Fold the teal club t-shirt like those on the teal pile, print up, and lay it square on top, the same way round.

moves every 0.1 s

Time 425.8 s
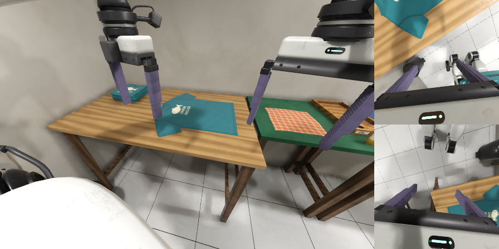C536 R555542310500600500419500559128e585487242 L468542336500600500581500441128e401490305 E536537

hold
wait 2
L499499501500500499500
L498498501501499498500
L497498501502499497500e493504495
L497498502502499496500
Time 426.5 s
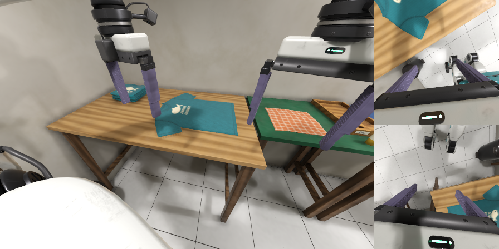C536 R555542310500600500419500559128e585487242 L467542337503600502581499442128e399491304 E536537

L497497502501499496500e491506495
L496497502501499495500e490506494
L496496502502499494500e488509493
L497496503503500494500e487511493
L498497503503500493500e487513494
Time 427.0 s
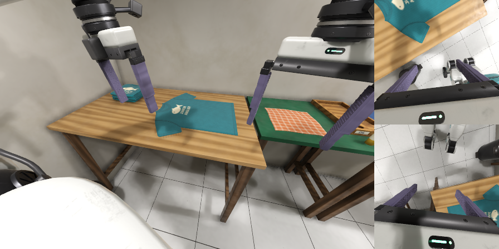C536 R555542310500600500419500559128e585487242 L465540338515599506581491443128e393496301 E536537

L498497502503500492500e486516494
L498496502503500492500e487516494
L500495502503500491500e488517495
L502495502503501491500e488520497
L503496502504502490500e489521498
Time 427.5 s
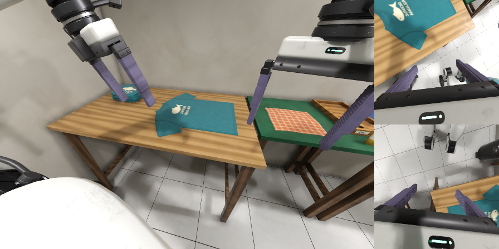C536 R555542310500600500419500559128e585487242 L465537339532594512578481441128e386506298 E536537

L505496501504503490500e490522499
L507494500504504490500e492523502
L509493500504505490500e494524504
L512492499505505490500e496523506
L514491498506506490500e498523508
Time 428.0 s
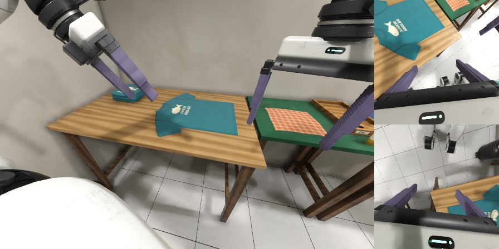C536 R555542310500600500419500559128e585487242 L471533339551584516568472432128e382519299 E536537

L516490497506507490500e500521509
L518489496506508490500e502520511
L520487495507508491500e505517514
L521485493508508492500e507516517
L522484491508509492500e509512517
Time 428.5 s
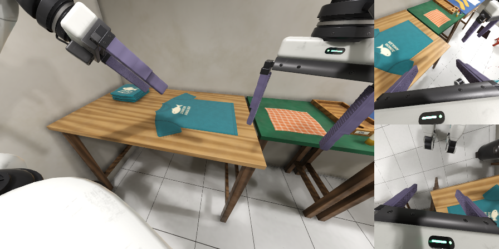C536 R555542310500600500419500559128e585487242 L481526336568572517551471419128e384529306 E536537

L522483489508510492500e509508516
L522482487509510493500
L523482486511511495500
L524484485511512496500e516500519
Re500498500 L525488485511513498500e516493517
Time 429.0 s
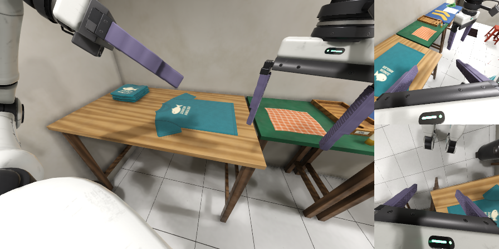C536 R555543310500600500419500559128e585487242 L494518329578561514530484406128e391533317 E536537

L526494486511515503500e519487518
L529503489511518508500e526483524
L529515495510519512500e530480523
L525524500508518515500e529482520
L520529503507517516500e530482517
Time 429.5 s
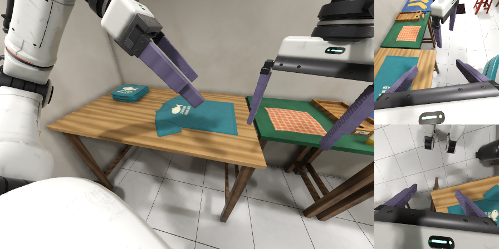C536 R555542310500600500419500559128e584487242 L508524326566575501498504400128e405523328 E536537

L517532505507517517500e528482514
L513533506507516518500e527481511
L509532506506515517500e527482509
L506530507505514517500e525484507
L503528508505513516500e524484505
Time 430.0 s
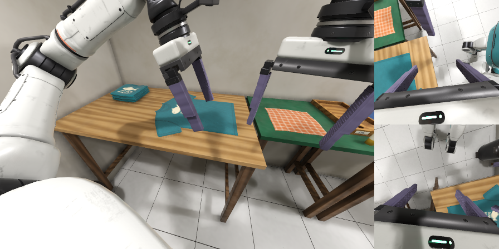C536 R555542310500600500419500559128e584487242 L514542329537593495466508406128e420514334 E536537

L501524508505511515500e522485503
L498521508505510514500e520486502
L497519508504509513500e518487501
L496516507503508511500e516489500
L496513507503507510500e514490499
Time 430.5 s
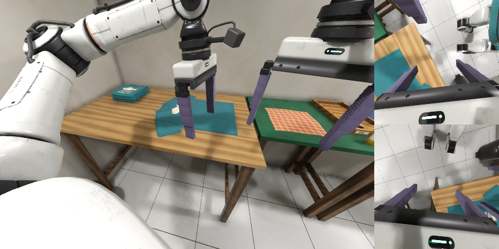C536 R555542310500600500419500559128e584487242 L513552333514599497449504414128e431506335 E536537

L496510507503506509500e512491499
L496508506502505507500e510493499
L496506505502504505500e507495499
L497504504501502504500e505496499
L499502502501501503500
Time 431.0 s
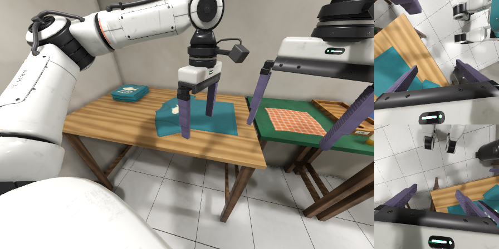C536 R555542310500600500419500559128e585487242 L511556336500600500441500419128e436503335 E536537

L500501500
hold
hold
hold
B500500502
B500500508
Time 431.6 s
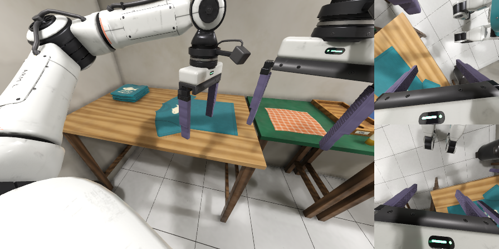C536 R555542310500600500419500559128e584487242 L511556336500600500441500419128e437502335 E536537

B500500516
B500500524
L499500501 B500500531
R499500500 B500500538
B500500545
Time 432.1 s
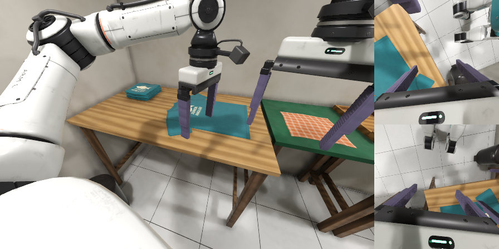C536 R555542310500600500419500559128e584487242 L511556336500600500441500419128e437502335 E536537

R499500501 B500500551
B500500557
L499500500 B500500562
B500500567
B500500571
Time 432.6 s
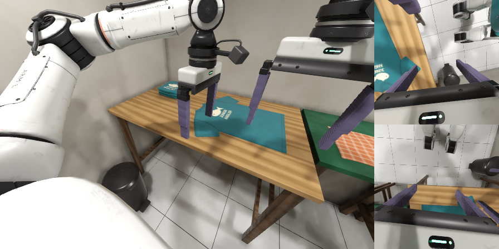C536 R555542310500600500419500559128e584487242 L510556336500600500441500419128e437503335 E536537

B500500574
B500500577
B500500579
B500500581
B500500581
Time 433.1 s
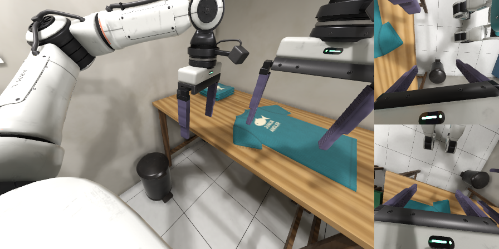C536 R555542310500600500419500559128e584487242 L510556336500600500441500419128e437503335 E536537

B500500581
B500500581
B500500580
B500500577
B500500574
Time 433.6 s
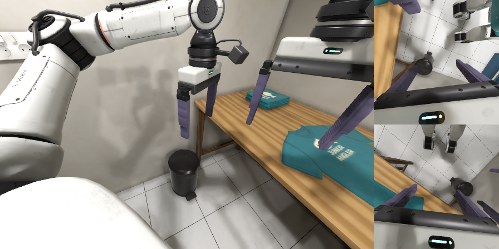C536 R555542310500600500419500559128e584487242 L510556336500600500441500419128e437503335 E536537

B500500571
B500500567
B500500562
B500500557
B500500551
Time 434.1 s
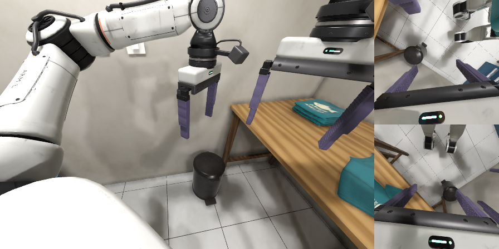C536 R555542310500600500419500559128e584487242 L510556336500600500441500419128e437503335 E536537

B500500544
B500500538
L501500499 B500500531
B500500524
R501500499 B500500517
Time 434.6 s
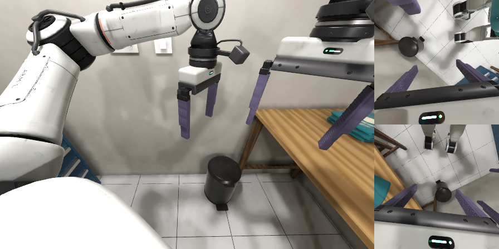C536 R555542310500600500419500559128e584487242 L511556336500600500441500419128e437502335 E536537

L501500500 B500500509
B502500503
B510500500
B521500499
B533500500
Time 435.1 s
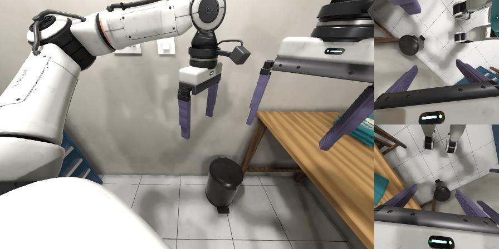C535 R555542310500600500419500559128e586487244 L511556336500600501441501419128e438503336 E536537

B543500500
B552500500
B558500500
B562500500
B563500500
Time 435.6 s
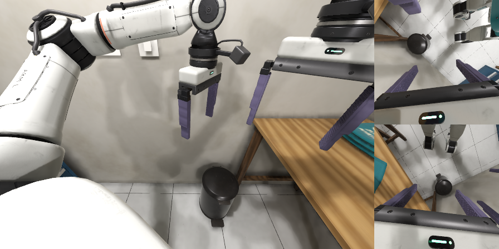C536 R555542310500600500419500559128e585487242 L511556336500600500441500419128e437502335 E536537

B563500500
B560500500
B555500500
B548500500
B540500500
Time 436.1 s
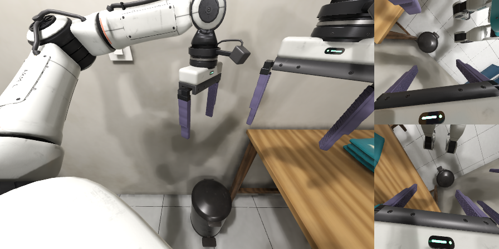C536 R555542310500600500419500559128e584487242 L511556336500600500441500419128e437502335 E536537

B530500500
B519500500
hold
B500500495
B499500486
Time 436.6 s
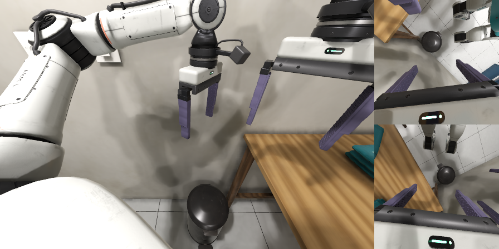C536 R555542310500600500419500559128e585487242 L511556336500600500441500419128e437502335 E536537

R501500500 B500500476
B500500466
R501500499 L501500500 B500500457
B501500449
B501500442
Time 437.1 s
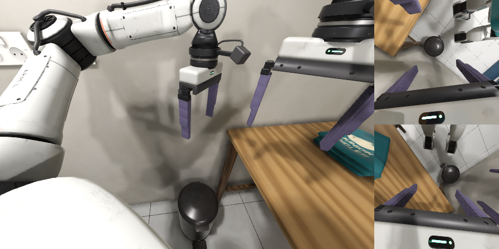C536 R555542310500600500419500559128e585487242 L511556336500600500441500419128e437502335 E536537

R501500500 B500500436
B500500431
L501500499 B500500426
B500500423
B500500422
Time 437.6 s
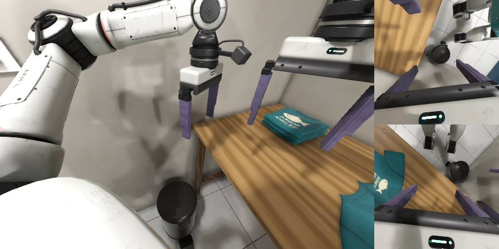C536 R555542310500600500419500559128e585487242 L511556336500600500441500419128e438502335 E536537

B500500422
B500500423
B500500425
B500500428
B500500433
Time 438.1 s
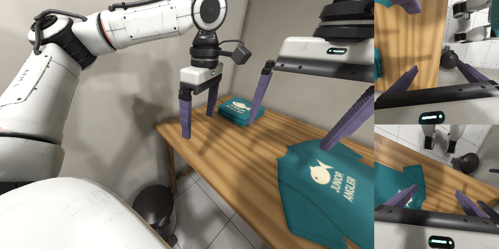C536 R555542310500600500419500559128e585487242 L511556336500600500441500419128e438502335 E536537

B500500439
B500500446
L499500500 B500500454
B500500463
R499500500 B500500472
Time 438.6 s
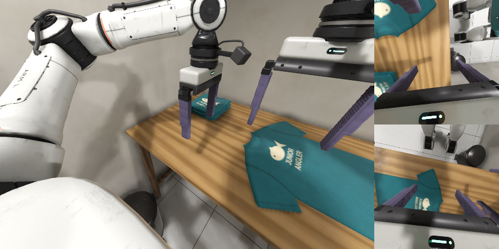C536 R555542310500600500419500559128e585487242 L511556336500600500441500419128e437502335 E536537

B500500481
R499500501 L499500500 B500500491
R499500501
L499500501
hold
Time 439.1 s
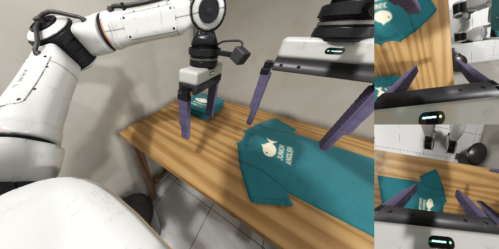C536 R555542310500600500419500559128e585487242 L511556336500600500441500419128e437503335 E536537

hold
hold
E489501
E463503
E429505
E399507
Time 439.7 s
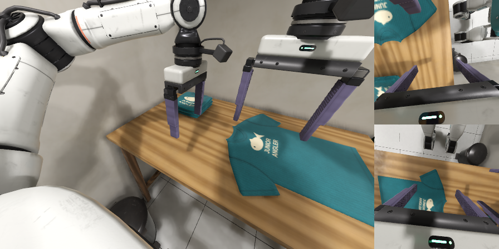C536 R545542317500600500412500548128e583487253 L497556337500600500452500412128e424502326 E529537

E380509
E377509
E391508
E420506
hold
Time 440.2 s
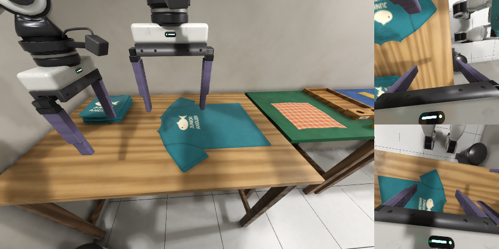C539 R490542327500600500401500489128e558486297 L440556317500600500511500401128e386502266 E494540

hold
hold
hold
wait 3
R501500501500499500500 L500500501
R503501502500498500500 L501501502
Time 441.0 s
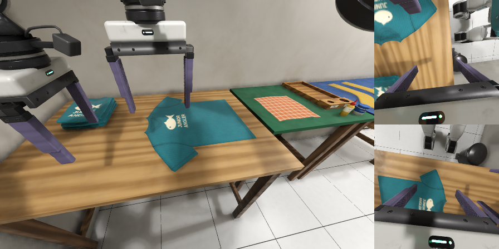C539 R484541327500600500402500482128e554486300 L435555313500600500517500402128e385502258 E490540

R506502503500497500500 L502502503
R509502504500496500495 L503503504500500500495
R511503506500495500500 L504504505
R514503507500493500492 L505505506500500500492
R516504509500492500500 L506506508
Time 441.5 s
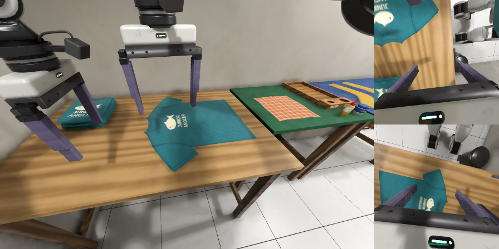C539 R490543329500600500404500473128e559488302 L437557315500600500517500402120e386502261 E490540

R518505510500491500500 L506507509500500500495
R521505511500489500495 L507508510
R523506511500488500491e518505503 L508508511500500500496
R524507513500488500500e518505502 L508508512
R525507514500488499495e519507503 L508509512500500500495
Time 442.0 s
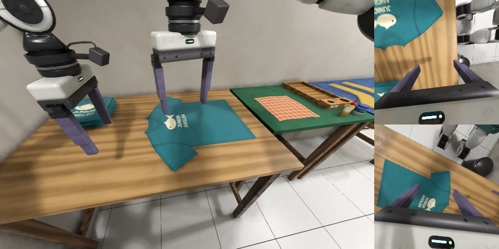C539 R501546335499600500411499454111e569491304 L441561321500600500517500402111e390503266 E490540

R527508514500487499500e520509504 L509509513
R528510515500486500494e521510503 L510510514501500500494
R529511515500485500500e521511502 L510510514
R529511516500485500494e520511501 L510510514500500500494
R530512516500485500500 L510511515
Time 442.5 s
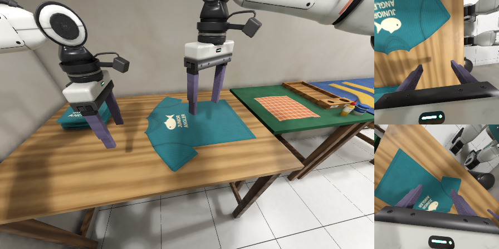C539 R517551344499600500427499431094e581497306 L446567328500600500517500402094e396504273 E490540

R531514516500485499495 L511511515500500500495
R531515516500484499500 L511511515
R531516517500484500494 L511511516501501500494
R531517517500484500500 L511511515
R531517516500484500494e517510497 L511511515501500500494
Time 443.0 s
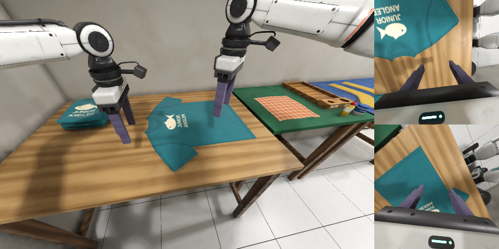C539 R533559352500600500448499414083e591505306 L451573336499600500516500401083e403507280 E490540

R531518516501485500500 L510511515
R530518516501485499495 L510510515500500499495
R529519516500485499500 L510510514e514503509
R528519515500486500495 L509510513500500500495
R527520514500486500500 L509509513
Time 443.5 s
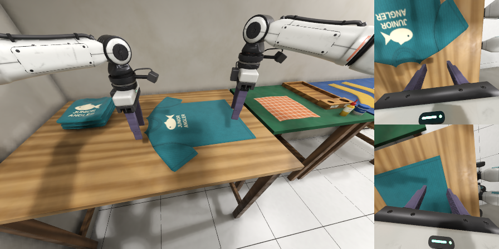C539 R551571362500600499478499402067e599512305 L457579345500600499517499401067e411510286 E490540

R526519514501487500496 L509509513501500500496
R524518513501488500500 L508509512
R523516512500488499497 L508508511500500500497
R521515512500489499500 L508508510500500500500
R519515511500491500497e503505499 L507507509500500500497
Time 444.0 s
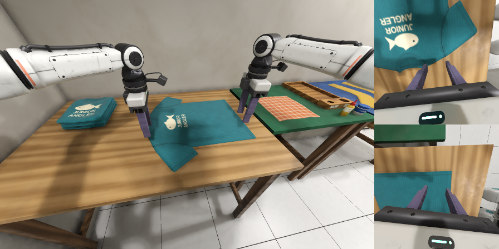C539 R564580369500600500501500400060e602518305 L462584351500600500517500401060e418514290 E490540

R517513509501492500500 L506505508
R514511508501492500500 L505505507
R511509506500494500500 L504505506
R510507505500496500500 L503503505
R507505503500497500500 L502502503
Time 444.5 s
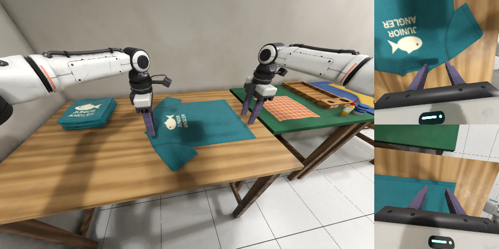C539 R572586373500600500514500401057e603521305 L465587355500600499517500401057e423517293 E490540

R504503502500498500500 L501501502
L500501501
R500500501
hold
L500500500
hold
R500502500 L500502500
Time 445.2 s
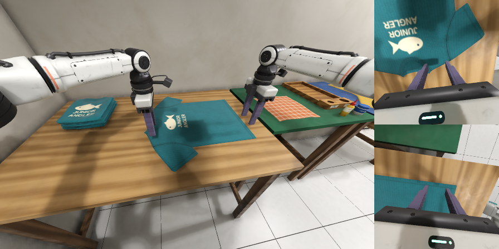C539 R573587374500600500516500401057e603521305 L465587355500600500517500401057e424517293 E490540

R499505501 L500505500501501500500
R499506501500499499500 L499506500
R499505501 L499505500
R499505501 L499505500
R499506501 L500506500
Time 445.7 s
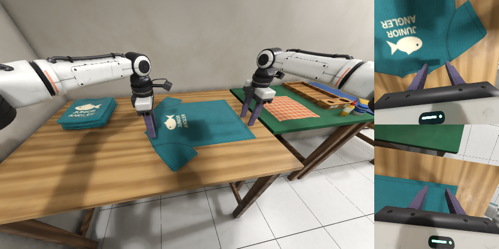C539 R572589374501600500517500401057e603522306 L465589355500600501516501401057e423518293 E490540

R498506501 L500506500
R498505501 L500505500
R499505501 L499505500
R499505501 L499506501
R499506501 L500506501
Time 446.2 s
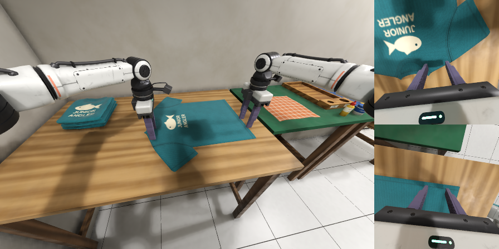C539 R572593375501600500517500401057e602524306 L464593356500600500516501401057e422520293 E490540

R499506501 L500506500
R499505500 L500505500
R500505500 L499505500
R500506500 L500505500
R500506500 L500506500
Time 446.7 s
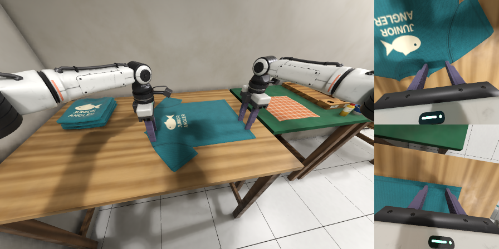C539 R571596375501600500517500401057e602525307 L464596356500600501516501401057e422522293 E490540

R500505500 L500506500
R500505500 L500505500
R500505500 L500504500e501499500
R500504500 L500504500e501499500
R500504500501500500497e501498499 L500504500500500500497e500501500
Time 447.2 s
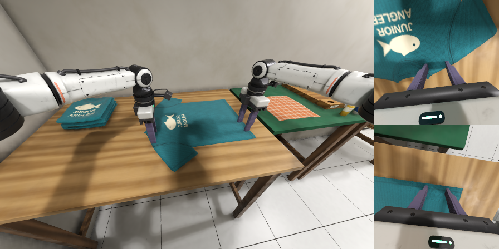C539 R571598375501600500517500401057e602526307 L464598356500600501516501401057e422522294 E490540

R500505500 L500505500500500500496
R500500500 L500500500500500500508
R500500500499500500508
hold
hold
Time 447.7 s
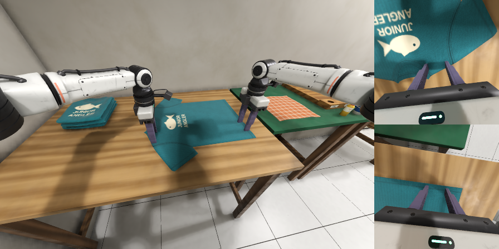C539 R571598375501600500517500401055e602525307 L464598356500600501516501401055e422522294 E490540

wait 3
R500502500 L500501500
L500502500
R500503500 L500503500
hold
hold
R500503500500500500495 L500503500499500500495
R500504500
L500503500500500500500
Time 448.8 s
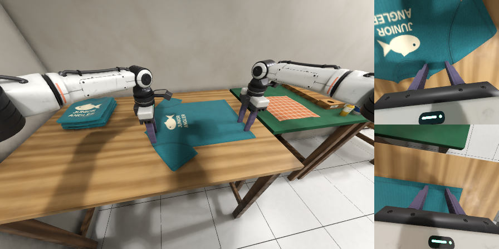C539 R571599375501600501517501401055e602526307 L464599356500600500516500401055e423522294 E490540

hold
R500503500
L500504500
R500504500500500500495 L500504500500500500495
hold
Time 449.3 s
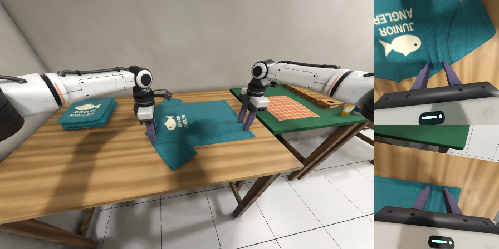C539 R571599375501600501517501401045e602526307 L464599356500600501516501401045e422522294 E490540

R500504500499500500494 L500503500499500500494
hold
R500504500500500500495 L500504500500500501495
hold
R501503500500500500495 L499504500500500500495
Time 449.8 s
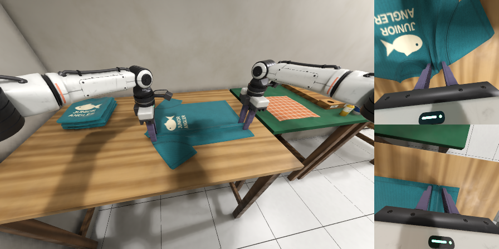C539 R571599375501600501517501401030e602526307 L464599356500600501516501401030e422522294 E490540

hold
R501504500500500500495 L500504500499500500495
hold
R500504501499500500495 L500505500500500500495
hold
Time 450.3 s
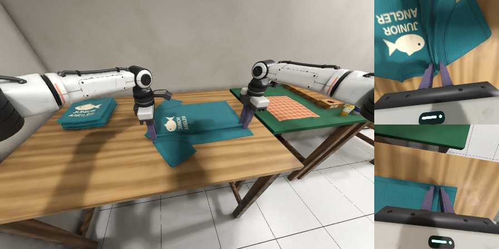C539 R571599375500600501517500401020e602526307 L464599356500600501516501401020e422523294 E490540

R500504500500500500495 L499505500499500501494
hold
R501504500500500500495 L500504499499500500495
L500504500500500500500
R501505500499500500497 L500504500500500500497
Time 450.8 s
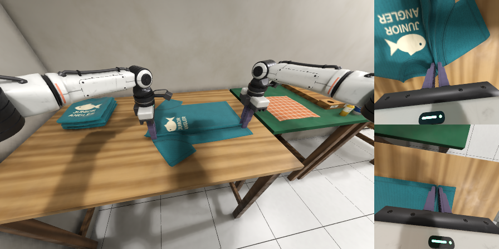C539 R571599375500600501517501401006e602526307 L464599356500600501516501401006e422523294 E490540

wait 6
R501504500 L499505500
hold
R501505500 L499505500499500500490
hold
L500504500
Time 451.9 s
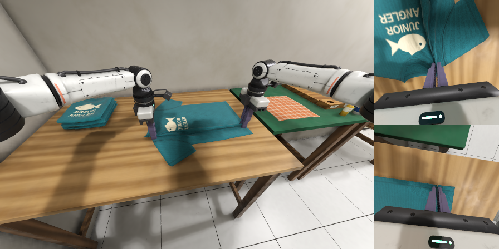C539 R571599375500600501517501401006e602526307 L464599356501600501516501401005e422523294 E490540

hold
L499505500
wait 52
R501505500500500500497
hold
hold
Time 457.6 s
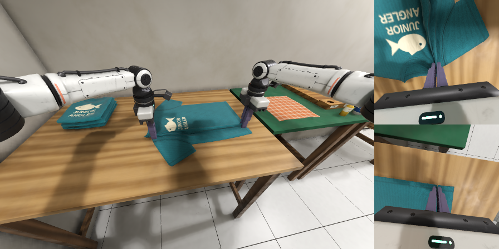C539 R571599375500600501517501401004e602526307 L464599356501600501516501401005e422523294 E490540

hold
hold
R501505500499500499497
hold
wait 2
R501504500500501500500 L499503500499500501500
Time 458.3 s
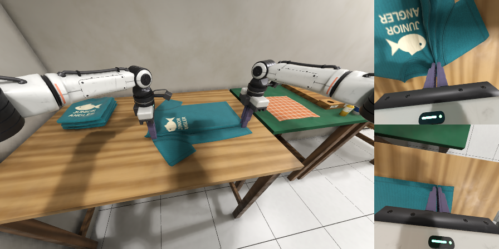C539 R571599375500600501517501401004e602526307 L464599356501600501516501401005e422523294 E490540

R501502500 L499502500499499502500
R501499500500501500500 L499498500500499502500
R501495501501501500500 L499494501502500501500
R500490502503500501500 L499490502503500500500
R500487502504500501500 L500487502503500500500
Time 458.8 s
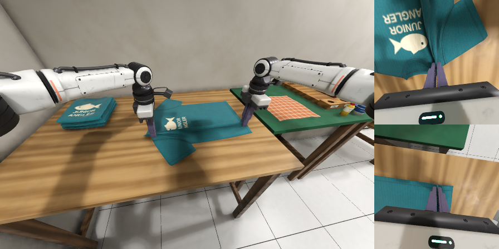C539 R571595375499600503516503401004e603525306 L464595356499600503517504401005e422521293 E490540

R500485503504500501500 L500485503504500501500
R500483505504500501500 L499483504504500501500
R499481506505500500500 L498482505504500501500
R499480506505500500500 L498480506505500501500
R499480507505501501500 L499479507505500501500
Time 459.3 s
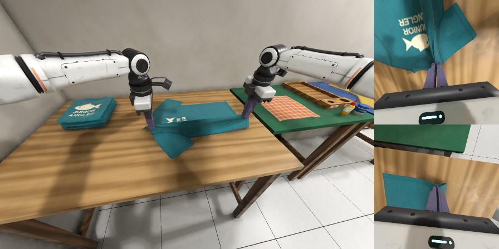C539 R571585378498599512516512402004e606522303 L463585359497599512516512402005e420516291 E490540

R500479509506501501500 L499479509505500501500e501487496
R499478510506500501500 L498479510506500501500e501486496
R498478510506500501500 L498477510506500501500
R498477511506500501500e499490498 L497477511506500501500
R499478512506500501500e498490499 L497478512506500501500
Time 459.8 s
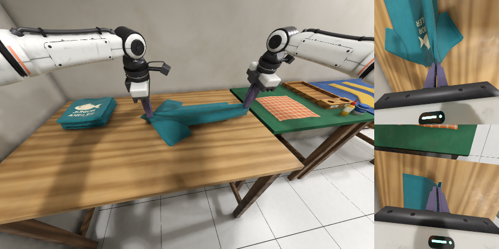C539 R570573384496597523516523404004e606518302 L462573364495597522516523404005e420509289 E490540

R498478513506500501500e497492500 L498478512506500501500
R498478513506500501500 L498478513506500501500
R498479513506500500500 L498479513506500501500
R499481513506500500500 L498480513506500501500
R499481512505500501500 L497482512505500501500
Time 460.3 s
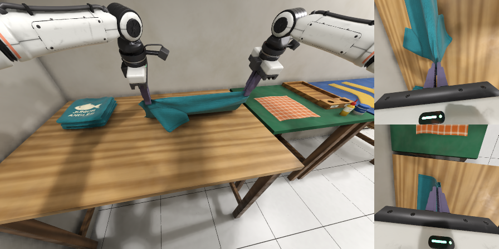C539 R569563390495595532515532406004e604514302 L461562371494595532516532407005e422505288 E490540

R499482512505500501500 L497483511504500501500
R498485511505500501500 L498484511504500501500
R498487510504500500500 L498486510504500501500
R499489508503500500500 L498489508504500501500
R499490507503500500500 L498491507
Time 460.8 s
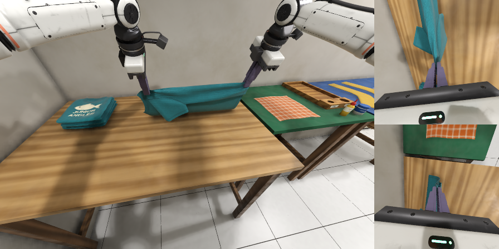C539 R568554396494592538515539409004e601512303 L460554377493592538515539409005e425503288 E490540

R500493505 L499494505502500500500
R500496503 L500497503
R500498502501501500500 L500498501
hold
L500500500
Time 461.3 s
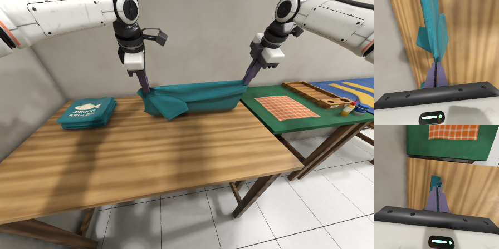C539 R568552397494591540515540410004e600511304 L460552378493592539515540410005e426503288 E490540

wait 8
R500500500
hold
hold
hold
hold
R501502497501499501500 L500502498502500501500e496495497
R501505494 L501505494
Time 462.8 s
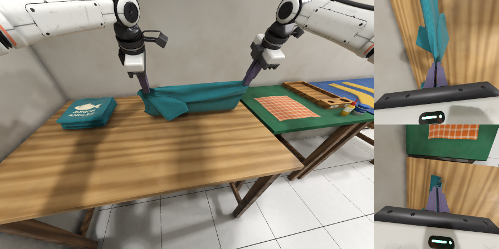C539 R568553396493591541515541410004e602512303 L460553377492591541515541410005e425502288 E490540

R502506492502499501500 L501505492502500500500
R502507492 L500506492502500500500
R502507491501500500500e512501491 L501507491
R501508490502500500500 L502508490501500500500
R501508489 L502509489502500500500
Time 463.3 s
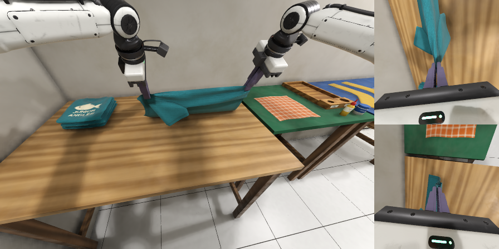C539 R569557391492590543515544412004e609513299 L461557372492590543515544411005e419501285 E490540

R502509489502500500500 L502509489502500500500
R502509489502500500500 L501509489502500501500
R502510488502500501500 L502509488502500501500
R503511487502500501500 L501510487502500500500
R503511487502500501500 L502511487502500500500
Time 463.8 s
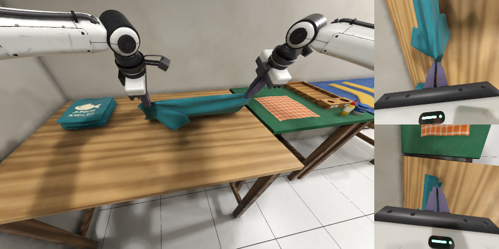C539 R570563384492588547515548413004e617517293 L462563365492588547514548413004e413501283 E490540

R502510487502500500500 L502511487502500501500e494496495
R502511486502500500500 L502511486502500501500e495495495
R503511486503500501500 L502511486503500500500
R503511486 L502511486503500500500
R503512486502500500500 L502511486502500501500
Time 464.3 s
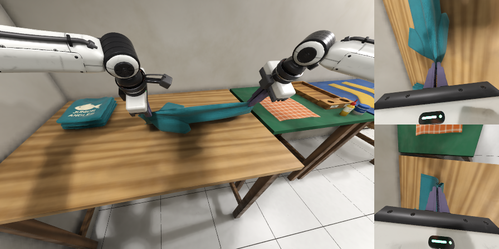C539 R571569377491586550514551415004e624522286 L463569358491585551514552416004e409500280 E490540

R502512486503500500500 L502512485502500501500
R503512485503500500500 L502512485502500501500
R503512485502500500500 L502512485502500500500
R502512485502500501500 L502512485503499500500
R502512485503500501500 L502512485503499501500
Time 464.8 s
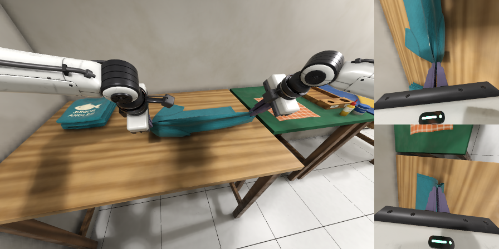C539 R573576368490583555514556418004e630527278 L465576349490583555514556418004e407500279 E490540

R503512485 L502512486502500501500
R503512485502500500500 L503512486502500501500e499498499
R503512486503500500500 L502512485503500500500e501499499
R503511486503500501500 L502511485
R502511486502500501500 L502511486502500501500
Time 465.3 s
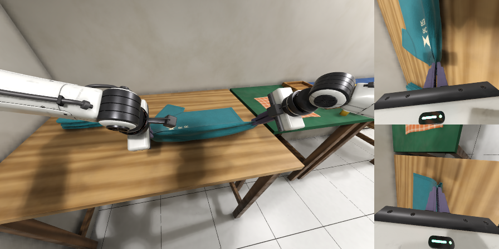C539 R574581361490580558514559421004e634531269 L466581342490580559513559421004e406500279 E490540

R502512486502500500500 L502512487502500501500
R503512487502500500500 L502512487502500501500
R503510487502500500500 L502511487502500500500
R502510487502500501500 L502510487502500500500
R502510488503500501500 L502510487502500501500
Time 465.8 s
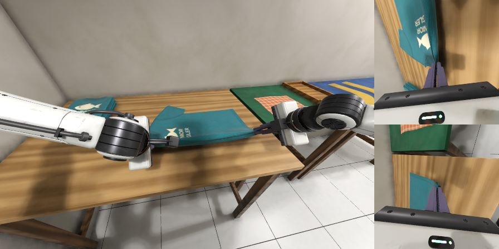C539 R575588353489578562513563423004e637535261 L467588334489578562513563423004e408502281 E490540

R502510489 L502510488502500501500
R502509489502500500500 L502509489502500500500
R502508489502500500500 L501508490502500500500
R502508490502500500500 L501508490502500501500
R502508491 L502507491502500501500e508501505
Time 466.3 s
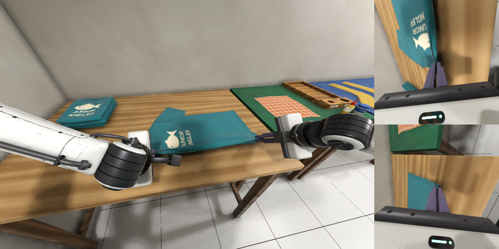C539 R576593347489576564513565426004e639537253 L468593328489575565512566426004e410505283 E490540

R502507492501500500500 L502507491e507502505
R501506492502500500500 L501506492501499500500e505502504
R501505493 L500506494502500500500
R501503496 L500503496
hold
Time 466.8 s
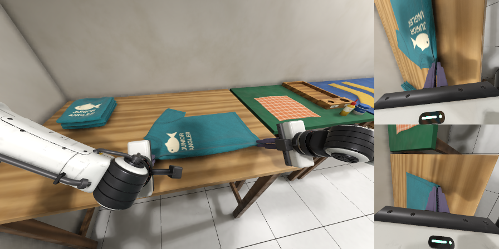C539 R577596344489574566513567427004e639539248 L469596325489574566512567427004e413506285 E490540

L500500500
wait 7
R500498502500501501518 L499498502500500500518
R499496504 L499496504499500500500
R500496504 L499496504
hold
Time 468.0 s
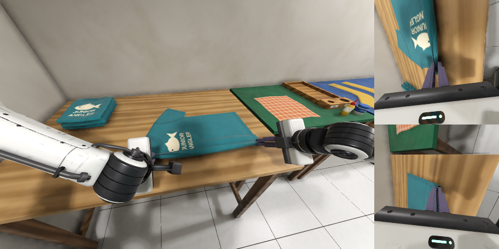C539 R577595345489575565512566426007e639538249 L468594326489575565512566426020e412505284 E490540

R500500500501500500500
hold
hold
hold
R500500498 L501500498
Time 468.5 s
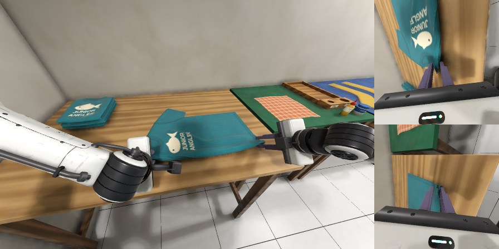C539 R577595345489574566512567427022e639538249 L468594326489575566512567426022e412505284 E490540

R500500496499500500500 L501500496499500500500
R501499493498500499500 L501500493498500500500
R502499491497500499500 L502499491497500500500
R502499489496500499500 L502499489496500499500
R502499489495500499500 L502499488496500499500
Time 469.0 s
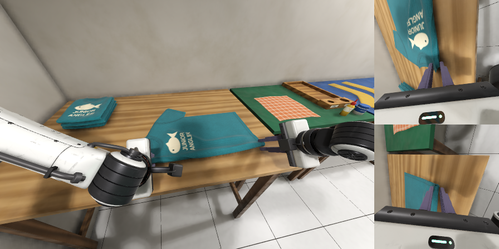C539 R577594340490578562513563423022e639539247 L469594321490578562513562423022e411505284 E490540

R502499489495500499500e500505496 L502499488495500499500
R502498490495500499503 L502498490494500499500
R501498493494500499500 L501498493494500499500
R501498495494500499506 L500498496494499499505
R501495498493501499500 L500495498493499499500
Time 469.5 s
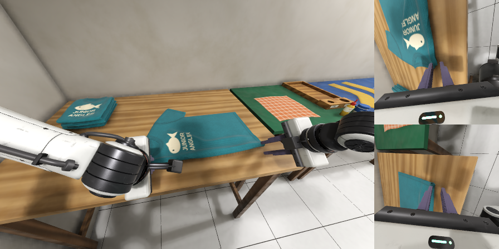C539 R578593336491584553513554417028e639539248 L470593317491585552514553417022e409503282 E490540

R500491500492500499506 L500491499492500499512
R500486500491500498500 L499486500491500499500
R500483500490500498506 L500483500490500498505
R500483500489500498500 L500483500490500498500e493493491
R500484500489500498503 L500485500490500498504
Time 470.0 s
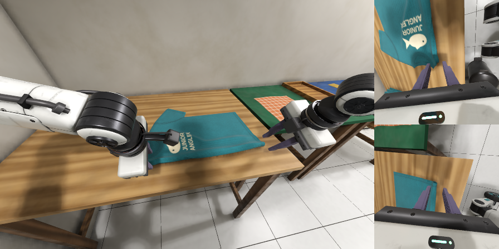C539 R578585336494593537515537408043e637534260 L470585317493593536515537408044e405500277 E490540

R500487501491500499500 L500486502491500499500
R499489503492500499504 L500489503491500499503
R499490505492500499500 L500490505492500498500
R498490507492500498500 L499491507492500498503
R498490510492500498500 L498491510492500499500
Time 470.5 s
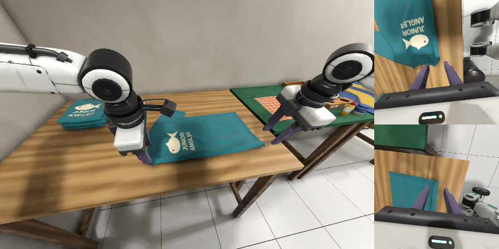C539 R578579338496598521516521404047e633528271 L470579320496598520516521404050e404501277 E490540

R498491512492500499505 L498491512492500499503
R498493513493500499500 L497492514493500499500
R498493514493500498500 L497493516493500499500
R497493516493500498500 L497494517493500499500
R497494518494500499503 L497495518494500499500e511503508
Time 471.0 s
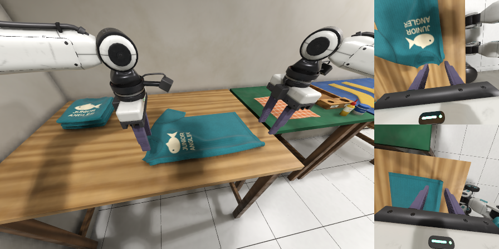C539 R576574346499600506516507402055e625522284 L468574328499600506516506402053e407504281 E490540

R497496519494500499500 L497495520494500499500e513503509
R498497518495500499500 L497495520495500499503e513504509
R498498512497500499500 L498498513497500499500
hold
hold
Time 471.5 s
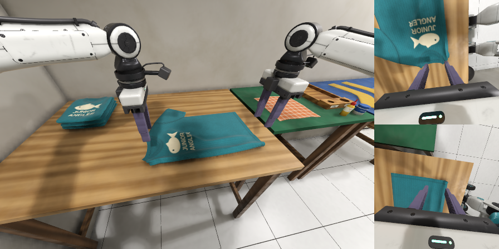C539 R575573353500600500516500401055e618519293 L467573335500600499516499401056e412505284 E490540

hold
hold
hold
B504500500
B515500500
B531500500
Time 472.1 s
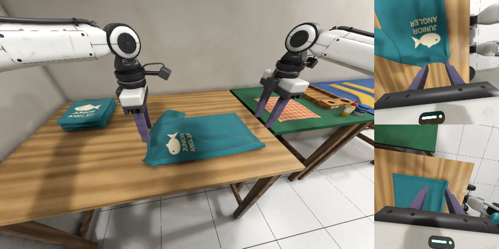C539 R575573353500600501516501401055e618520293 L467573335500600500516500401056e412505285 E490540

B544500500
B552500500
B553500500
B548500500
B538500500
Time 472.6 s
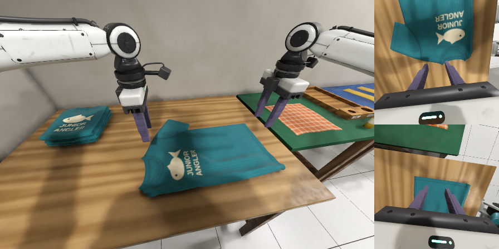C539 R575573353500600500516500401055e618519292 L467573335500600499516499401056e412505284 E490540

B523500500
hold
hold
hold
hold
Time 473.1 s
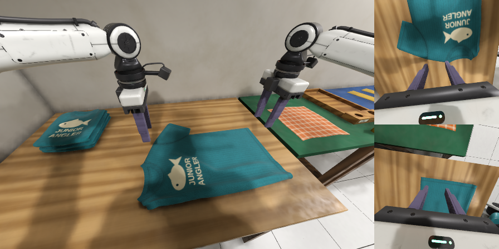C539 R575573353500600500516500401055e618520292 L467573335500600500516500401056e412505284 E490540

hold
hold
E499504
E496519
E493539
E492550
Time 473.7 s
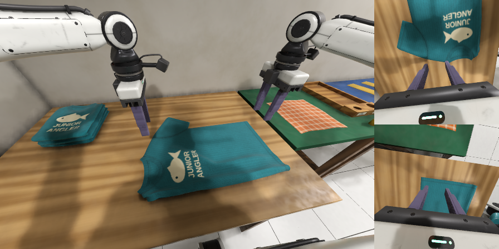C543 R574572355500600500518500402055e617519295 L466572335500600500518500402056e411504284 E489544

E494540
hold
hold
hold
hold
hold
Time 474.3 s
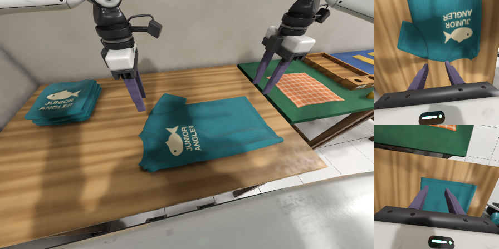C551 R571570358500600500520500402055e616517299 L464570336500600500520500402056e410502284 E488552

hold
R500502500 L500502500
R500504500 L501504500
R500507500 L501507500
R500510499 L501509499
R500512499 L501512499
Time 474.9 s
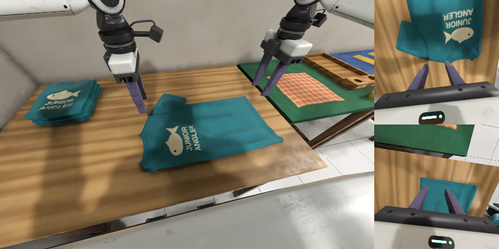C551 R571573358500600500520500402055e616518299 L464573336500600500520500402056e410504285 E488552

R500514500 L501515499
R500516500 L502517499
R500517499 L502517499
R500518499 L502518499
R500519499 L502518499
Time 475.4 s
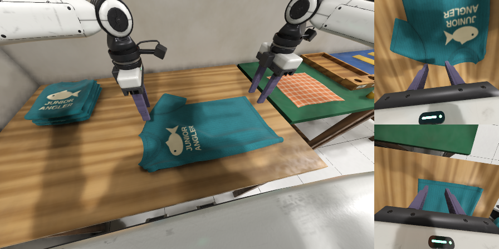C551 R571582358500600500520500402055e617521299 L465582336500600500520500402056e409508286 E488552

R500518499 L502518499e501505502
R500517500 L502517499e501504502
R500516500 L502516499e501504502
R500515499 L502515500e500506502
R500513499 L501513500
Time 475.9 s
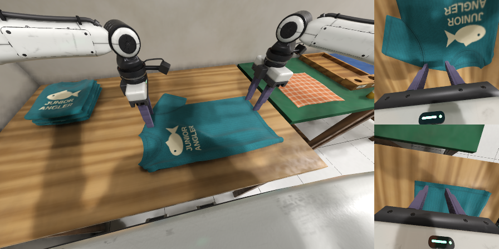C551 R571592357500600500520500402055e618524299 L466591335500600500520500402056e410511287 E488552

R500510500 L501511499
R500508500 L501507499
R500505500 L501504500
hold
L500501500
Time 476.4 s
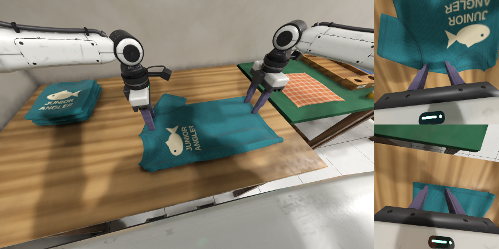C551 R571595357500600500520500402055e618525299 L467595335500600500520500402056e410513288 E488552

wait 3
R500501500 L500501500
R500502500 L500503500
L500504500
R500502500500500500495 L500504500500500500494
hold
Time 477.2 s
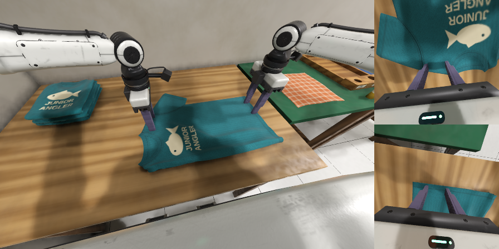C551 R571596357500600500520500402055e618526299 L467596335500600500520500402056e410513288 E488552

R500502500500500500495
R500503500 L500505500
hold
R500503500 L500504500
R500503500499500500494 L500504500500500500495
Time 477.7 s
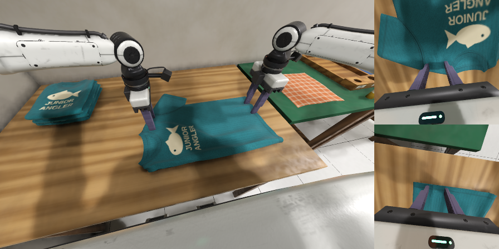C551 R571596357500600501520501402050e618526299 L467596335500600500520500402050e410514289 E488552

hold
R500503500500500500495 L499504500500500500495
hold
R500504500500500500495 L499504500499500500494
hold
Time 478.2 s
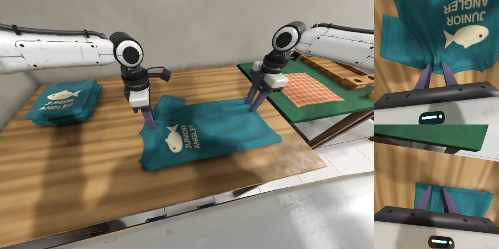C551 R571596357500600501520501402035e618526299 L467596335501600500520500402034e410514288 E488552

R500503500499500500495 L500504500500500501495
hold
R500503500500500500495 L500505500500500500495
hold
R500503500500500500495 L499504500499500500495
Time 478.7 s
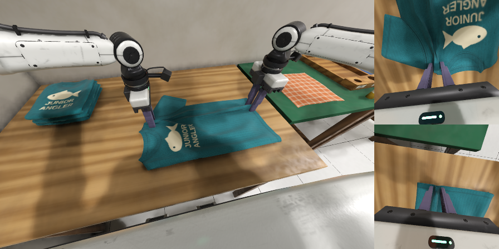C551 R571596357500600501520501402025e618526299 L467596336501600500520500402025e410514288 E488552

hold
R501504500499500500494 L499504500500500501495
hold
R501503500500500500494 L500504499500501500492
L500504499499500500492
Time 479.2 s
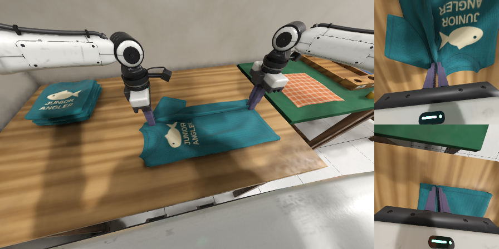C551 R571596357500600500520501402007e618526299 L467596335500600500520500402006e410514288 E488552

R500503500499500500497 L499504500
R500504500
hold
hold
R501503500500500499497
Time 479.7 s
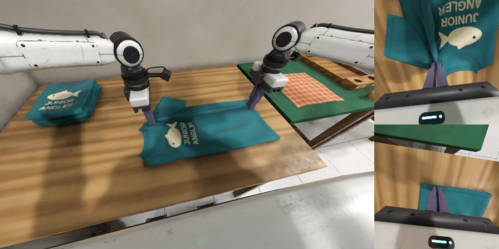C551 R571596357500600500520500402004e618526299 L467596335501600500520500402006e410514289 E488552

hold
R500504500
hold
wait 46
L500504500500500501497
hold
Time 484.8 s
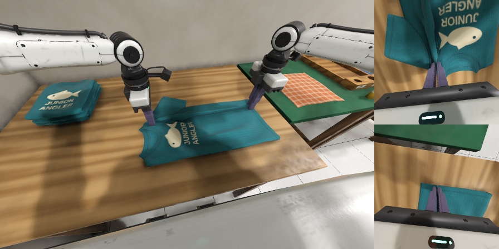C551 R571596357500600500520500402004e618526299 L467596336500600500520500402006e410514289 E488552

hold
hold
hold
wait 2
R501503499499500501500 L499503499
R501501499 L499501499499501500500
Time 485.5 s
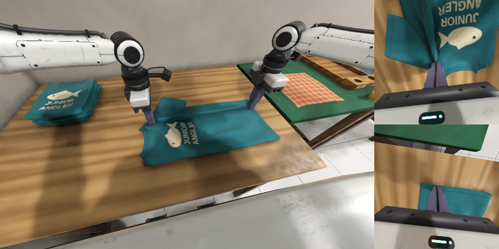C551 R571596357500600500520500402004e618526299 L467596335500600500520500402004e410514288 E488552

R501498499 L500498499
R501495498499500500500 L500494498
R500491497499500500500 L500490497499500500500
R501488497499500499500 L500488497
R501486496499500499500 L501487496499500499500
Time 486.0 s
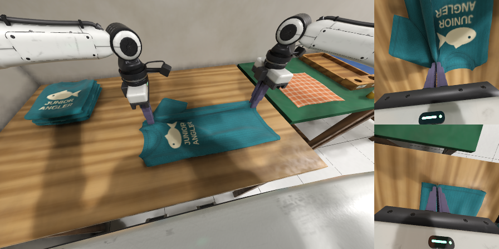C551 R571591356500600498520498402004e618525298 L467591334500600498519498402004e410512288 E488552

R501485495499500500500 L501485495
R501484494498500500500 L501483494498500500500
R501483493 L501482493
R502483492498500499500 L502482491498500500500
R503482490498500499500 L502482490498500500500e500489496
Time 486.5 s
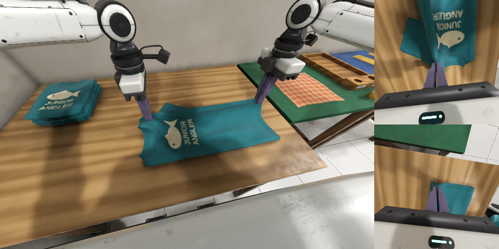C551 R572582352501600495520495402004e619523297 L468581330501600495519495402004e409508286 E488552

R502482490497500500500 L502482489497500499500e499489495
R502482489 L502481488497500499500
R503482488498500499500 L502481488
R503482486497500499500 L502482487498500500500
R503482486 L502483485497500500500
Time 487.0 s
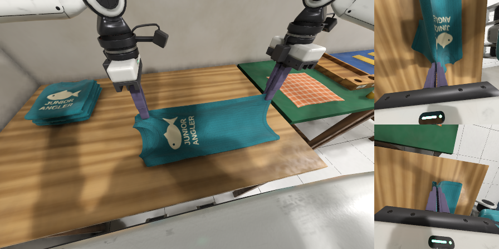C551 R574572345501600491520491402004e620520295 L469571323502600491520491402004e408503283 E488552

R503483485497500499500 L503483485497500500500
R504484484 L503482484497500500500
R504484484497500499500e503493494 L503483483497500499500
R504485484 L503485483497501499500e498490493
R503486484497501500500 L503485483e499490494
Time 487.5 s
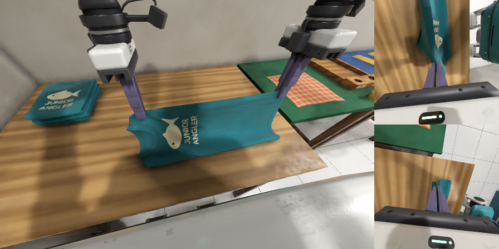C551 R576563336502599487520487403004e622517292 L471562314503599487519487403004e407498280 E488552

R504487483497500500500 L503486483498500500500e498493495
R504487483497500499500 L503487483497500500500e498494495
R503488482e504492491 L503489483497500499500
R504490483498500500500e505489488 L503490482
R504491483498500500500e504488488 L503490483498500500500
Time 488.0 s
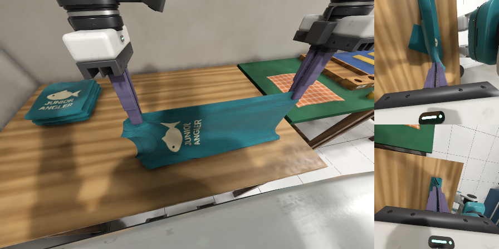C551 R578556327503599484519483403004e625514287 L472555304504599484519483403004e406495277 E488552

R503492484497500499500e503489490 L503491484497500500500
R503493485e503491490 L503493485
R503494485498500500500e503492490 L503494485498500500500
R503495487498500500500e503494491 L503495486
R503497489e503495492 L502496489499500500500
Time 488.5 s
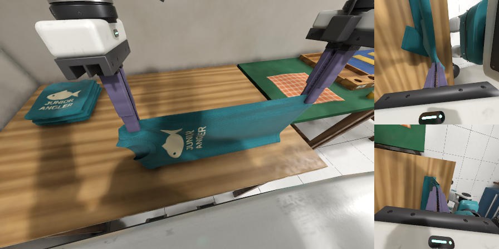C551 R579553319503598481519480404004e627510281 L474552296504598481519480404004e405492275 E488552

R502498490e502496493 L502498491498500499500
R502497492499500499500e501496495 L502498492
R501498495e500497497 L501499494
R501499497499500500500e500498498 L500499497
hold
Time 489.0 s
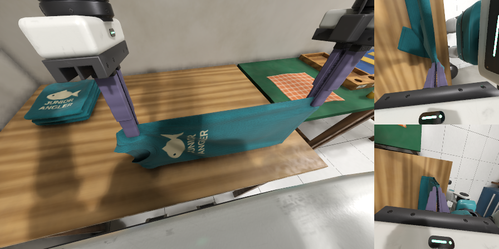C551 R580552316504598479519479404004e628508278 L475551293504598479519479404004e405492274 E488552

hold
hold
L500500499
hold
L500500500
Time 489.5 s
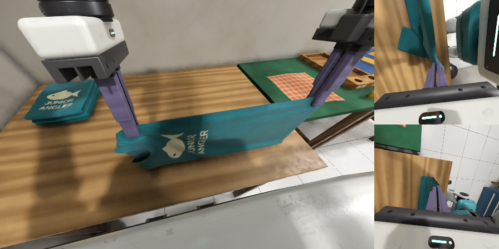C551 R580552316503598479519479404004e628508278 L475551293504598479519479404004e404492274 E488552

hold
hold
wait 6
R499502503499500499500 L499502502499500500500
R499504505498500499500 L499504505498499500500
R499506507498500499500 L498506507498499500500
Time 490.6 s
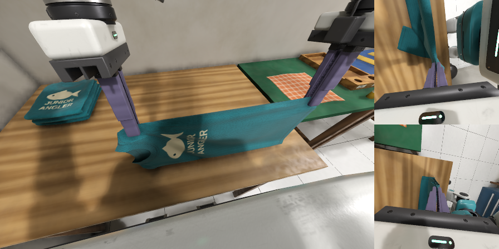C551 R580553317504597478519477405004e627507279 L474552294505597478520477405004e405493275 E488552

R499507507498500499500 L498506507498500500500
R499507507497500499500 L498507507498500500500
R499508507497500499500 L498508508497500500500
R498508508497500500500 L499509509497500499500
R498509508497500500500 L499510509497500499500
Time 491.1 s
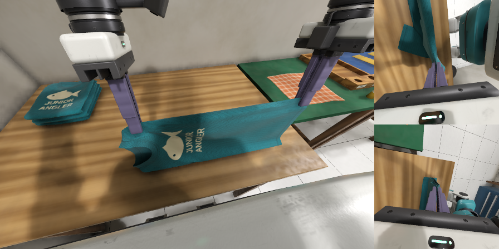C551 R579557321505596472519472406004e624506284 L474556299506596473519472406004e406497278 E488552

R498509508497500499500 L498510509497500499500
R499509509497500499500 L498511509496500500500
R499510509497500499500 L498512510497500500500
R498511509497500499500 L498512510497500499500
R498511510497500499500 L497511510497500499500e503506505
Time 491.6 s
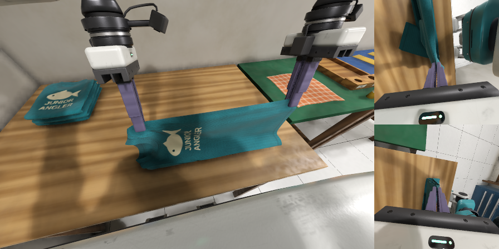C551 R578563326507594467518466408004e620505289 L472563304507594467519466408004e407502282 E488552

R498511510497500500500 L497512510497500499500
R498512510497500500500 L498512511497500499500
R498512511497500499500 L498513511497500500500
R498512512497500499500 L498513511497500500500
R498513512497500499500e487498512 L498513512497500499500
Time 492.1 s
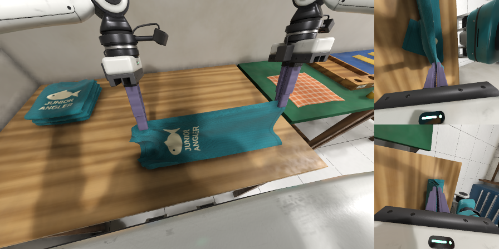C551 R576570332508592461518460410004e614506296 L471570310508592461519460410004e410507286 E488552

R498514512497500499500 L497514513497500499500
R497514512497500499500 L497514512497500500500
R497514512497500500500 L497513512497500500500
R498513513498499500500 L498513512
R498512513499500499500 L498513513498500499500
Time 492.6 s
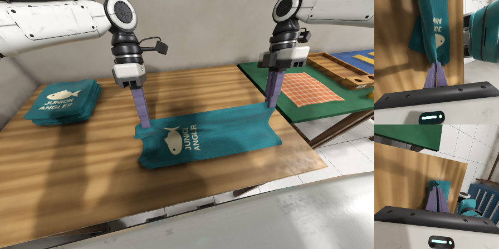C551 R575577339509589456518455412004e607507304 L470577317509590457518456412004e414513290 E488552

R498512512499500499500 L497512512
R498511512 L497511512499500500500e509505505
R498510512499500500500 L498510512
R497510512 L498510511
R497510512 L497510512499500500500
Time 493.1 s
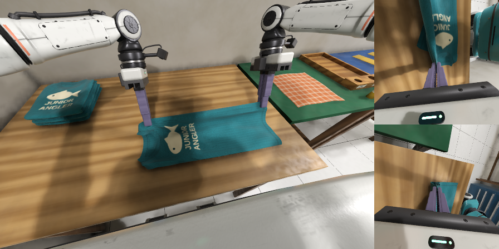C551 R574583346509589455518454413004e600510309 L468583324509589455518454413004e419518293 E488552

R498509512 L497509512
R498509511499500500500 L498509512
R498509511 L498509511
R498508511 L498508511
R498507509 L498508509
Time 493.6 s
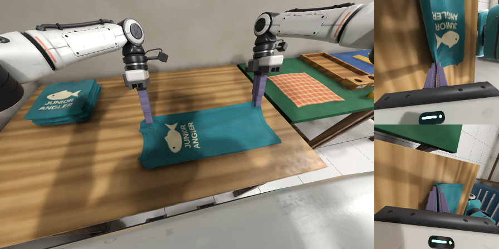C551 R572588352509588454518453414004e594515314 L467588330509588454518453413004e424522295 E488552

R498507508 L498507508
R499506508e489502505 L498506508
R499506507 L499505507
R499505507 L499505506
R499505506 L499505506
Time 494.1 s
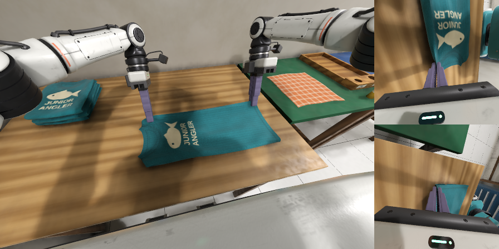C551 R572591356509588454518453413004e589517317 L466591334509589454518454413004e429525297 E488552

R499504506 L498504506
R499503505 L499503505
hold
hold
hold
hold
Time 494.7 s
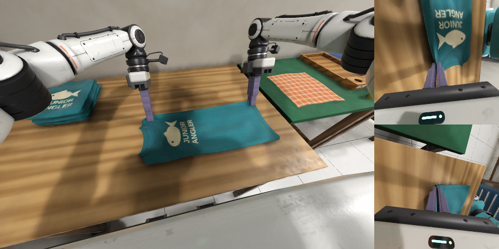C551 R571592358509588454518453413004e586518318 L466592336509589455518454413004e431527297 E488552

R501499497500500499518 L500498497499500499518
R501497495 L501497495
R501497496 L501497496
hold
L500500500
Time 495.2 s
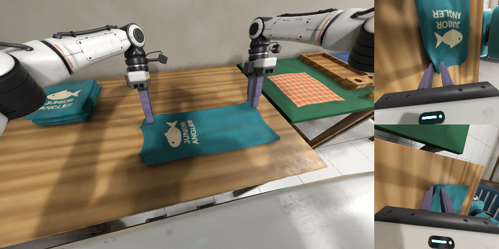C551 R572591356510588454517453413022e588517317 L466591334510588454518453414022e430526297 E488552

hold
hold
hold
R499500502 L500500502
R499500504501500500500 L499500504501500500500
R499500507502500501500 L498500507502501500500
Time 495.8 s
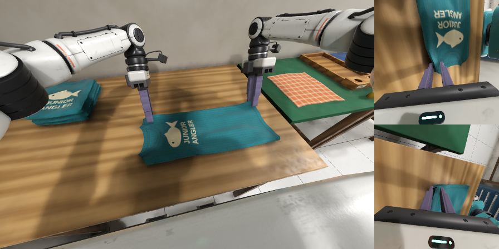C551 R571591358510589455517454413022e587517318 L466591336510589455517454413022e430526297 E488552

R498499510504500501500 L498500510504500501500
R497499512505500501500 L498500511505500501500
R497499512505500501500 L497499512505500501500
R498500512505500501500 L497499512505500501500e503493500
R498500511506500501500 L498500512506500501500
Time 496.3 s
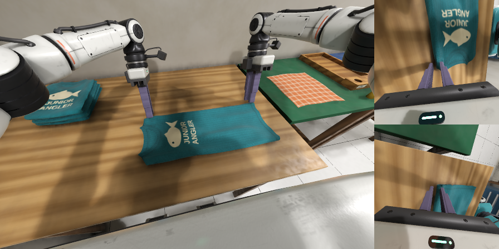C551 R570591364508593463518462409022e586518318 L465591342508592463518462409022e432525297 E488552

R499499509506500501500 L499499509506500501500
R499498506506500501504 L499499506506500501504
R499496503507500502500 L499495504507500502500
R499491502507499502511 L499491502508499502511
R500486501508499502500 L500486500508499501500
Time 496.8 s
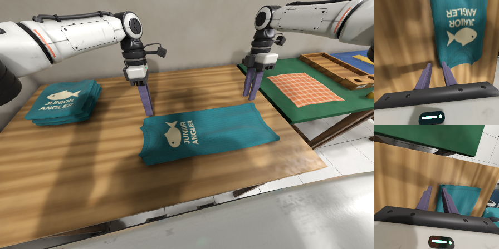C551 R570588367505597475520475405033e592514315 L464588345505597476520475405033e426520295 E488552

R499483501508499502507 L500483501508499501507
R500483500507498502500 L500483501507498502500
R500485500506498502500 L500485500506498502500
R500491500504499501500 L500491500
R500497500 L500497500501499500500
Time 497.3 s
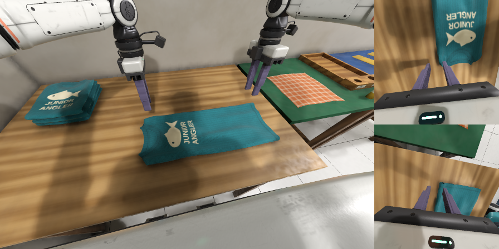C551 R569581367503599487523486404040e601509309 L464581345503599486522486404040e420512292 E488552

hold
hold
R499496499501497501504 L501496499501498501504
R498492499503494502508 L502492497503495502508e497488495
R498491498504491502500 L503490494505491502500
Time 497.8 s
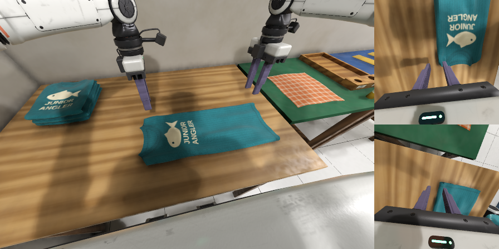C551 R569579366502599490529490405040e602508307 L465579344502599490528489405044e419510291 E488552

R497491497504489502512 L504491492504489502512
R495492496503487502500 L505492490503487502500
R494492495503485502503 L506492489503484502503
R493492495503483501500 L508493488503483501500
R493494495503482501503e504496495 L508494486503483501503
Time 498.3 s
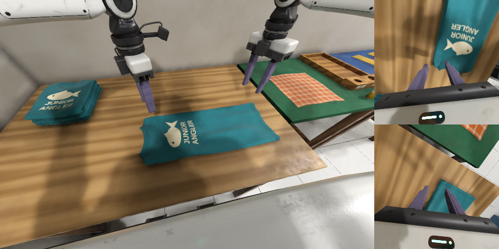C551 R566575364501600497555497417058e606507304 L468575338501600497555497416058e415503287 E488552

R492495494502482501500e503496495 L508495486502482501500e498486492
R492495494502483501500e503498497 L509495486501482501500
R492497494501483501500e502499498 L510497486501483500500
R491499495500484501504 L510499486501484500504
R489499495500485500500 L510499486500485500500
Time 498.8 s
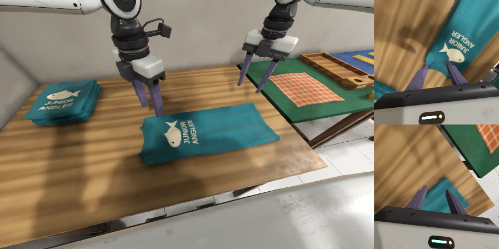C551 R561573361500600499579500439062e608506302 L473573330500600500579500438062e415497284 E488552

R489500494500485500500 L512499485500485500500
R488501494500485500500 L513500484500485500500
R486501494500485500503 L515500483500485500503
R484500493500484500500 L516501482499484499500
R484501493500484500500 L517501482500484499500e510489497
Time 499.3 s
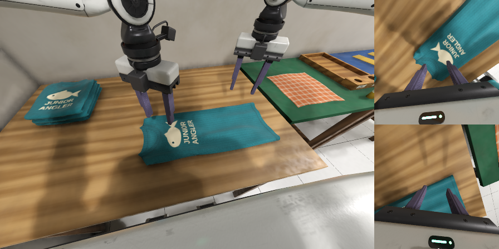C551 R553573357501600500594499465065e606506304 L481573321500600500593500464065e418493282 E488552

R483501493500484500500 L518501482500484500500e513487497
R482501493500485500500 L520500482500484500500
R481501493500486501500 L520501483500485500500
R482501493500487501503e492497504 L519501485499487500503
R489500495500492500500e494496502 L512501491499493499500e502507506
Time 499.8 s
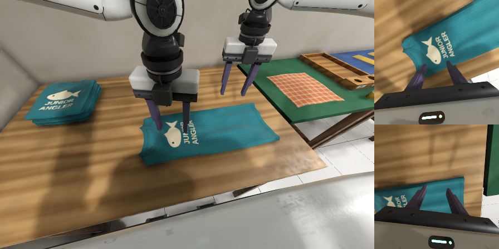C551 R544574353501600500600499491065e602505306 L492573312500600500600500490065e426487281 E488552

R496500499e497498501 L504500497500498499500e490522512
Le488529514
Le490530514
Le492531514
Le494532513
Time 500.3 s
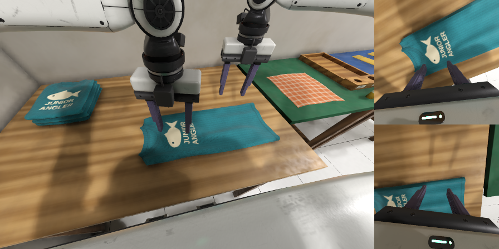C551 R543574353501600500600499492068e601504306 L492573312501600500600499491068e421502288 E488552

R499501499499499500500 L501500499500499500500e498530511
R492501497499495500500 L509501495500495500500e506515507
R484500494500491500500 L517502491500491500500e514502505
R481501493500491500500 L520501491500491500500e517496504
R482502494500492500500 L519501494500492500500
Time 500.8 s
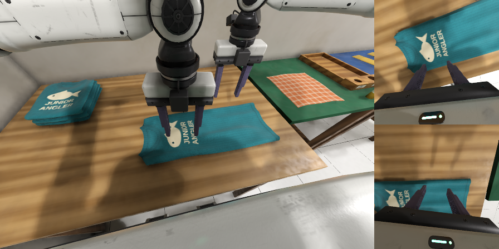C551 R537574351501600499600499504068e598504308 L499574308500600500600500503068e425509292 E488552

R483502494500493500500 L519502497500493500500
R483502494500494500500 L519502498500494500500
R483503495500495501500 L520503498500495500500e518506505
R483504495500495501500 L520504499500495500500
R483504495500496500500 L521505500500496500500
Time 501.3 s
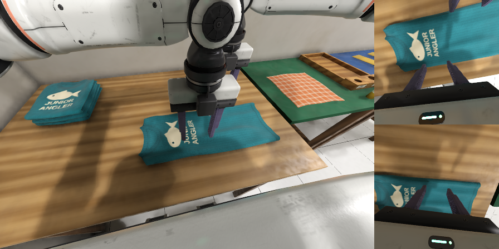C551 R527576348501600500599499514068e593504311 L510576307500600500599500514068e435510295 E488552

R483504495500496500500 L521505501500496499500
R483505495500496500500e489498504 L521505502500497499500
R484506495e488497503 L522505502501497500500
R484506495500499500500 L522506502
R485505496500499500500 L520505503
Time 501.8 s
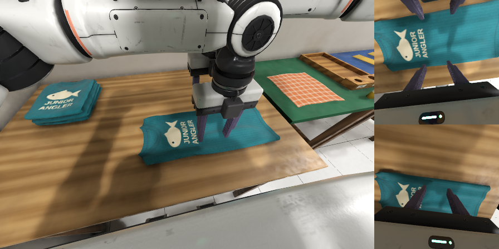C551 R518578345501600500598499519068e586503313 L522578308500600500598500519068e447511295 E488552

R491503498 L512503502
R497501499
L500500500
hold
hold
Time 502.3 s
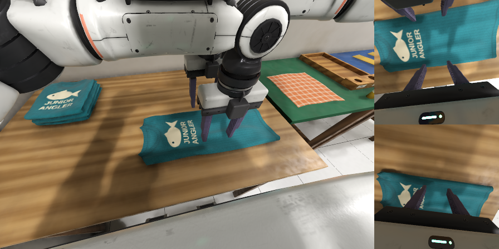C551 R517579345501600500598499519068e584503314 L524579309500600500598500519068e450511295 E488552

R500502500 L500502500
R500504500 L500504500
R501506500 L500507500500499500500
R501509499500500501500 L500509501
R500511499 L500511501
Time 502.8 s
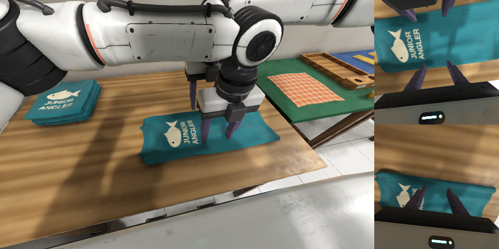C551 R517582345500600500598500520068e585505315 L524582309500600500598500520068e450513296 E488552

R500513499 L501512501
R500514499 L500513500
R501514499 L500514500
R501513499e501502501 L500514501
R501513500500499501500 L500513501
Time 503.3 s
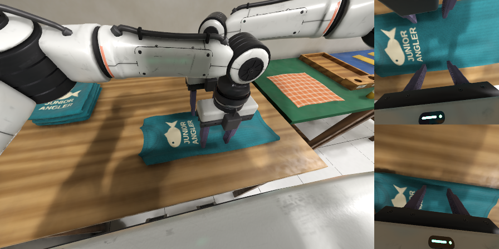C551 R517590344500600500598500520068e585508316 L524590309500600500598500520068e450517297 E488552

R500511500 L500511500
R500510499 L500510500
R500507499 L500507500
R500504500 L500504500
hold
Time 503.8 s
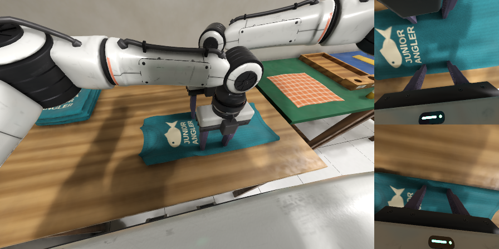C551 R517594344499600499598501520068e585510316 L524594309500600500598500520068e450519297 E488552

R500500500
hold
R500500500
hold
R500502500 L500501501
R500503500 L500503501
R500504500 L500504500
R500504500 L500503500
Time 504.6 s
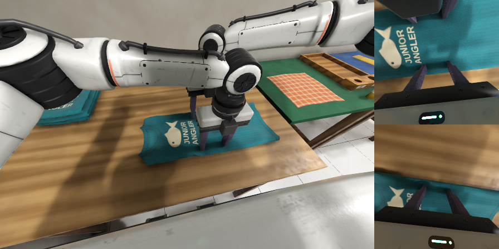C551 R517595344499600500598501520068e585511316 L524595309500600500598500520068e450520297 E488552

R500504500 L500503500
R500504500500500500495 L500503500499500500494
R500504499
R500504499500500500495 L500503500
hold
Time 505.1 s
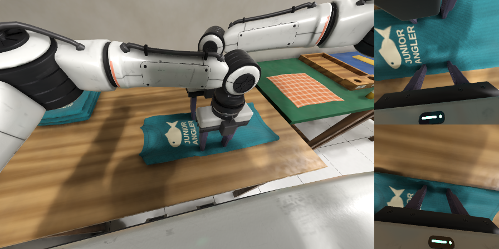C551 R517595344500600501598500520063e585511317 L524596310500600500598500520068e450521298 E488552

L500504500
hold
L500503500
hold
hold
hold
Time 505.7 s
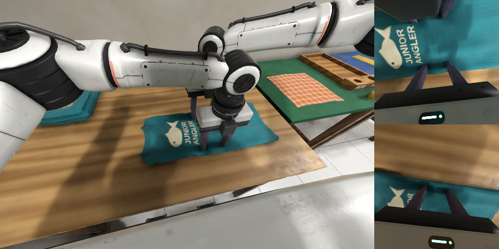C551 R517595344500600501598500520063e585511317 L524595310500600500598500520062e450521298 E488552

R501504500499500500494 L500503500500500500495
hold
hold
L500504500
hold
R500505500
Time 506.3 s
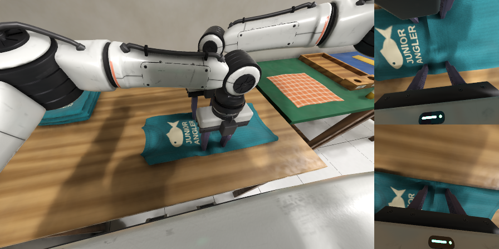C551 R517595344500600500598500520058e585511317 L524596310500600500598500520058e450521298 E488552

R500505500500500500495 L500503500500500500495
hold
R501504499
L500504500
R500504500499500500495 L500504500499500500495
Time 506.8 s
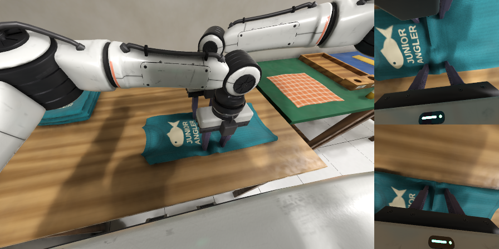C551 R517595344500600501598500520053e585511317 L524595310500600500598500520053e450520298 E488552

hold
R500504500499500500495 L500503500500500500495
hold
R501505499500500500494 L499504500500500500494
hold
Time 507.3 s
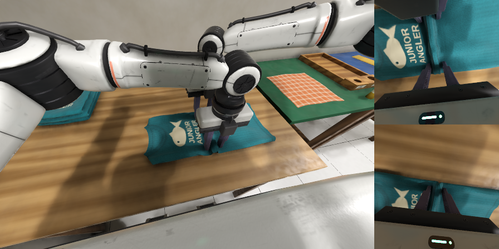C551 R517595344500600501598500520038e585511317 L524595310501600500598499520038e450520298 E488552

R501504500499500500495 L500504500500500500495
hold
R500505500499500500495 L500503500499500500495
hold
R501504499500500500494 L500504500500500500495
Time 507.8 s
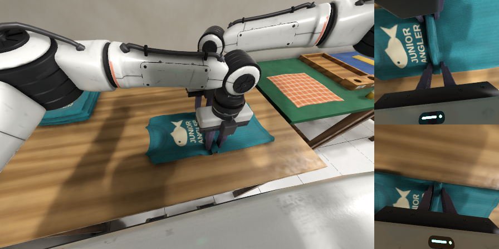C551 R517595344500600500598500520023e585511317 L524595310501600500598499520023e450521298 E488552

hold
R501505500499500500495 L499504501500500500494
hold
R501504500499500500492 L499503500500500500492
L500504500
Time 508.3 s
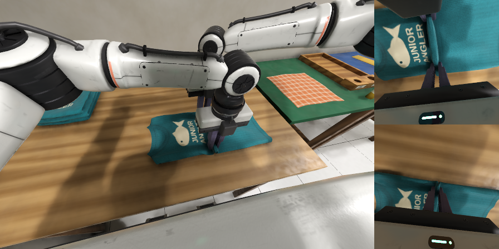C551 R517595344499600500598501520012e585511317 L524595310501600500598499520011e450521298 E488552

R500505499500500500495 L500504500499500500495
hold
R501505499499500500497 L499504500500500501500
hold
R500505500499500500497 L500504500500500500497
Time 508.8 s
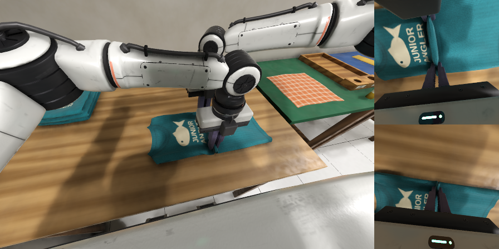C551 R517595344499600501598501521008e585511317 L524595310500600500598500520008e450521298 E488552

hold
R500505499499500500497 L499505500499500500497
hold
L500504500500500500497
L500505500500500500497
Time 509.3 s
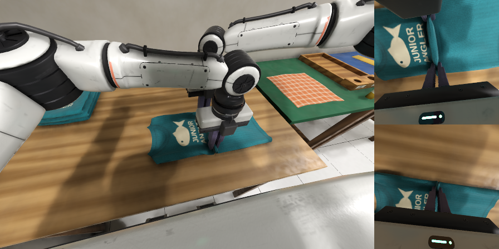C551 R517595344499600501598501521007e585511317 L524595310501600500598499520008e450521298 E488552

L499505500500500501497
hold
L499504500499500500497
R500504500499501500500 L499503500499501500497
R501502500499501499500 L499501500500501501497
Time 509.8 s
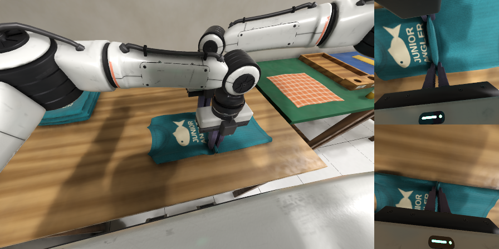C551 R517595344500600500598500520007e585511317 L524595309501600500598500520008e450521298 E488552

R501500500 L499499500500501501497
R500497500 L499497500500501501497
R500495500 L500494500500500500497
R500493500 L500492500500500500497
R500491500 L500491500500500500497
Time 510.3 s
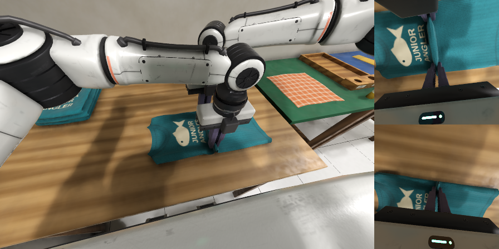C551 R517593344500600500598500520007e585510316 L524592309500600500598500519008e450519297 E488552

R499490500 L500490501500500500497
R498488501 L499488501500500500497
R498486501 L498486501499500500497
R498484501 L498484501500500500497
R498482501 L498483501500500500497
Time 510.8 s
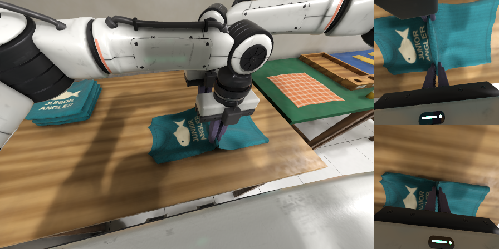C551 R516585344500600500598500520007e585508316 L523585310500600500598500520008e450516297 E488552

R497481501e497490497 L497482500500500500497
R497481501e496490497 L497481501500500500497
R497480502e496491497 L497479501
R497479501 L497479502
R496478501 L496479502
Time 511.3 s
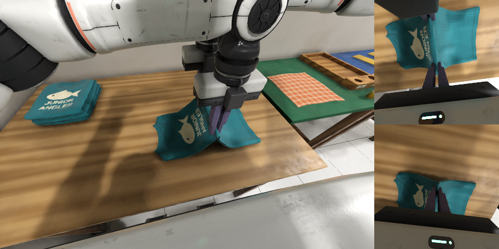C551 R515573345500600500598500520007e583502314 L521573311500600500598500520008e448511295 E488552

R496479502 L496479501
R496480502 L496479501e499487496
R496480501 L496479502
R496480501 L496480502
R497481502 L497482501
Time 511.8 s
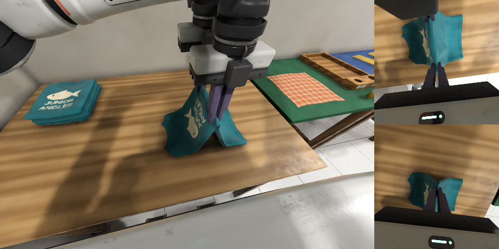C551 R512562346500600500598500520007e580499313 L519561311500600500598500520008e447505293 E488552

R497481502e494491497 L497482501
R496482501e493490497 L496482502
R496482501500501500500e493492497 L496481502500501500500
R496481502e493493497 L496481502
R497480502e492493498 L495481501500501501500
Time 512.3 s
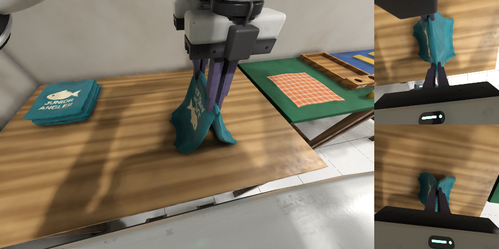C551 R510551347500600500598500519007e576494312 L517551312500600499598500519008e447501292 E488552

R497480502e492493498 L495480501e500485493
R496481502500501500500e492493498 L496481501500501500500e499482490
R495482501e491493497 L496481502e499485492
R496482501500501500500 L495482502500501500500e499490494
R496483502500502500500 L494483501500502500500e499489493
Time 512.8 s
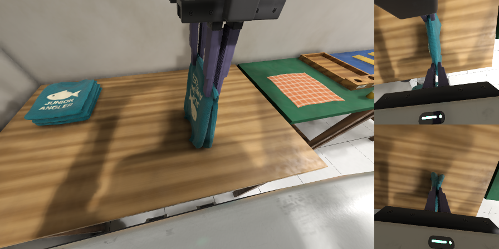C551 R508541348500600499598500517007e572490310 L514541313500600499599500517008e447493288 E488552

R496484502 L494485501e499486491
R496486502500501500500 L494486502500501500500e499489493
R496488502500502500500 L494488502500502500500
R496490502500502500500 L494490501500502500500
R496491502500503500500 L493491501500503500500
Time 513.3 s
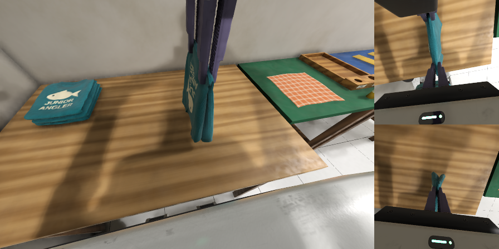C551 R506534349500600499599500514007e566488309 L511534314500600500599500514008e446488285 E488552

R496492502500504501500 L492492501500504501500e497493495
R497493502500505501500 L490493501500505501497e497491494
R498493502500507501500 L490493501500507501497e496493495
R498494502500509502500 L488494502500509502497e495495497
R499494502500510502500 L487494502500510502497e495493495
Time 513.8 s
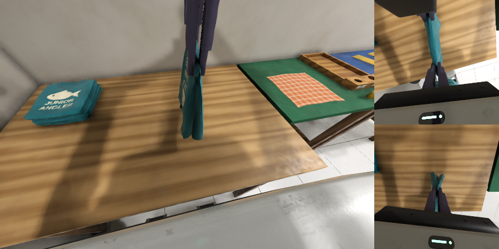C551 R505530350497600499600503501007e564487308 L505530314497600500600503501008e443485282 E488552

R500495502500511502500 L486494501500511503497e495492493
R499495501500511502500 L485494501500512503497e494494495
R500495501501512503500 L484495502500512503497e493494495
R500495500501513503500 L484496503500513503497e493492492
R500495499501513503500 L485496503500513503497
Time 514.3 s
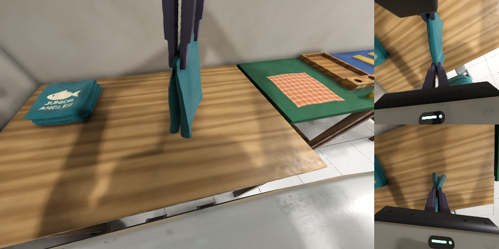C551 R504527350493600501597508479007e566485307 L497527316492600501597508478008e440481279 E488552

R500496499501513503500 L484496503501513503497
R499497499500514503500 L484496504501513503497e491496495
R499497499500513503500 L485496504501513503497e493492492
R499497498501512503500 L485497504501513503497e492494493
R499497498502512502500 L485498504501513503497e492495493
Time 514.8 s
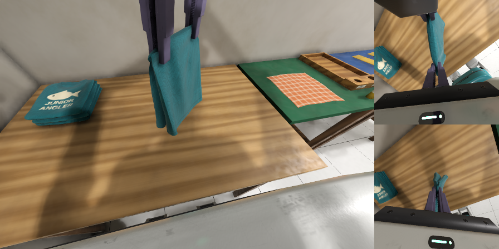C551 R504526349488599505589513456007e570484306 L488525318488599506588513455008e435479276 E488552

R499498498501512502500 L485498504501512503497e492493491
R498498497501512503500 L486497504502512503497e491495493
R498498496502512503497 L486497505502512502497e489499496
R498498496502512502500 L486498505502512502497
R497498496502513502500 L485498506502513503497
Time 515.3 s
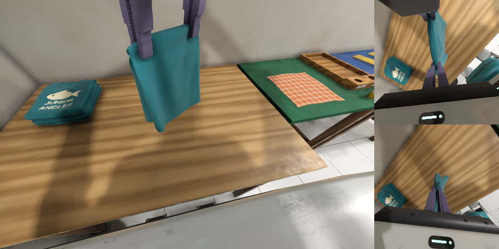C551 R503524347485598512575519437007e574481303 L480524320485598512575519437008e430477273 E488552

R496498495502513503500e505492492 L485498506502514503497
R497498494502513503500 L485498506502513503497
R497498494502514502500 L485499506502513503497
R496498494502514502500 L486499506503513502497
R495498494503513502500 L486499507503513502497
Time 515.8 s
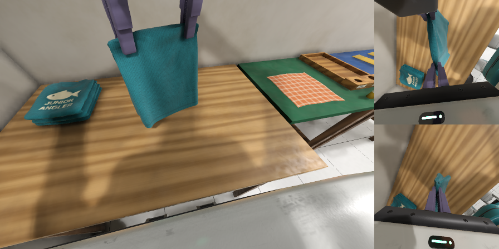C551 R501523344485597520556525421007e576478299 L472523324485597521556526421008e422478272 E488552

R496498494503512502500 L487498506503513502497
R496499494502512502500e499491490 L488499506503513502497
R496499494502512501500 L489499507503512502497
R496499494503511501500 L490499506502511501497
R496499495503510501500 L491499506502510501500e489502495
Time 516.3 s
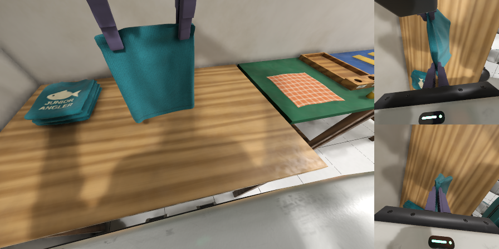C551 R499523341488595528537531412007e575473294 L466523327488595528536531412008e414481270 E488552

R496499496502509501500 L492499506503509501497
R497499496502508501500 L493499505503508501500
R497500496502507501500 L495500504502507501500
R498500497502506501500 L496500504502506501500
R498500497502505501500 L496500503502505501500
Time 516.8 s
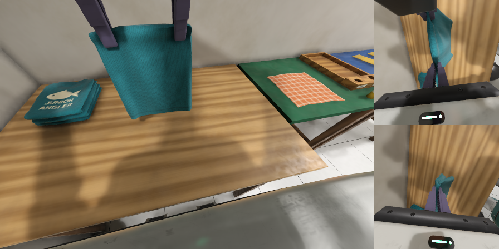C551 R497522339490594534524535409007e573471291 L462522330490593534524536410008e409482269 E488552

R498500497502504500500 L497500502501505501500
R499500498501504500500 L497500503501504500500
R499500499501504500500 L497500503502503500497
R499500499501503500500 L498500502502503500500
hold
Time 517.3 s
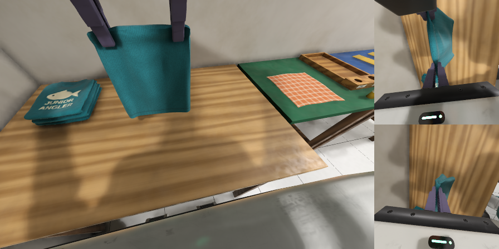C551 R496523338492593536518537409007e572469289 L461522331492592537518538409008e406484268 E488552

hold
hold
hold
hold
hold
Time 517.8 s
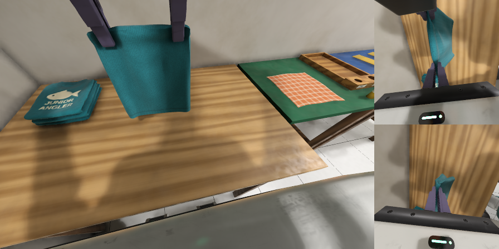C551 R496523338492593536518537409007e572469289 L461522331492592537518538409008e406484268 E488552

hold
hold
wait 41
B500500507
B501500522
R499500499 B504500539
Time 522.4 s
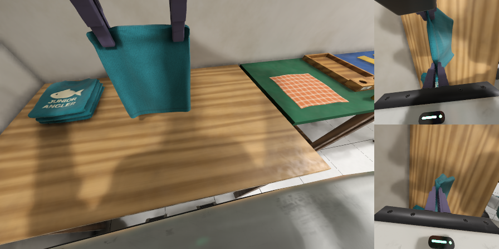C551 R496522338492593536518537409007e572469289 L461522331492592537518538409008e406484268 E488552

B505500553
L499500500 B506500561
R499500500 L499499499 B506501564
B506501562
B505500554
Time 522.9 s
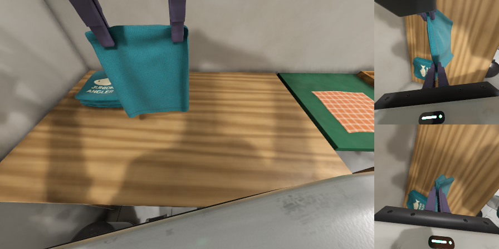C551 R496523338492593536518537409007e572469289 L461522331493592537518538409008e406484268 E488552

R501499500501500501500 B504500540
L501500500500500501500 B502500523
L501500500
R501500500500500500500 L502500501
hold
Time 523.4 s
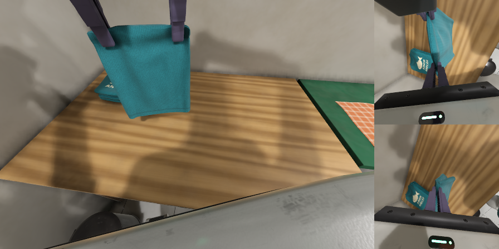C551 R496523338492593537518538409007e572469289 L461522331492592537518538409008e406484268 E488552

L500500500
R500500500
hold
hold
hold
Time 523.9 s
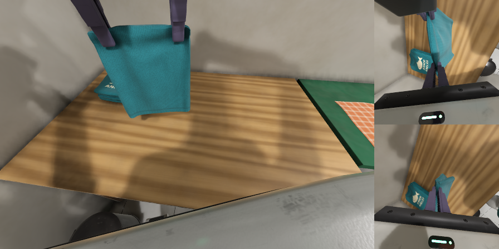C551 R496523338492593537518538409007e572469289 L461522331492592537518538409008e406484268 E488552

E513486
E539459
E567430
E583413
E578419
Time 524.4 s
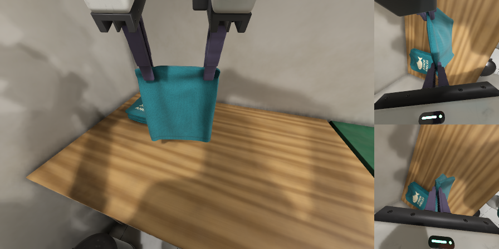C537 R519526333500593538496538407007e582472268 L483526335501592538496538408008e416487286 E501538

E553445
hold
hold
hold
hold
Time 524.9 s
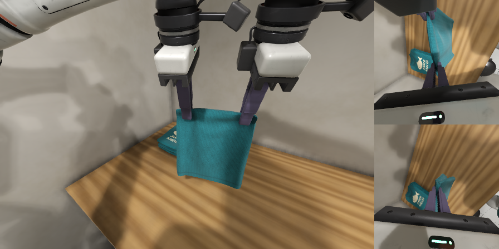C526 R537529326507593537479538410007e587476251 L502529334508592537480538410008e426490298 E512527

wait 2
R499499502501500499500 L501499502
R498498504501501499500 L501499504501501499500
R499498505502502499500 L500499506502502499500
R499498506503501499500 L499498507502501499500
R499498507503501499500 L500498509503501499500
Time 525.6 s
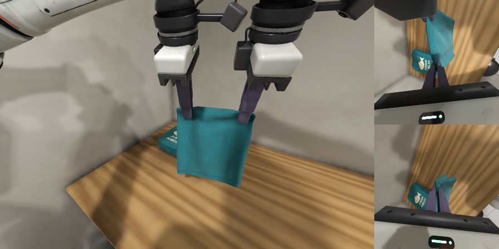C526 R536528328510591539478541411007e585475251 L502528336509592539478540411008e426491299 E512527

R498498508503501499500 L499498511504501499500
R497498510504501499500 L497498512504502498500
R496497512505501499500 L497498514505502498500
R495497513505500499500 L497497516505501499500
R495498515506500498500 L496497517506501499500
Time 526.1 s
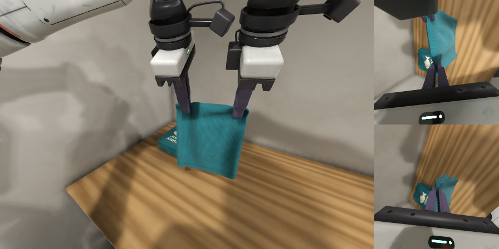C526 R534527334512588546478547415007e582475253 L501527344513588546477547415008e423492299 E512527

R495498516506500498500 L495497518506502498500
R494497517506500499500e490498502 L494497520506502498500
R494497518507500499500 L494497521506501498500
R494497519507500498500 L495498521507501498500
R493497519507499498500 L494498522507502498500e490504499
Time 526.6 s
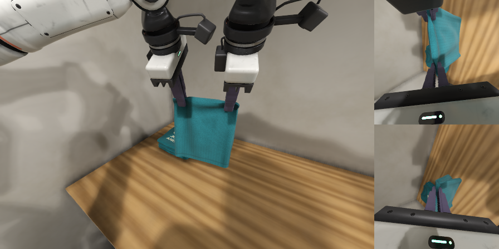C526 R531526344515582555479557421007e576474255 L498526355517582555476557422008e418496300 E512527

R493497520507499498500 L494498523507502498500
R493498520507499498500 L495496523508502498497
R493498521507499498500 L495498523507501498500
R493498521507499499500 L494498523507501497500
R494498520507500499500e488501504 L494498523507501497500
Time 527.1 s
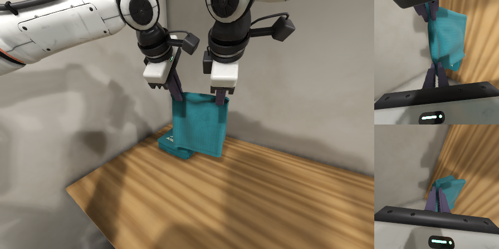C526 R527525355516574565482567428007e571476259 L495524368522574564477568430008e413499301 E512527

R494498520508499498500e488500503 L495498522507502498500
R495498519507499498500e490502505 L496499522507502498500
R496499519506499499500e491503506 L497499522506501498500
R496499519507499499500 L496499521506501498500
R496499518507499499500 L497499520506501498500
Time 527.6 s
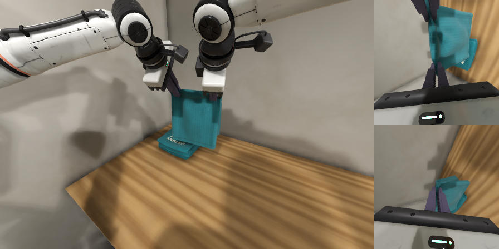C526 R525524365517566573485575436007e565477262 L493524379526566571477575438008e410504302 E512527

R496499518506499498500 L497500520506501497500
R497500520506499498500 L498500522506501497500
R497501521506499499500 L498500523506501498500e498505502
R497500520507499499500 L498500522506501498500
R497500520507499499500 L498500522507500498500
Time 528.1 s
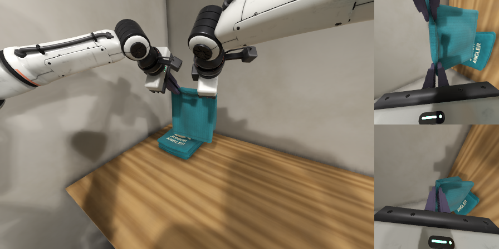C526 R523524377518556581488583445007e561481267 L491524392530556577480583448008e409508303 E512527

R497500521507498498500 L498500523507500497500
R498500522506498498500 L498500524506501497500
R498499522506499499500e497513513 L498500523506501498500
R497500521507499499500e497514513 L499500523506501498500
R498500521507499499500e498514512 L500500523506501498497
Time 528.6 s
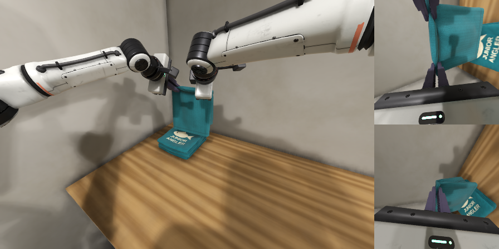C526 R522524388517547586491588453007e558487273 L490524403533547582482588456008e410512306 E512527

R498500520506498499500e499515513 L499500522506501498500
R499500520506498499500e499514511 L499500521506500497500
R499500519506498499500e498513511 L500501521505500497500
R499500518506499499500e500515512 L500500520505501498500
R500501517505499499500 L500500518505501498500
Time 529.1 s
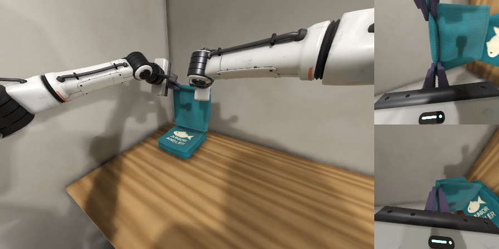C526 R521525400515537592494593464007e557495279 L490525416536537586486593466008e412516309 E512527

R500501516505499499500 L500500517505500498500
R500500514505499499500 L501500515505500498500
R501500512504499500500e501512507 L501500513504500499500
R502500511504499500500e503513507 L501501512503500499500
R502500511504499499500 L502501511503500499500
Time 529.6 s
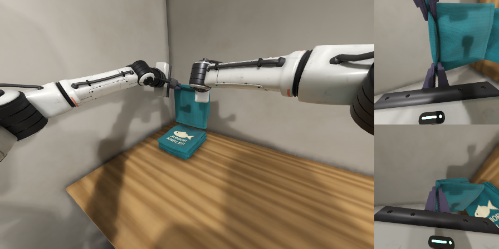C526 R521525407514530594495595471007e557502284 L490525425538530588488595472008e416519311 E512527

R501500510503499499500 L502500510503500498500
R501501508503499500500 L501500509503500498500
R502501508503499500500 L501501509503500499500
R502501508503499499500 L501501508503500499500
R502502507 L502501508503500499500
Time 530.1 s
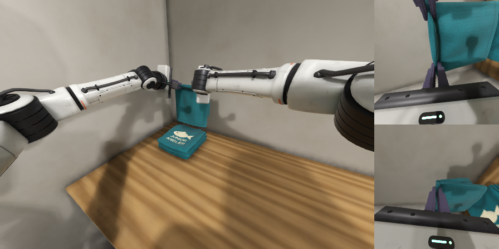C526 R522526412513525596497597475007e556506285 L491526429539525589490597477008e418522312 E512527

R501502506502499500500e502509505 L502502507
R501501506503499500500e503509505 L502502507502500499500
R502502506e501508504 L501502506
R502501506502500500500 L501502505502500499500
R502502504 L501502505
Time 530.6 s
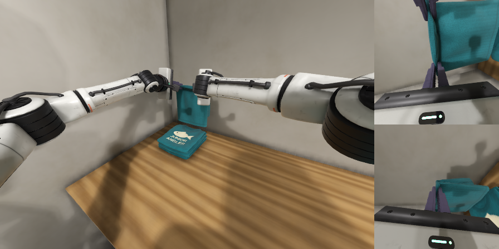C526 R523527416512522597497598478007e556510288 L492527433539522590492598480008e421524314 E512527

R501502503502499500500 L502502504
R501501502 L501501502501500500500
hold
hold
hold
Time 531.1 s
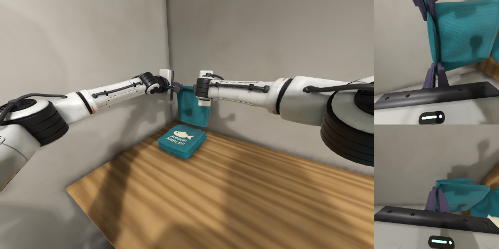C526 R523528417511521597497598480007e556511288 L493528434539521590492598481008e422524314 E512527

hold
hold
L499499501
hold
hold
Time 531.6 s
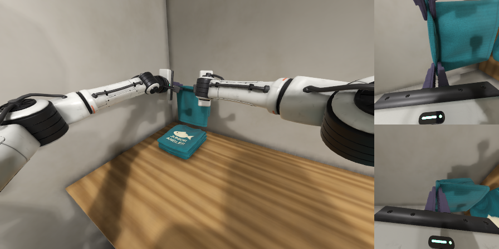C526 R523528417511521597497598480007e556511288 L493528434539521590492598481008e422524314 E512527

hold
hold
hold
R500502500500501499500 L500502501
R500504501 L500504501
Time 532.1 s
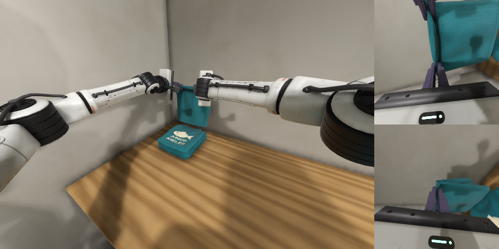C526 R523528417511521597497598480007e556511288 L493528434539521590492598481008e422525314 E512527

R500506501 L500506501
R501507500 L500507501
R500508499 L500508500
R500508499500500500500 L500508499
R499508498 L499509499500500500500
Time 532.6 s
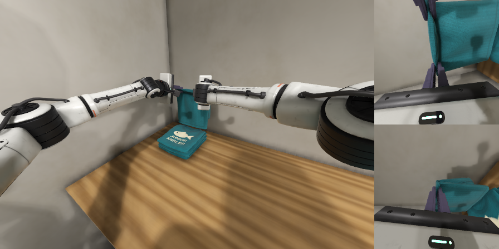C526 R523532417512521597498598479007e556513288 L493532434539521590492598481008e421527314 E512527

R499509498499501500500 L499509498
R499510498 L499509498500500501500
R498510497499501500500 L498510498499500501500
R498510496 L498511497e495499498
R497510495499501500500e502506502 L497510495499500500500e492500499
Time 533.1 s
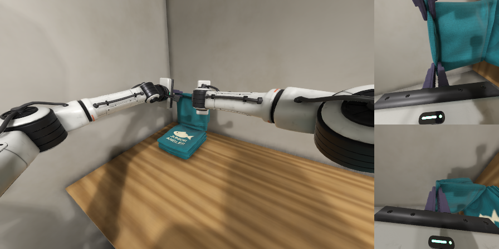C526 R522538415514523596497597477007e556514289 L492538433539523589491597479008e419528314 E512527

R497510494499501500500 L496509494
R496510493499502500500 L496511493499501501500
R495511492498502500500 L495511492498501501500
R494511491 L494510491
R495511489498501501500 L494511490498501501500
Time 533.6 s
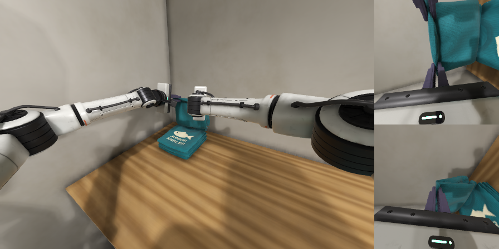C526 R520544411516526595496597474007e556516289 L490544428540526588489597477008e414530312 E512527

R494511489498502501500 L494510489498501501500
R494510488498502500500 L493510488498501501500
R493511487498502500500 L493511488
R493510488498502500500 L493511488498501501500
R492511488498502500500 L493511488498501501500
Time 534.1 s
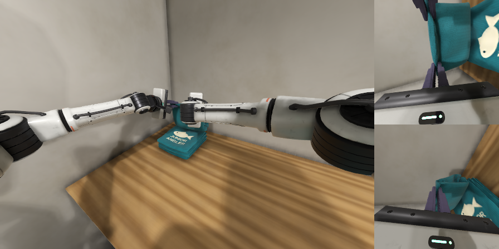C526 R516550405519530593495595470007e556515289 L486550422541530586487595473008e407532309 E512527

R492511487497502501500 L493511488498501501500
R493511487 L493512488498501501500
R493511488498501500500e496497499 L493511488498501501500
R494511489498502500500 L493511488498501501500
R493510489498502501500 L493511489498501501500
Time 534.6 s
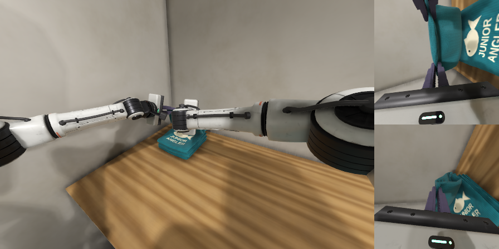C526 R512556398522534591493594467007e554515289 L482556415541534584485594470008e400533306 E512527

R494511489498502501500 L494511490
R494511490498501500500 L495511490499501501500
R494511490498501500500 L495511490498501501500
R495512490498501501500 L495511490498501501500
R495512490498501501500 L494511490498501501500
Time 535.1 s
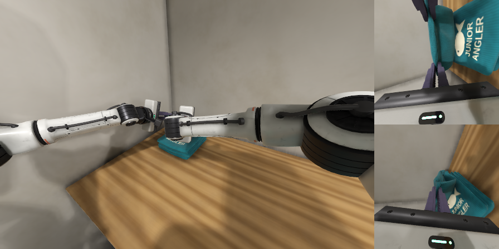C526 R509562392523538590491593463007e552516289 L479562409542537583483593467008e395535303 E512527

R495512490498502500500 L494512490498501501500
R494511490498502500500 L495512490499502501500
R494511490 L494512491499502501500
R494512490499501501500 L495512491498501501500
R495512491498502501500e499511502 L494512491498501501500
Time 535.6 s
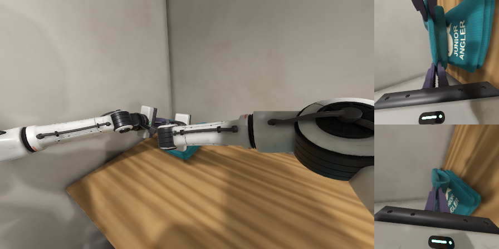C526 R506569386525541588489591461007e550518290 L476569404543541580481591464008e391536299 E512527

R495512491 L495512490498501501500
R495511491498501500500 L495511490
R495510491498501500500 L495511491499501501500
R495510491 L495510492499501501500
R495511492499501501500 L495510492498501501500
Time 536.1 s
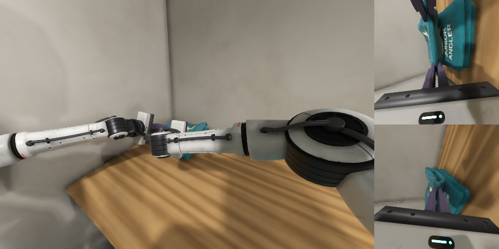C526 R504574382527543586488590458007e548522290 L473574400544543579479590463008e387538296 E512527

R496510492 L496509492
R496508493498501500500 L496509493
R497508494 L497508494499500501500
R497507494499500501500e501507502 L497507495
R497506494e503510503 L497506495499501500500
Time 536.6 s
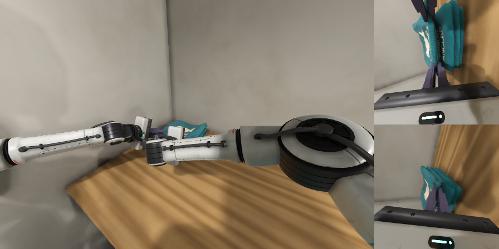C526 R501579378528545585487589457007e547525291 L471579396544545578477589461008e385539294 E512527

R497506495499500500500e501509502 L497506495499501500500
R497506496499500500500 L497506495499500501500
R498505496 L498506495
R498504496 L498504496
R498504496499500500500 L498503497
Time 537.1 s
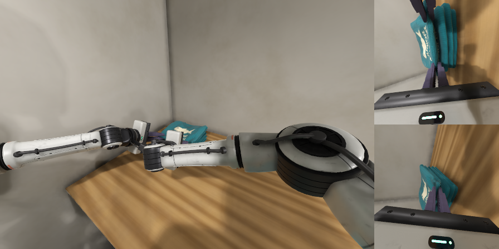C526 R500582375528546584486589456007e547528291 L469582393544546577477589460008e384540292 E512527

R498504497 L498503497499500500500
R498503498499500501500 L499503498
R499502499 L499502499
R500501499
hold
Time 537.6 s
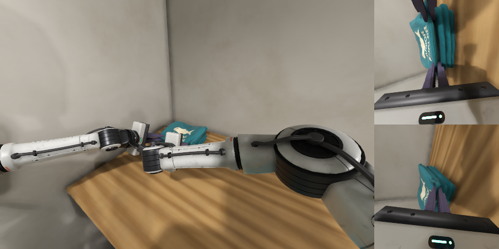C526 R499584374527547584486588455007e547528291 L469584392544547577477588459008e383540291 E512527

hold
hold
hold
L501501499
hold
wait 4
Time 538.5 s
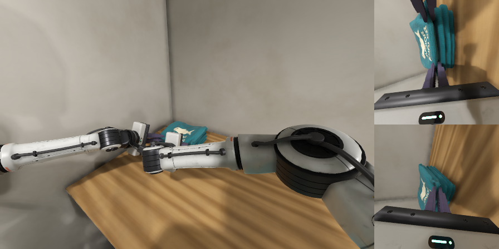C526 R499584374527547584486588455007e547528291 L469584392544547577477588459008e383541291 E512527

R501494503500499500529 L502494503500500501528
R502489506 L503489505
R502491504 L502491504
hold
hold
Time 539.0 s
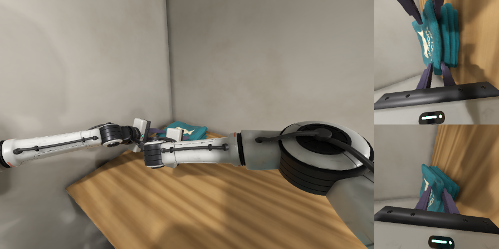C526 R500580376527547584486588455036e548527291 L470581393544547577476588459035e384539292 E512527

hold
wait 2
R499500500 L500500499
R499500498 L499500498
R498500495 L497500496
R498500494500499500500 L496500494499500500500
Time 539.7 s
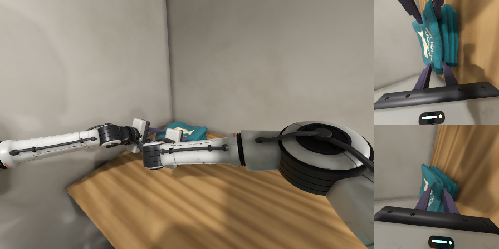C526 R499580374526547584486588455036e548527291 L469581392544547577476588459036e383539292 E512527

R497500493499498500500 L496500493
R496500491 L495500492499500501500
R496500490499499500500 L494500490
R496500489498499501500 L494500489499500501500
R496500488498499501500 L494501489498500501500
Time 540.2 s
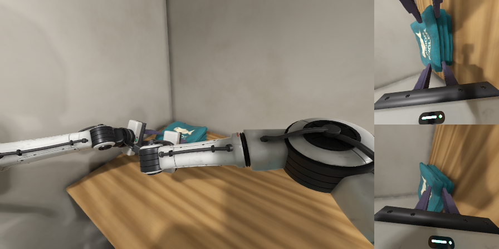C526 R497581369524550583486587452036e550525291 L466581387543549576475587457036e380539288 E512527

R496500488499499500500 L494500490e495495492
R497500489499499500500 L494500490498500501500
R497500489498499501500 L494500490
R498501489498499501500e502494499 L495501490498500501500
R498500490498499500500 L496501492498500501500
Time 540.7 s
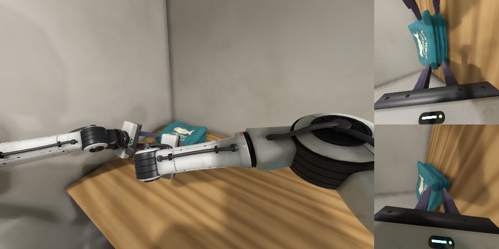C526 R495581363522552583487585450036e551523291 L463581381542553574474585454036e377537284 E512527

R499499491497499500500 L496499493498500501500
R500498490497500501504 L496498493497500502504
R501496490497500501500 L497497494496500502500
R502495490496500501507 L498495494495500502508
R504494489495500501500 L498494494495500503500
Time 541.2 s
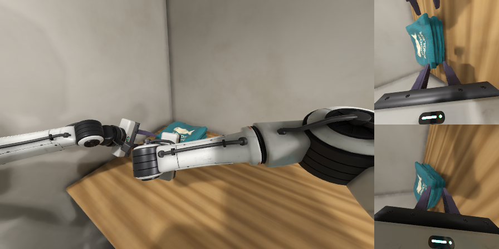C526 R496579357520558579486582444043e553521291 L461579377540559570471581449044e376536282 E512527

R505493488495500501510 L499492494495500504504
R506491489495500501500 L499492494494500504500
R506491488494500501504 L499491493493500503504
R507491488494500502500 L498491493493500503500
R507492488494500502504 L498491494494500504504
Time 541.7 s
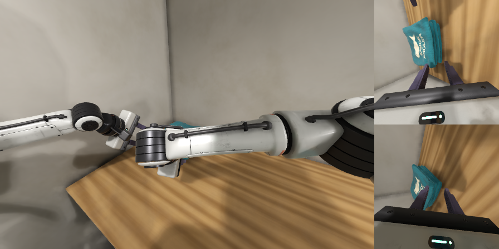C526 R499575351518566573484576436051e560517290 L460575374536569563466573440052e378532284 E512527

R508492488495500501500 L499491494494500504500
R508492488495500501504 L499492493494499503503
R508492488494500501500 L499492492495499503500
R509493488494500501503 L500492492495500503503
R510493487495500501500 L500492493495500503500
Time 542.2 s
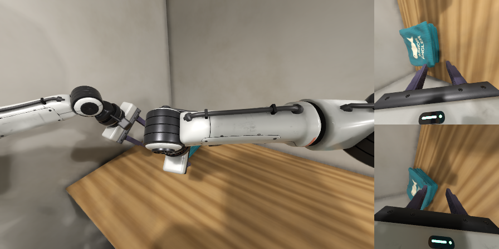C526 R504570344516574565483567428062e567515289 L460570370531578555462563432062e380529287 E512527

R510493487495501501504 L500492492495499503504
R510493486495501501500 L500492491495499503500
R512493486495501501503 L500492491495499503503
R513494486495500501500e515494495 L501492491495500503500e506489504
R513494485494500501504e515493494 L502492491495500503504
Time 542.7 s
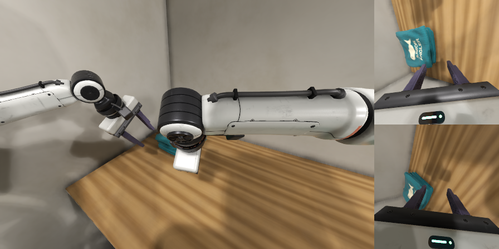C526 R510566336515580558481560422073e574512287 L460565365526584548459554426073e383524289 E512527

R513493484494501502500 L501492491495499502500
R514493485495501502504 L502492490495499502504
R515493485495501501500 L502491490495499503500
R516493484494501501503 L503491490495499503504
R516493483494500501500 L503491490495499503500
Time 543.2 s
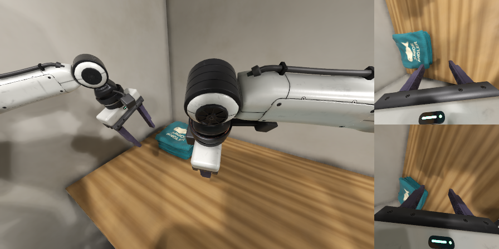C526 R518562328513586550478552417080e583510284 L461561360521589541458546421081e387520292 E512527

R517493484494500501504 L503491489494499503503
R518493484494501501500 L504491489495499503500
R518494483494501501504 L504491489495499502504
R519494482494501501500e519492487 L504491488495499502500
R520493482494501502504e520488483 L504491488495499503504
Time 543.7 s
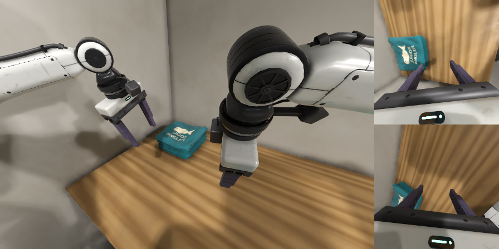C526 R529558317511591539476541412092e593509278 L463555353515594531458535416092e391515294 E512527

R520492482494501502500e520492484 L505490488495498503500
R520493482494501501504e518496486 L505490488495499502504
R521493482494501501500e519497485 L505491488495499502500
R522493481494502501504e520492480 L505490488495498502504
R523493480494502502500e520494479 L506490487495499503500
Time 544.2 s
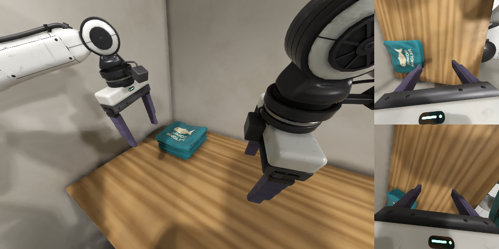C526 R540554307508595529473530409100e605505269 L466550346510597522459525412100e397510296 E512527

R521494482494501502500e518500483 L504491488495499503500
R513497489 L503494493
R504499497
hold
L500501500
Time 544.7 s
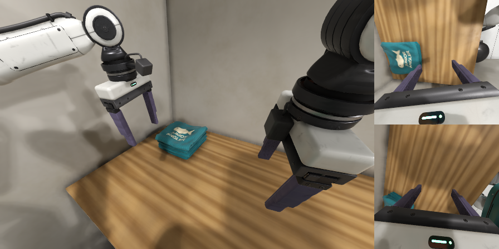C526 R545553303507597525472526408100e610505264 L467548343508598519459521411100e400507297 E512527

R500500500
hold
hold
hold
hold
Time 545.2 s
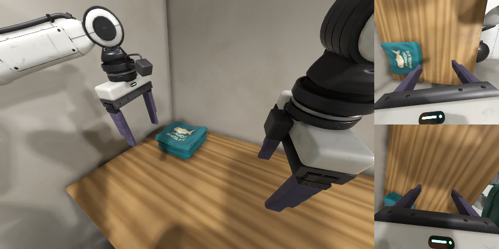C526 R545553303507597525472526408100e610505264 L467548343508598519459521411100e399507297 E512527

hold
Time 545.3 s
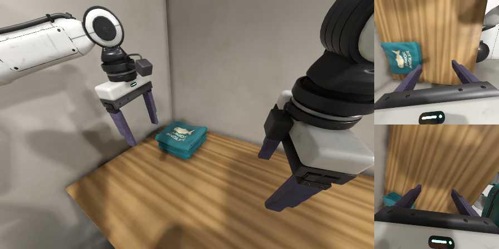C526 R545553303507597525472526408100e610505264 L467548343508598519459521411100e399507297 E512527

hold
hold
hold
hold
hold
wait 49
done
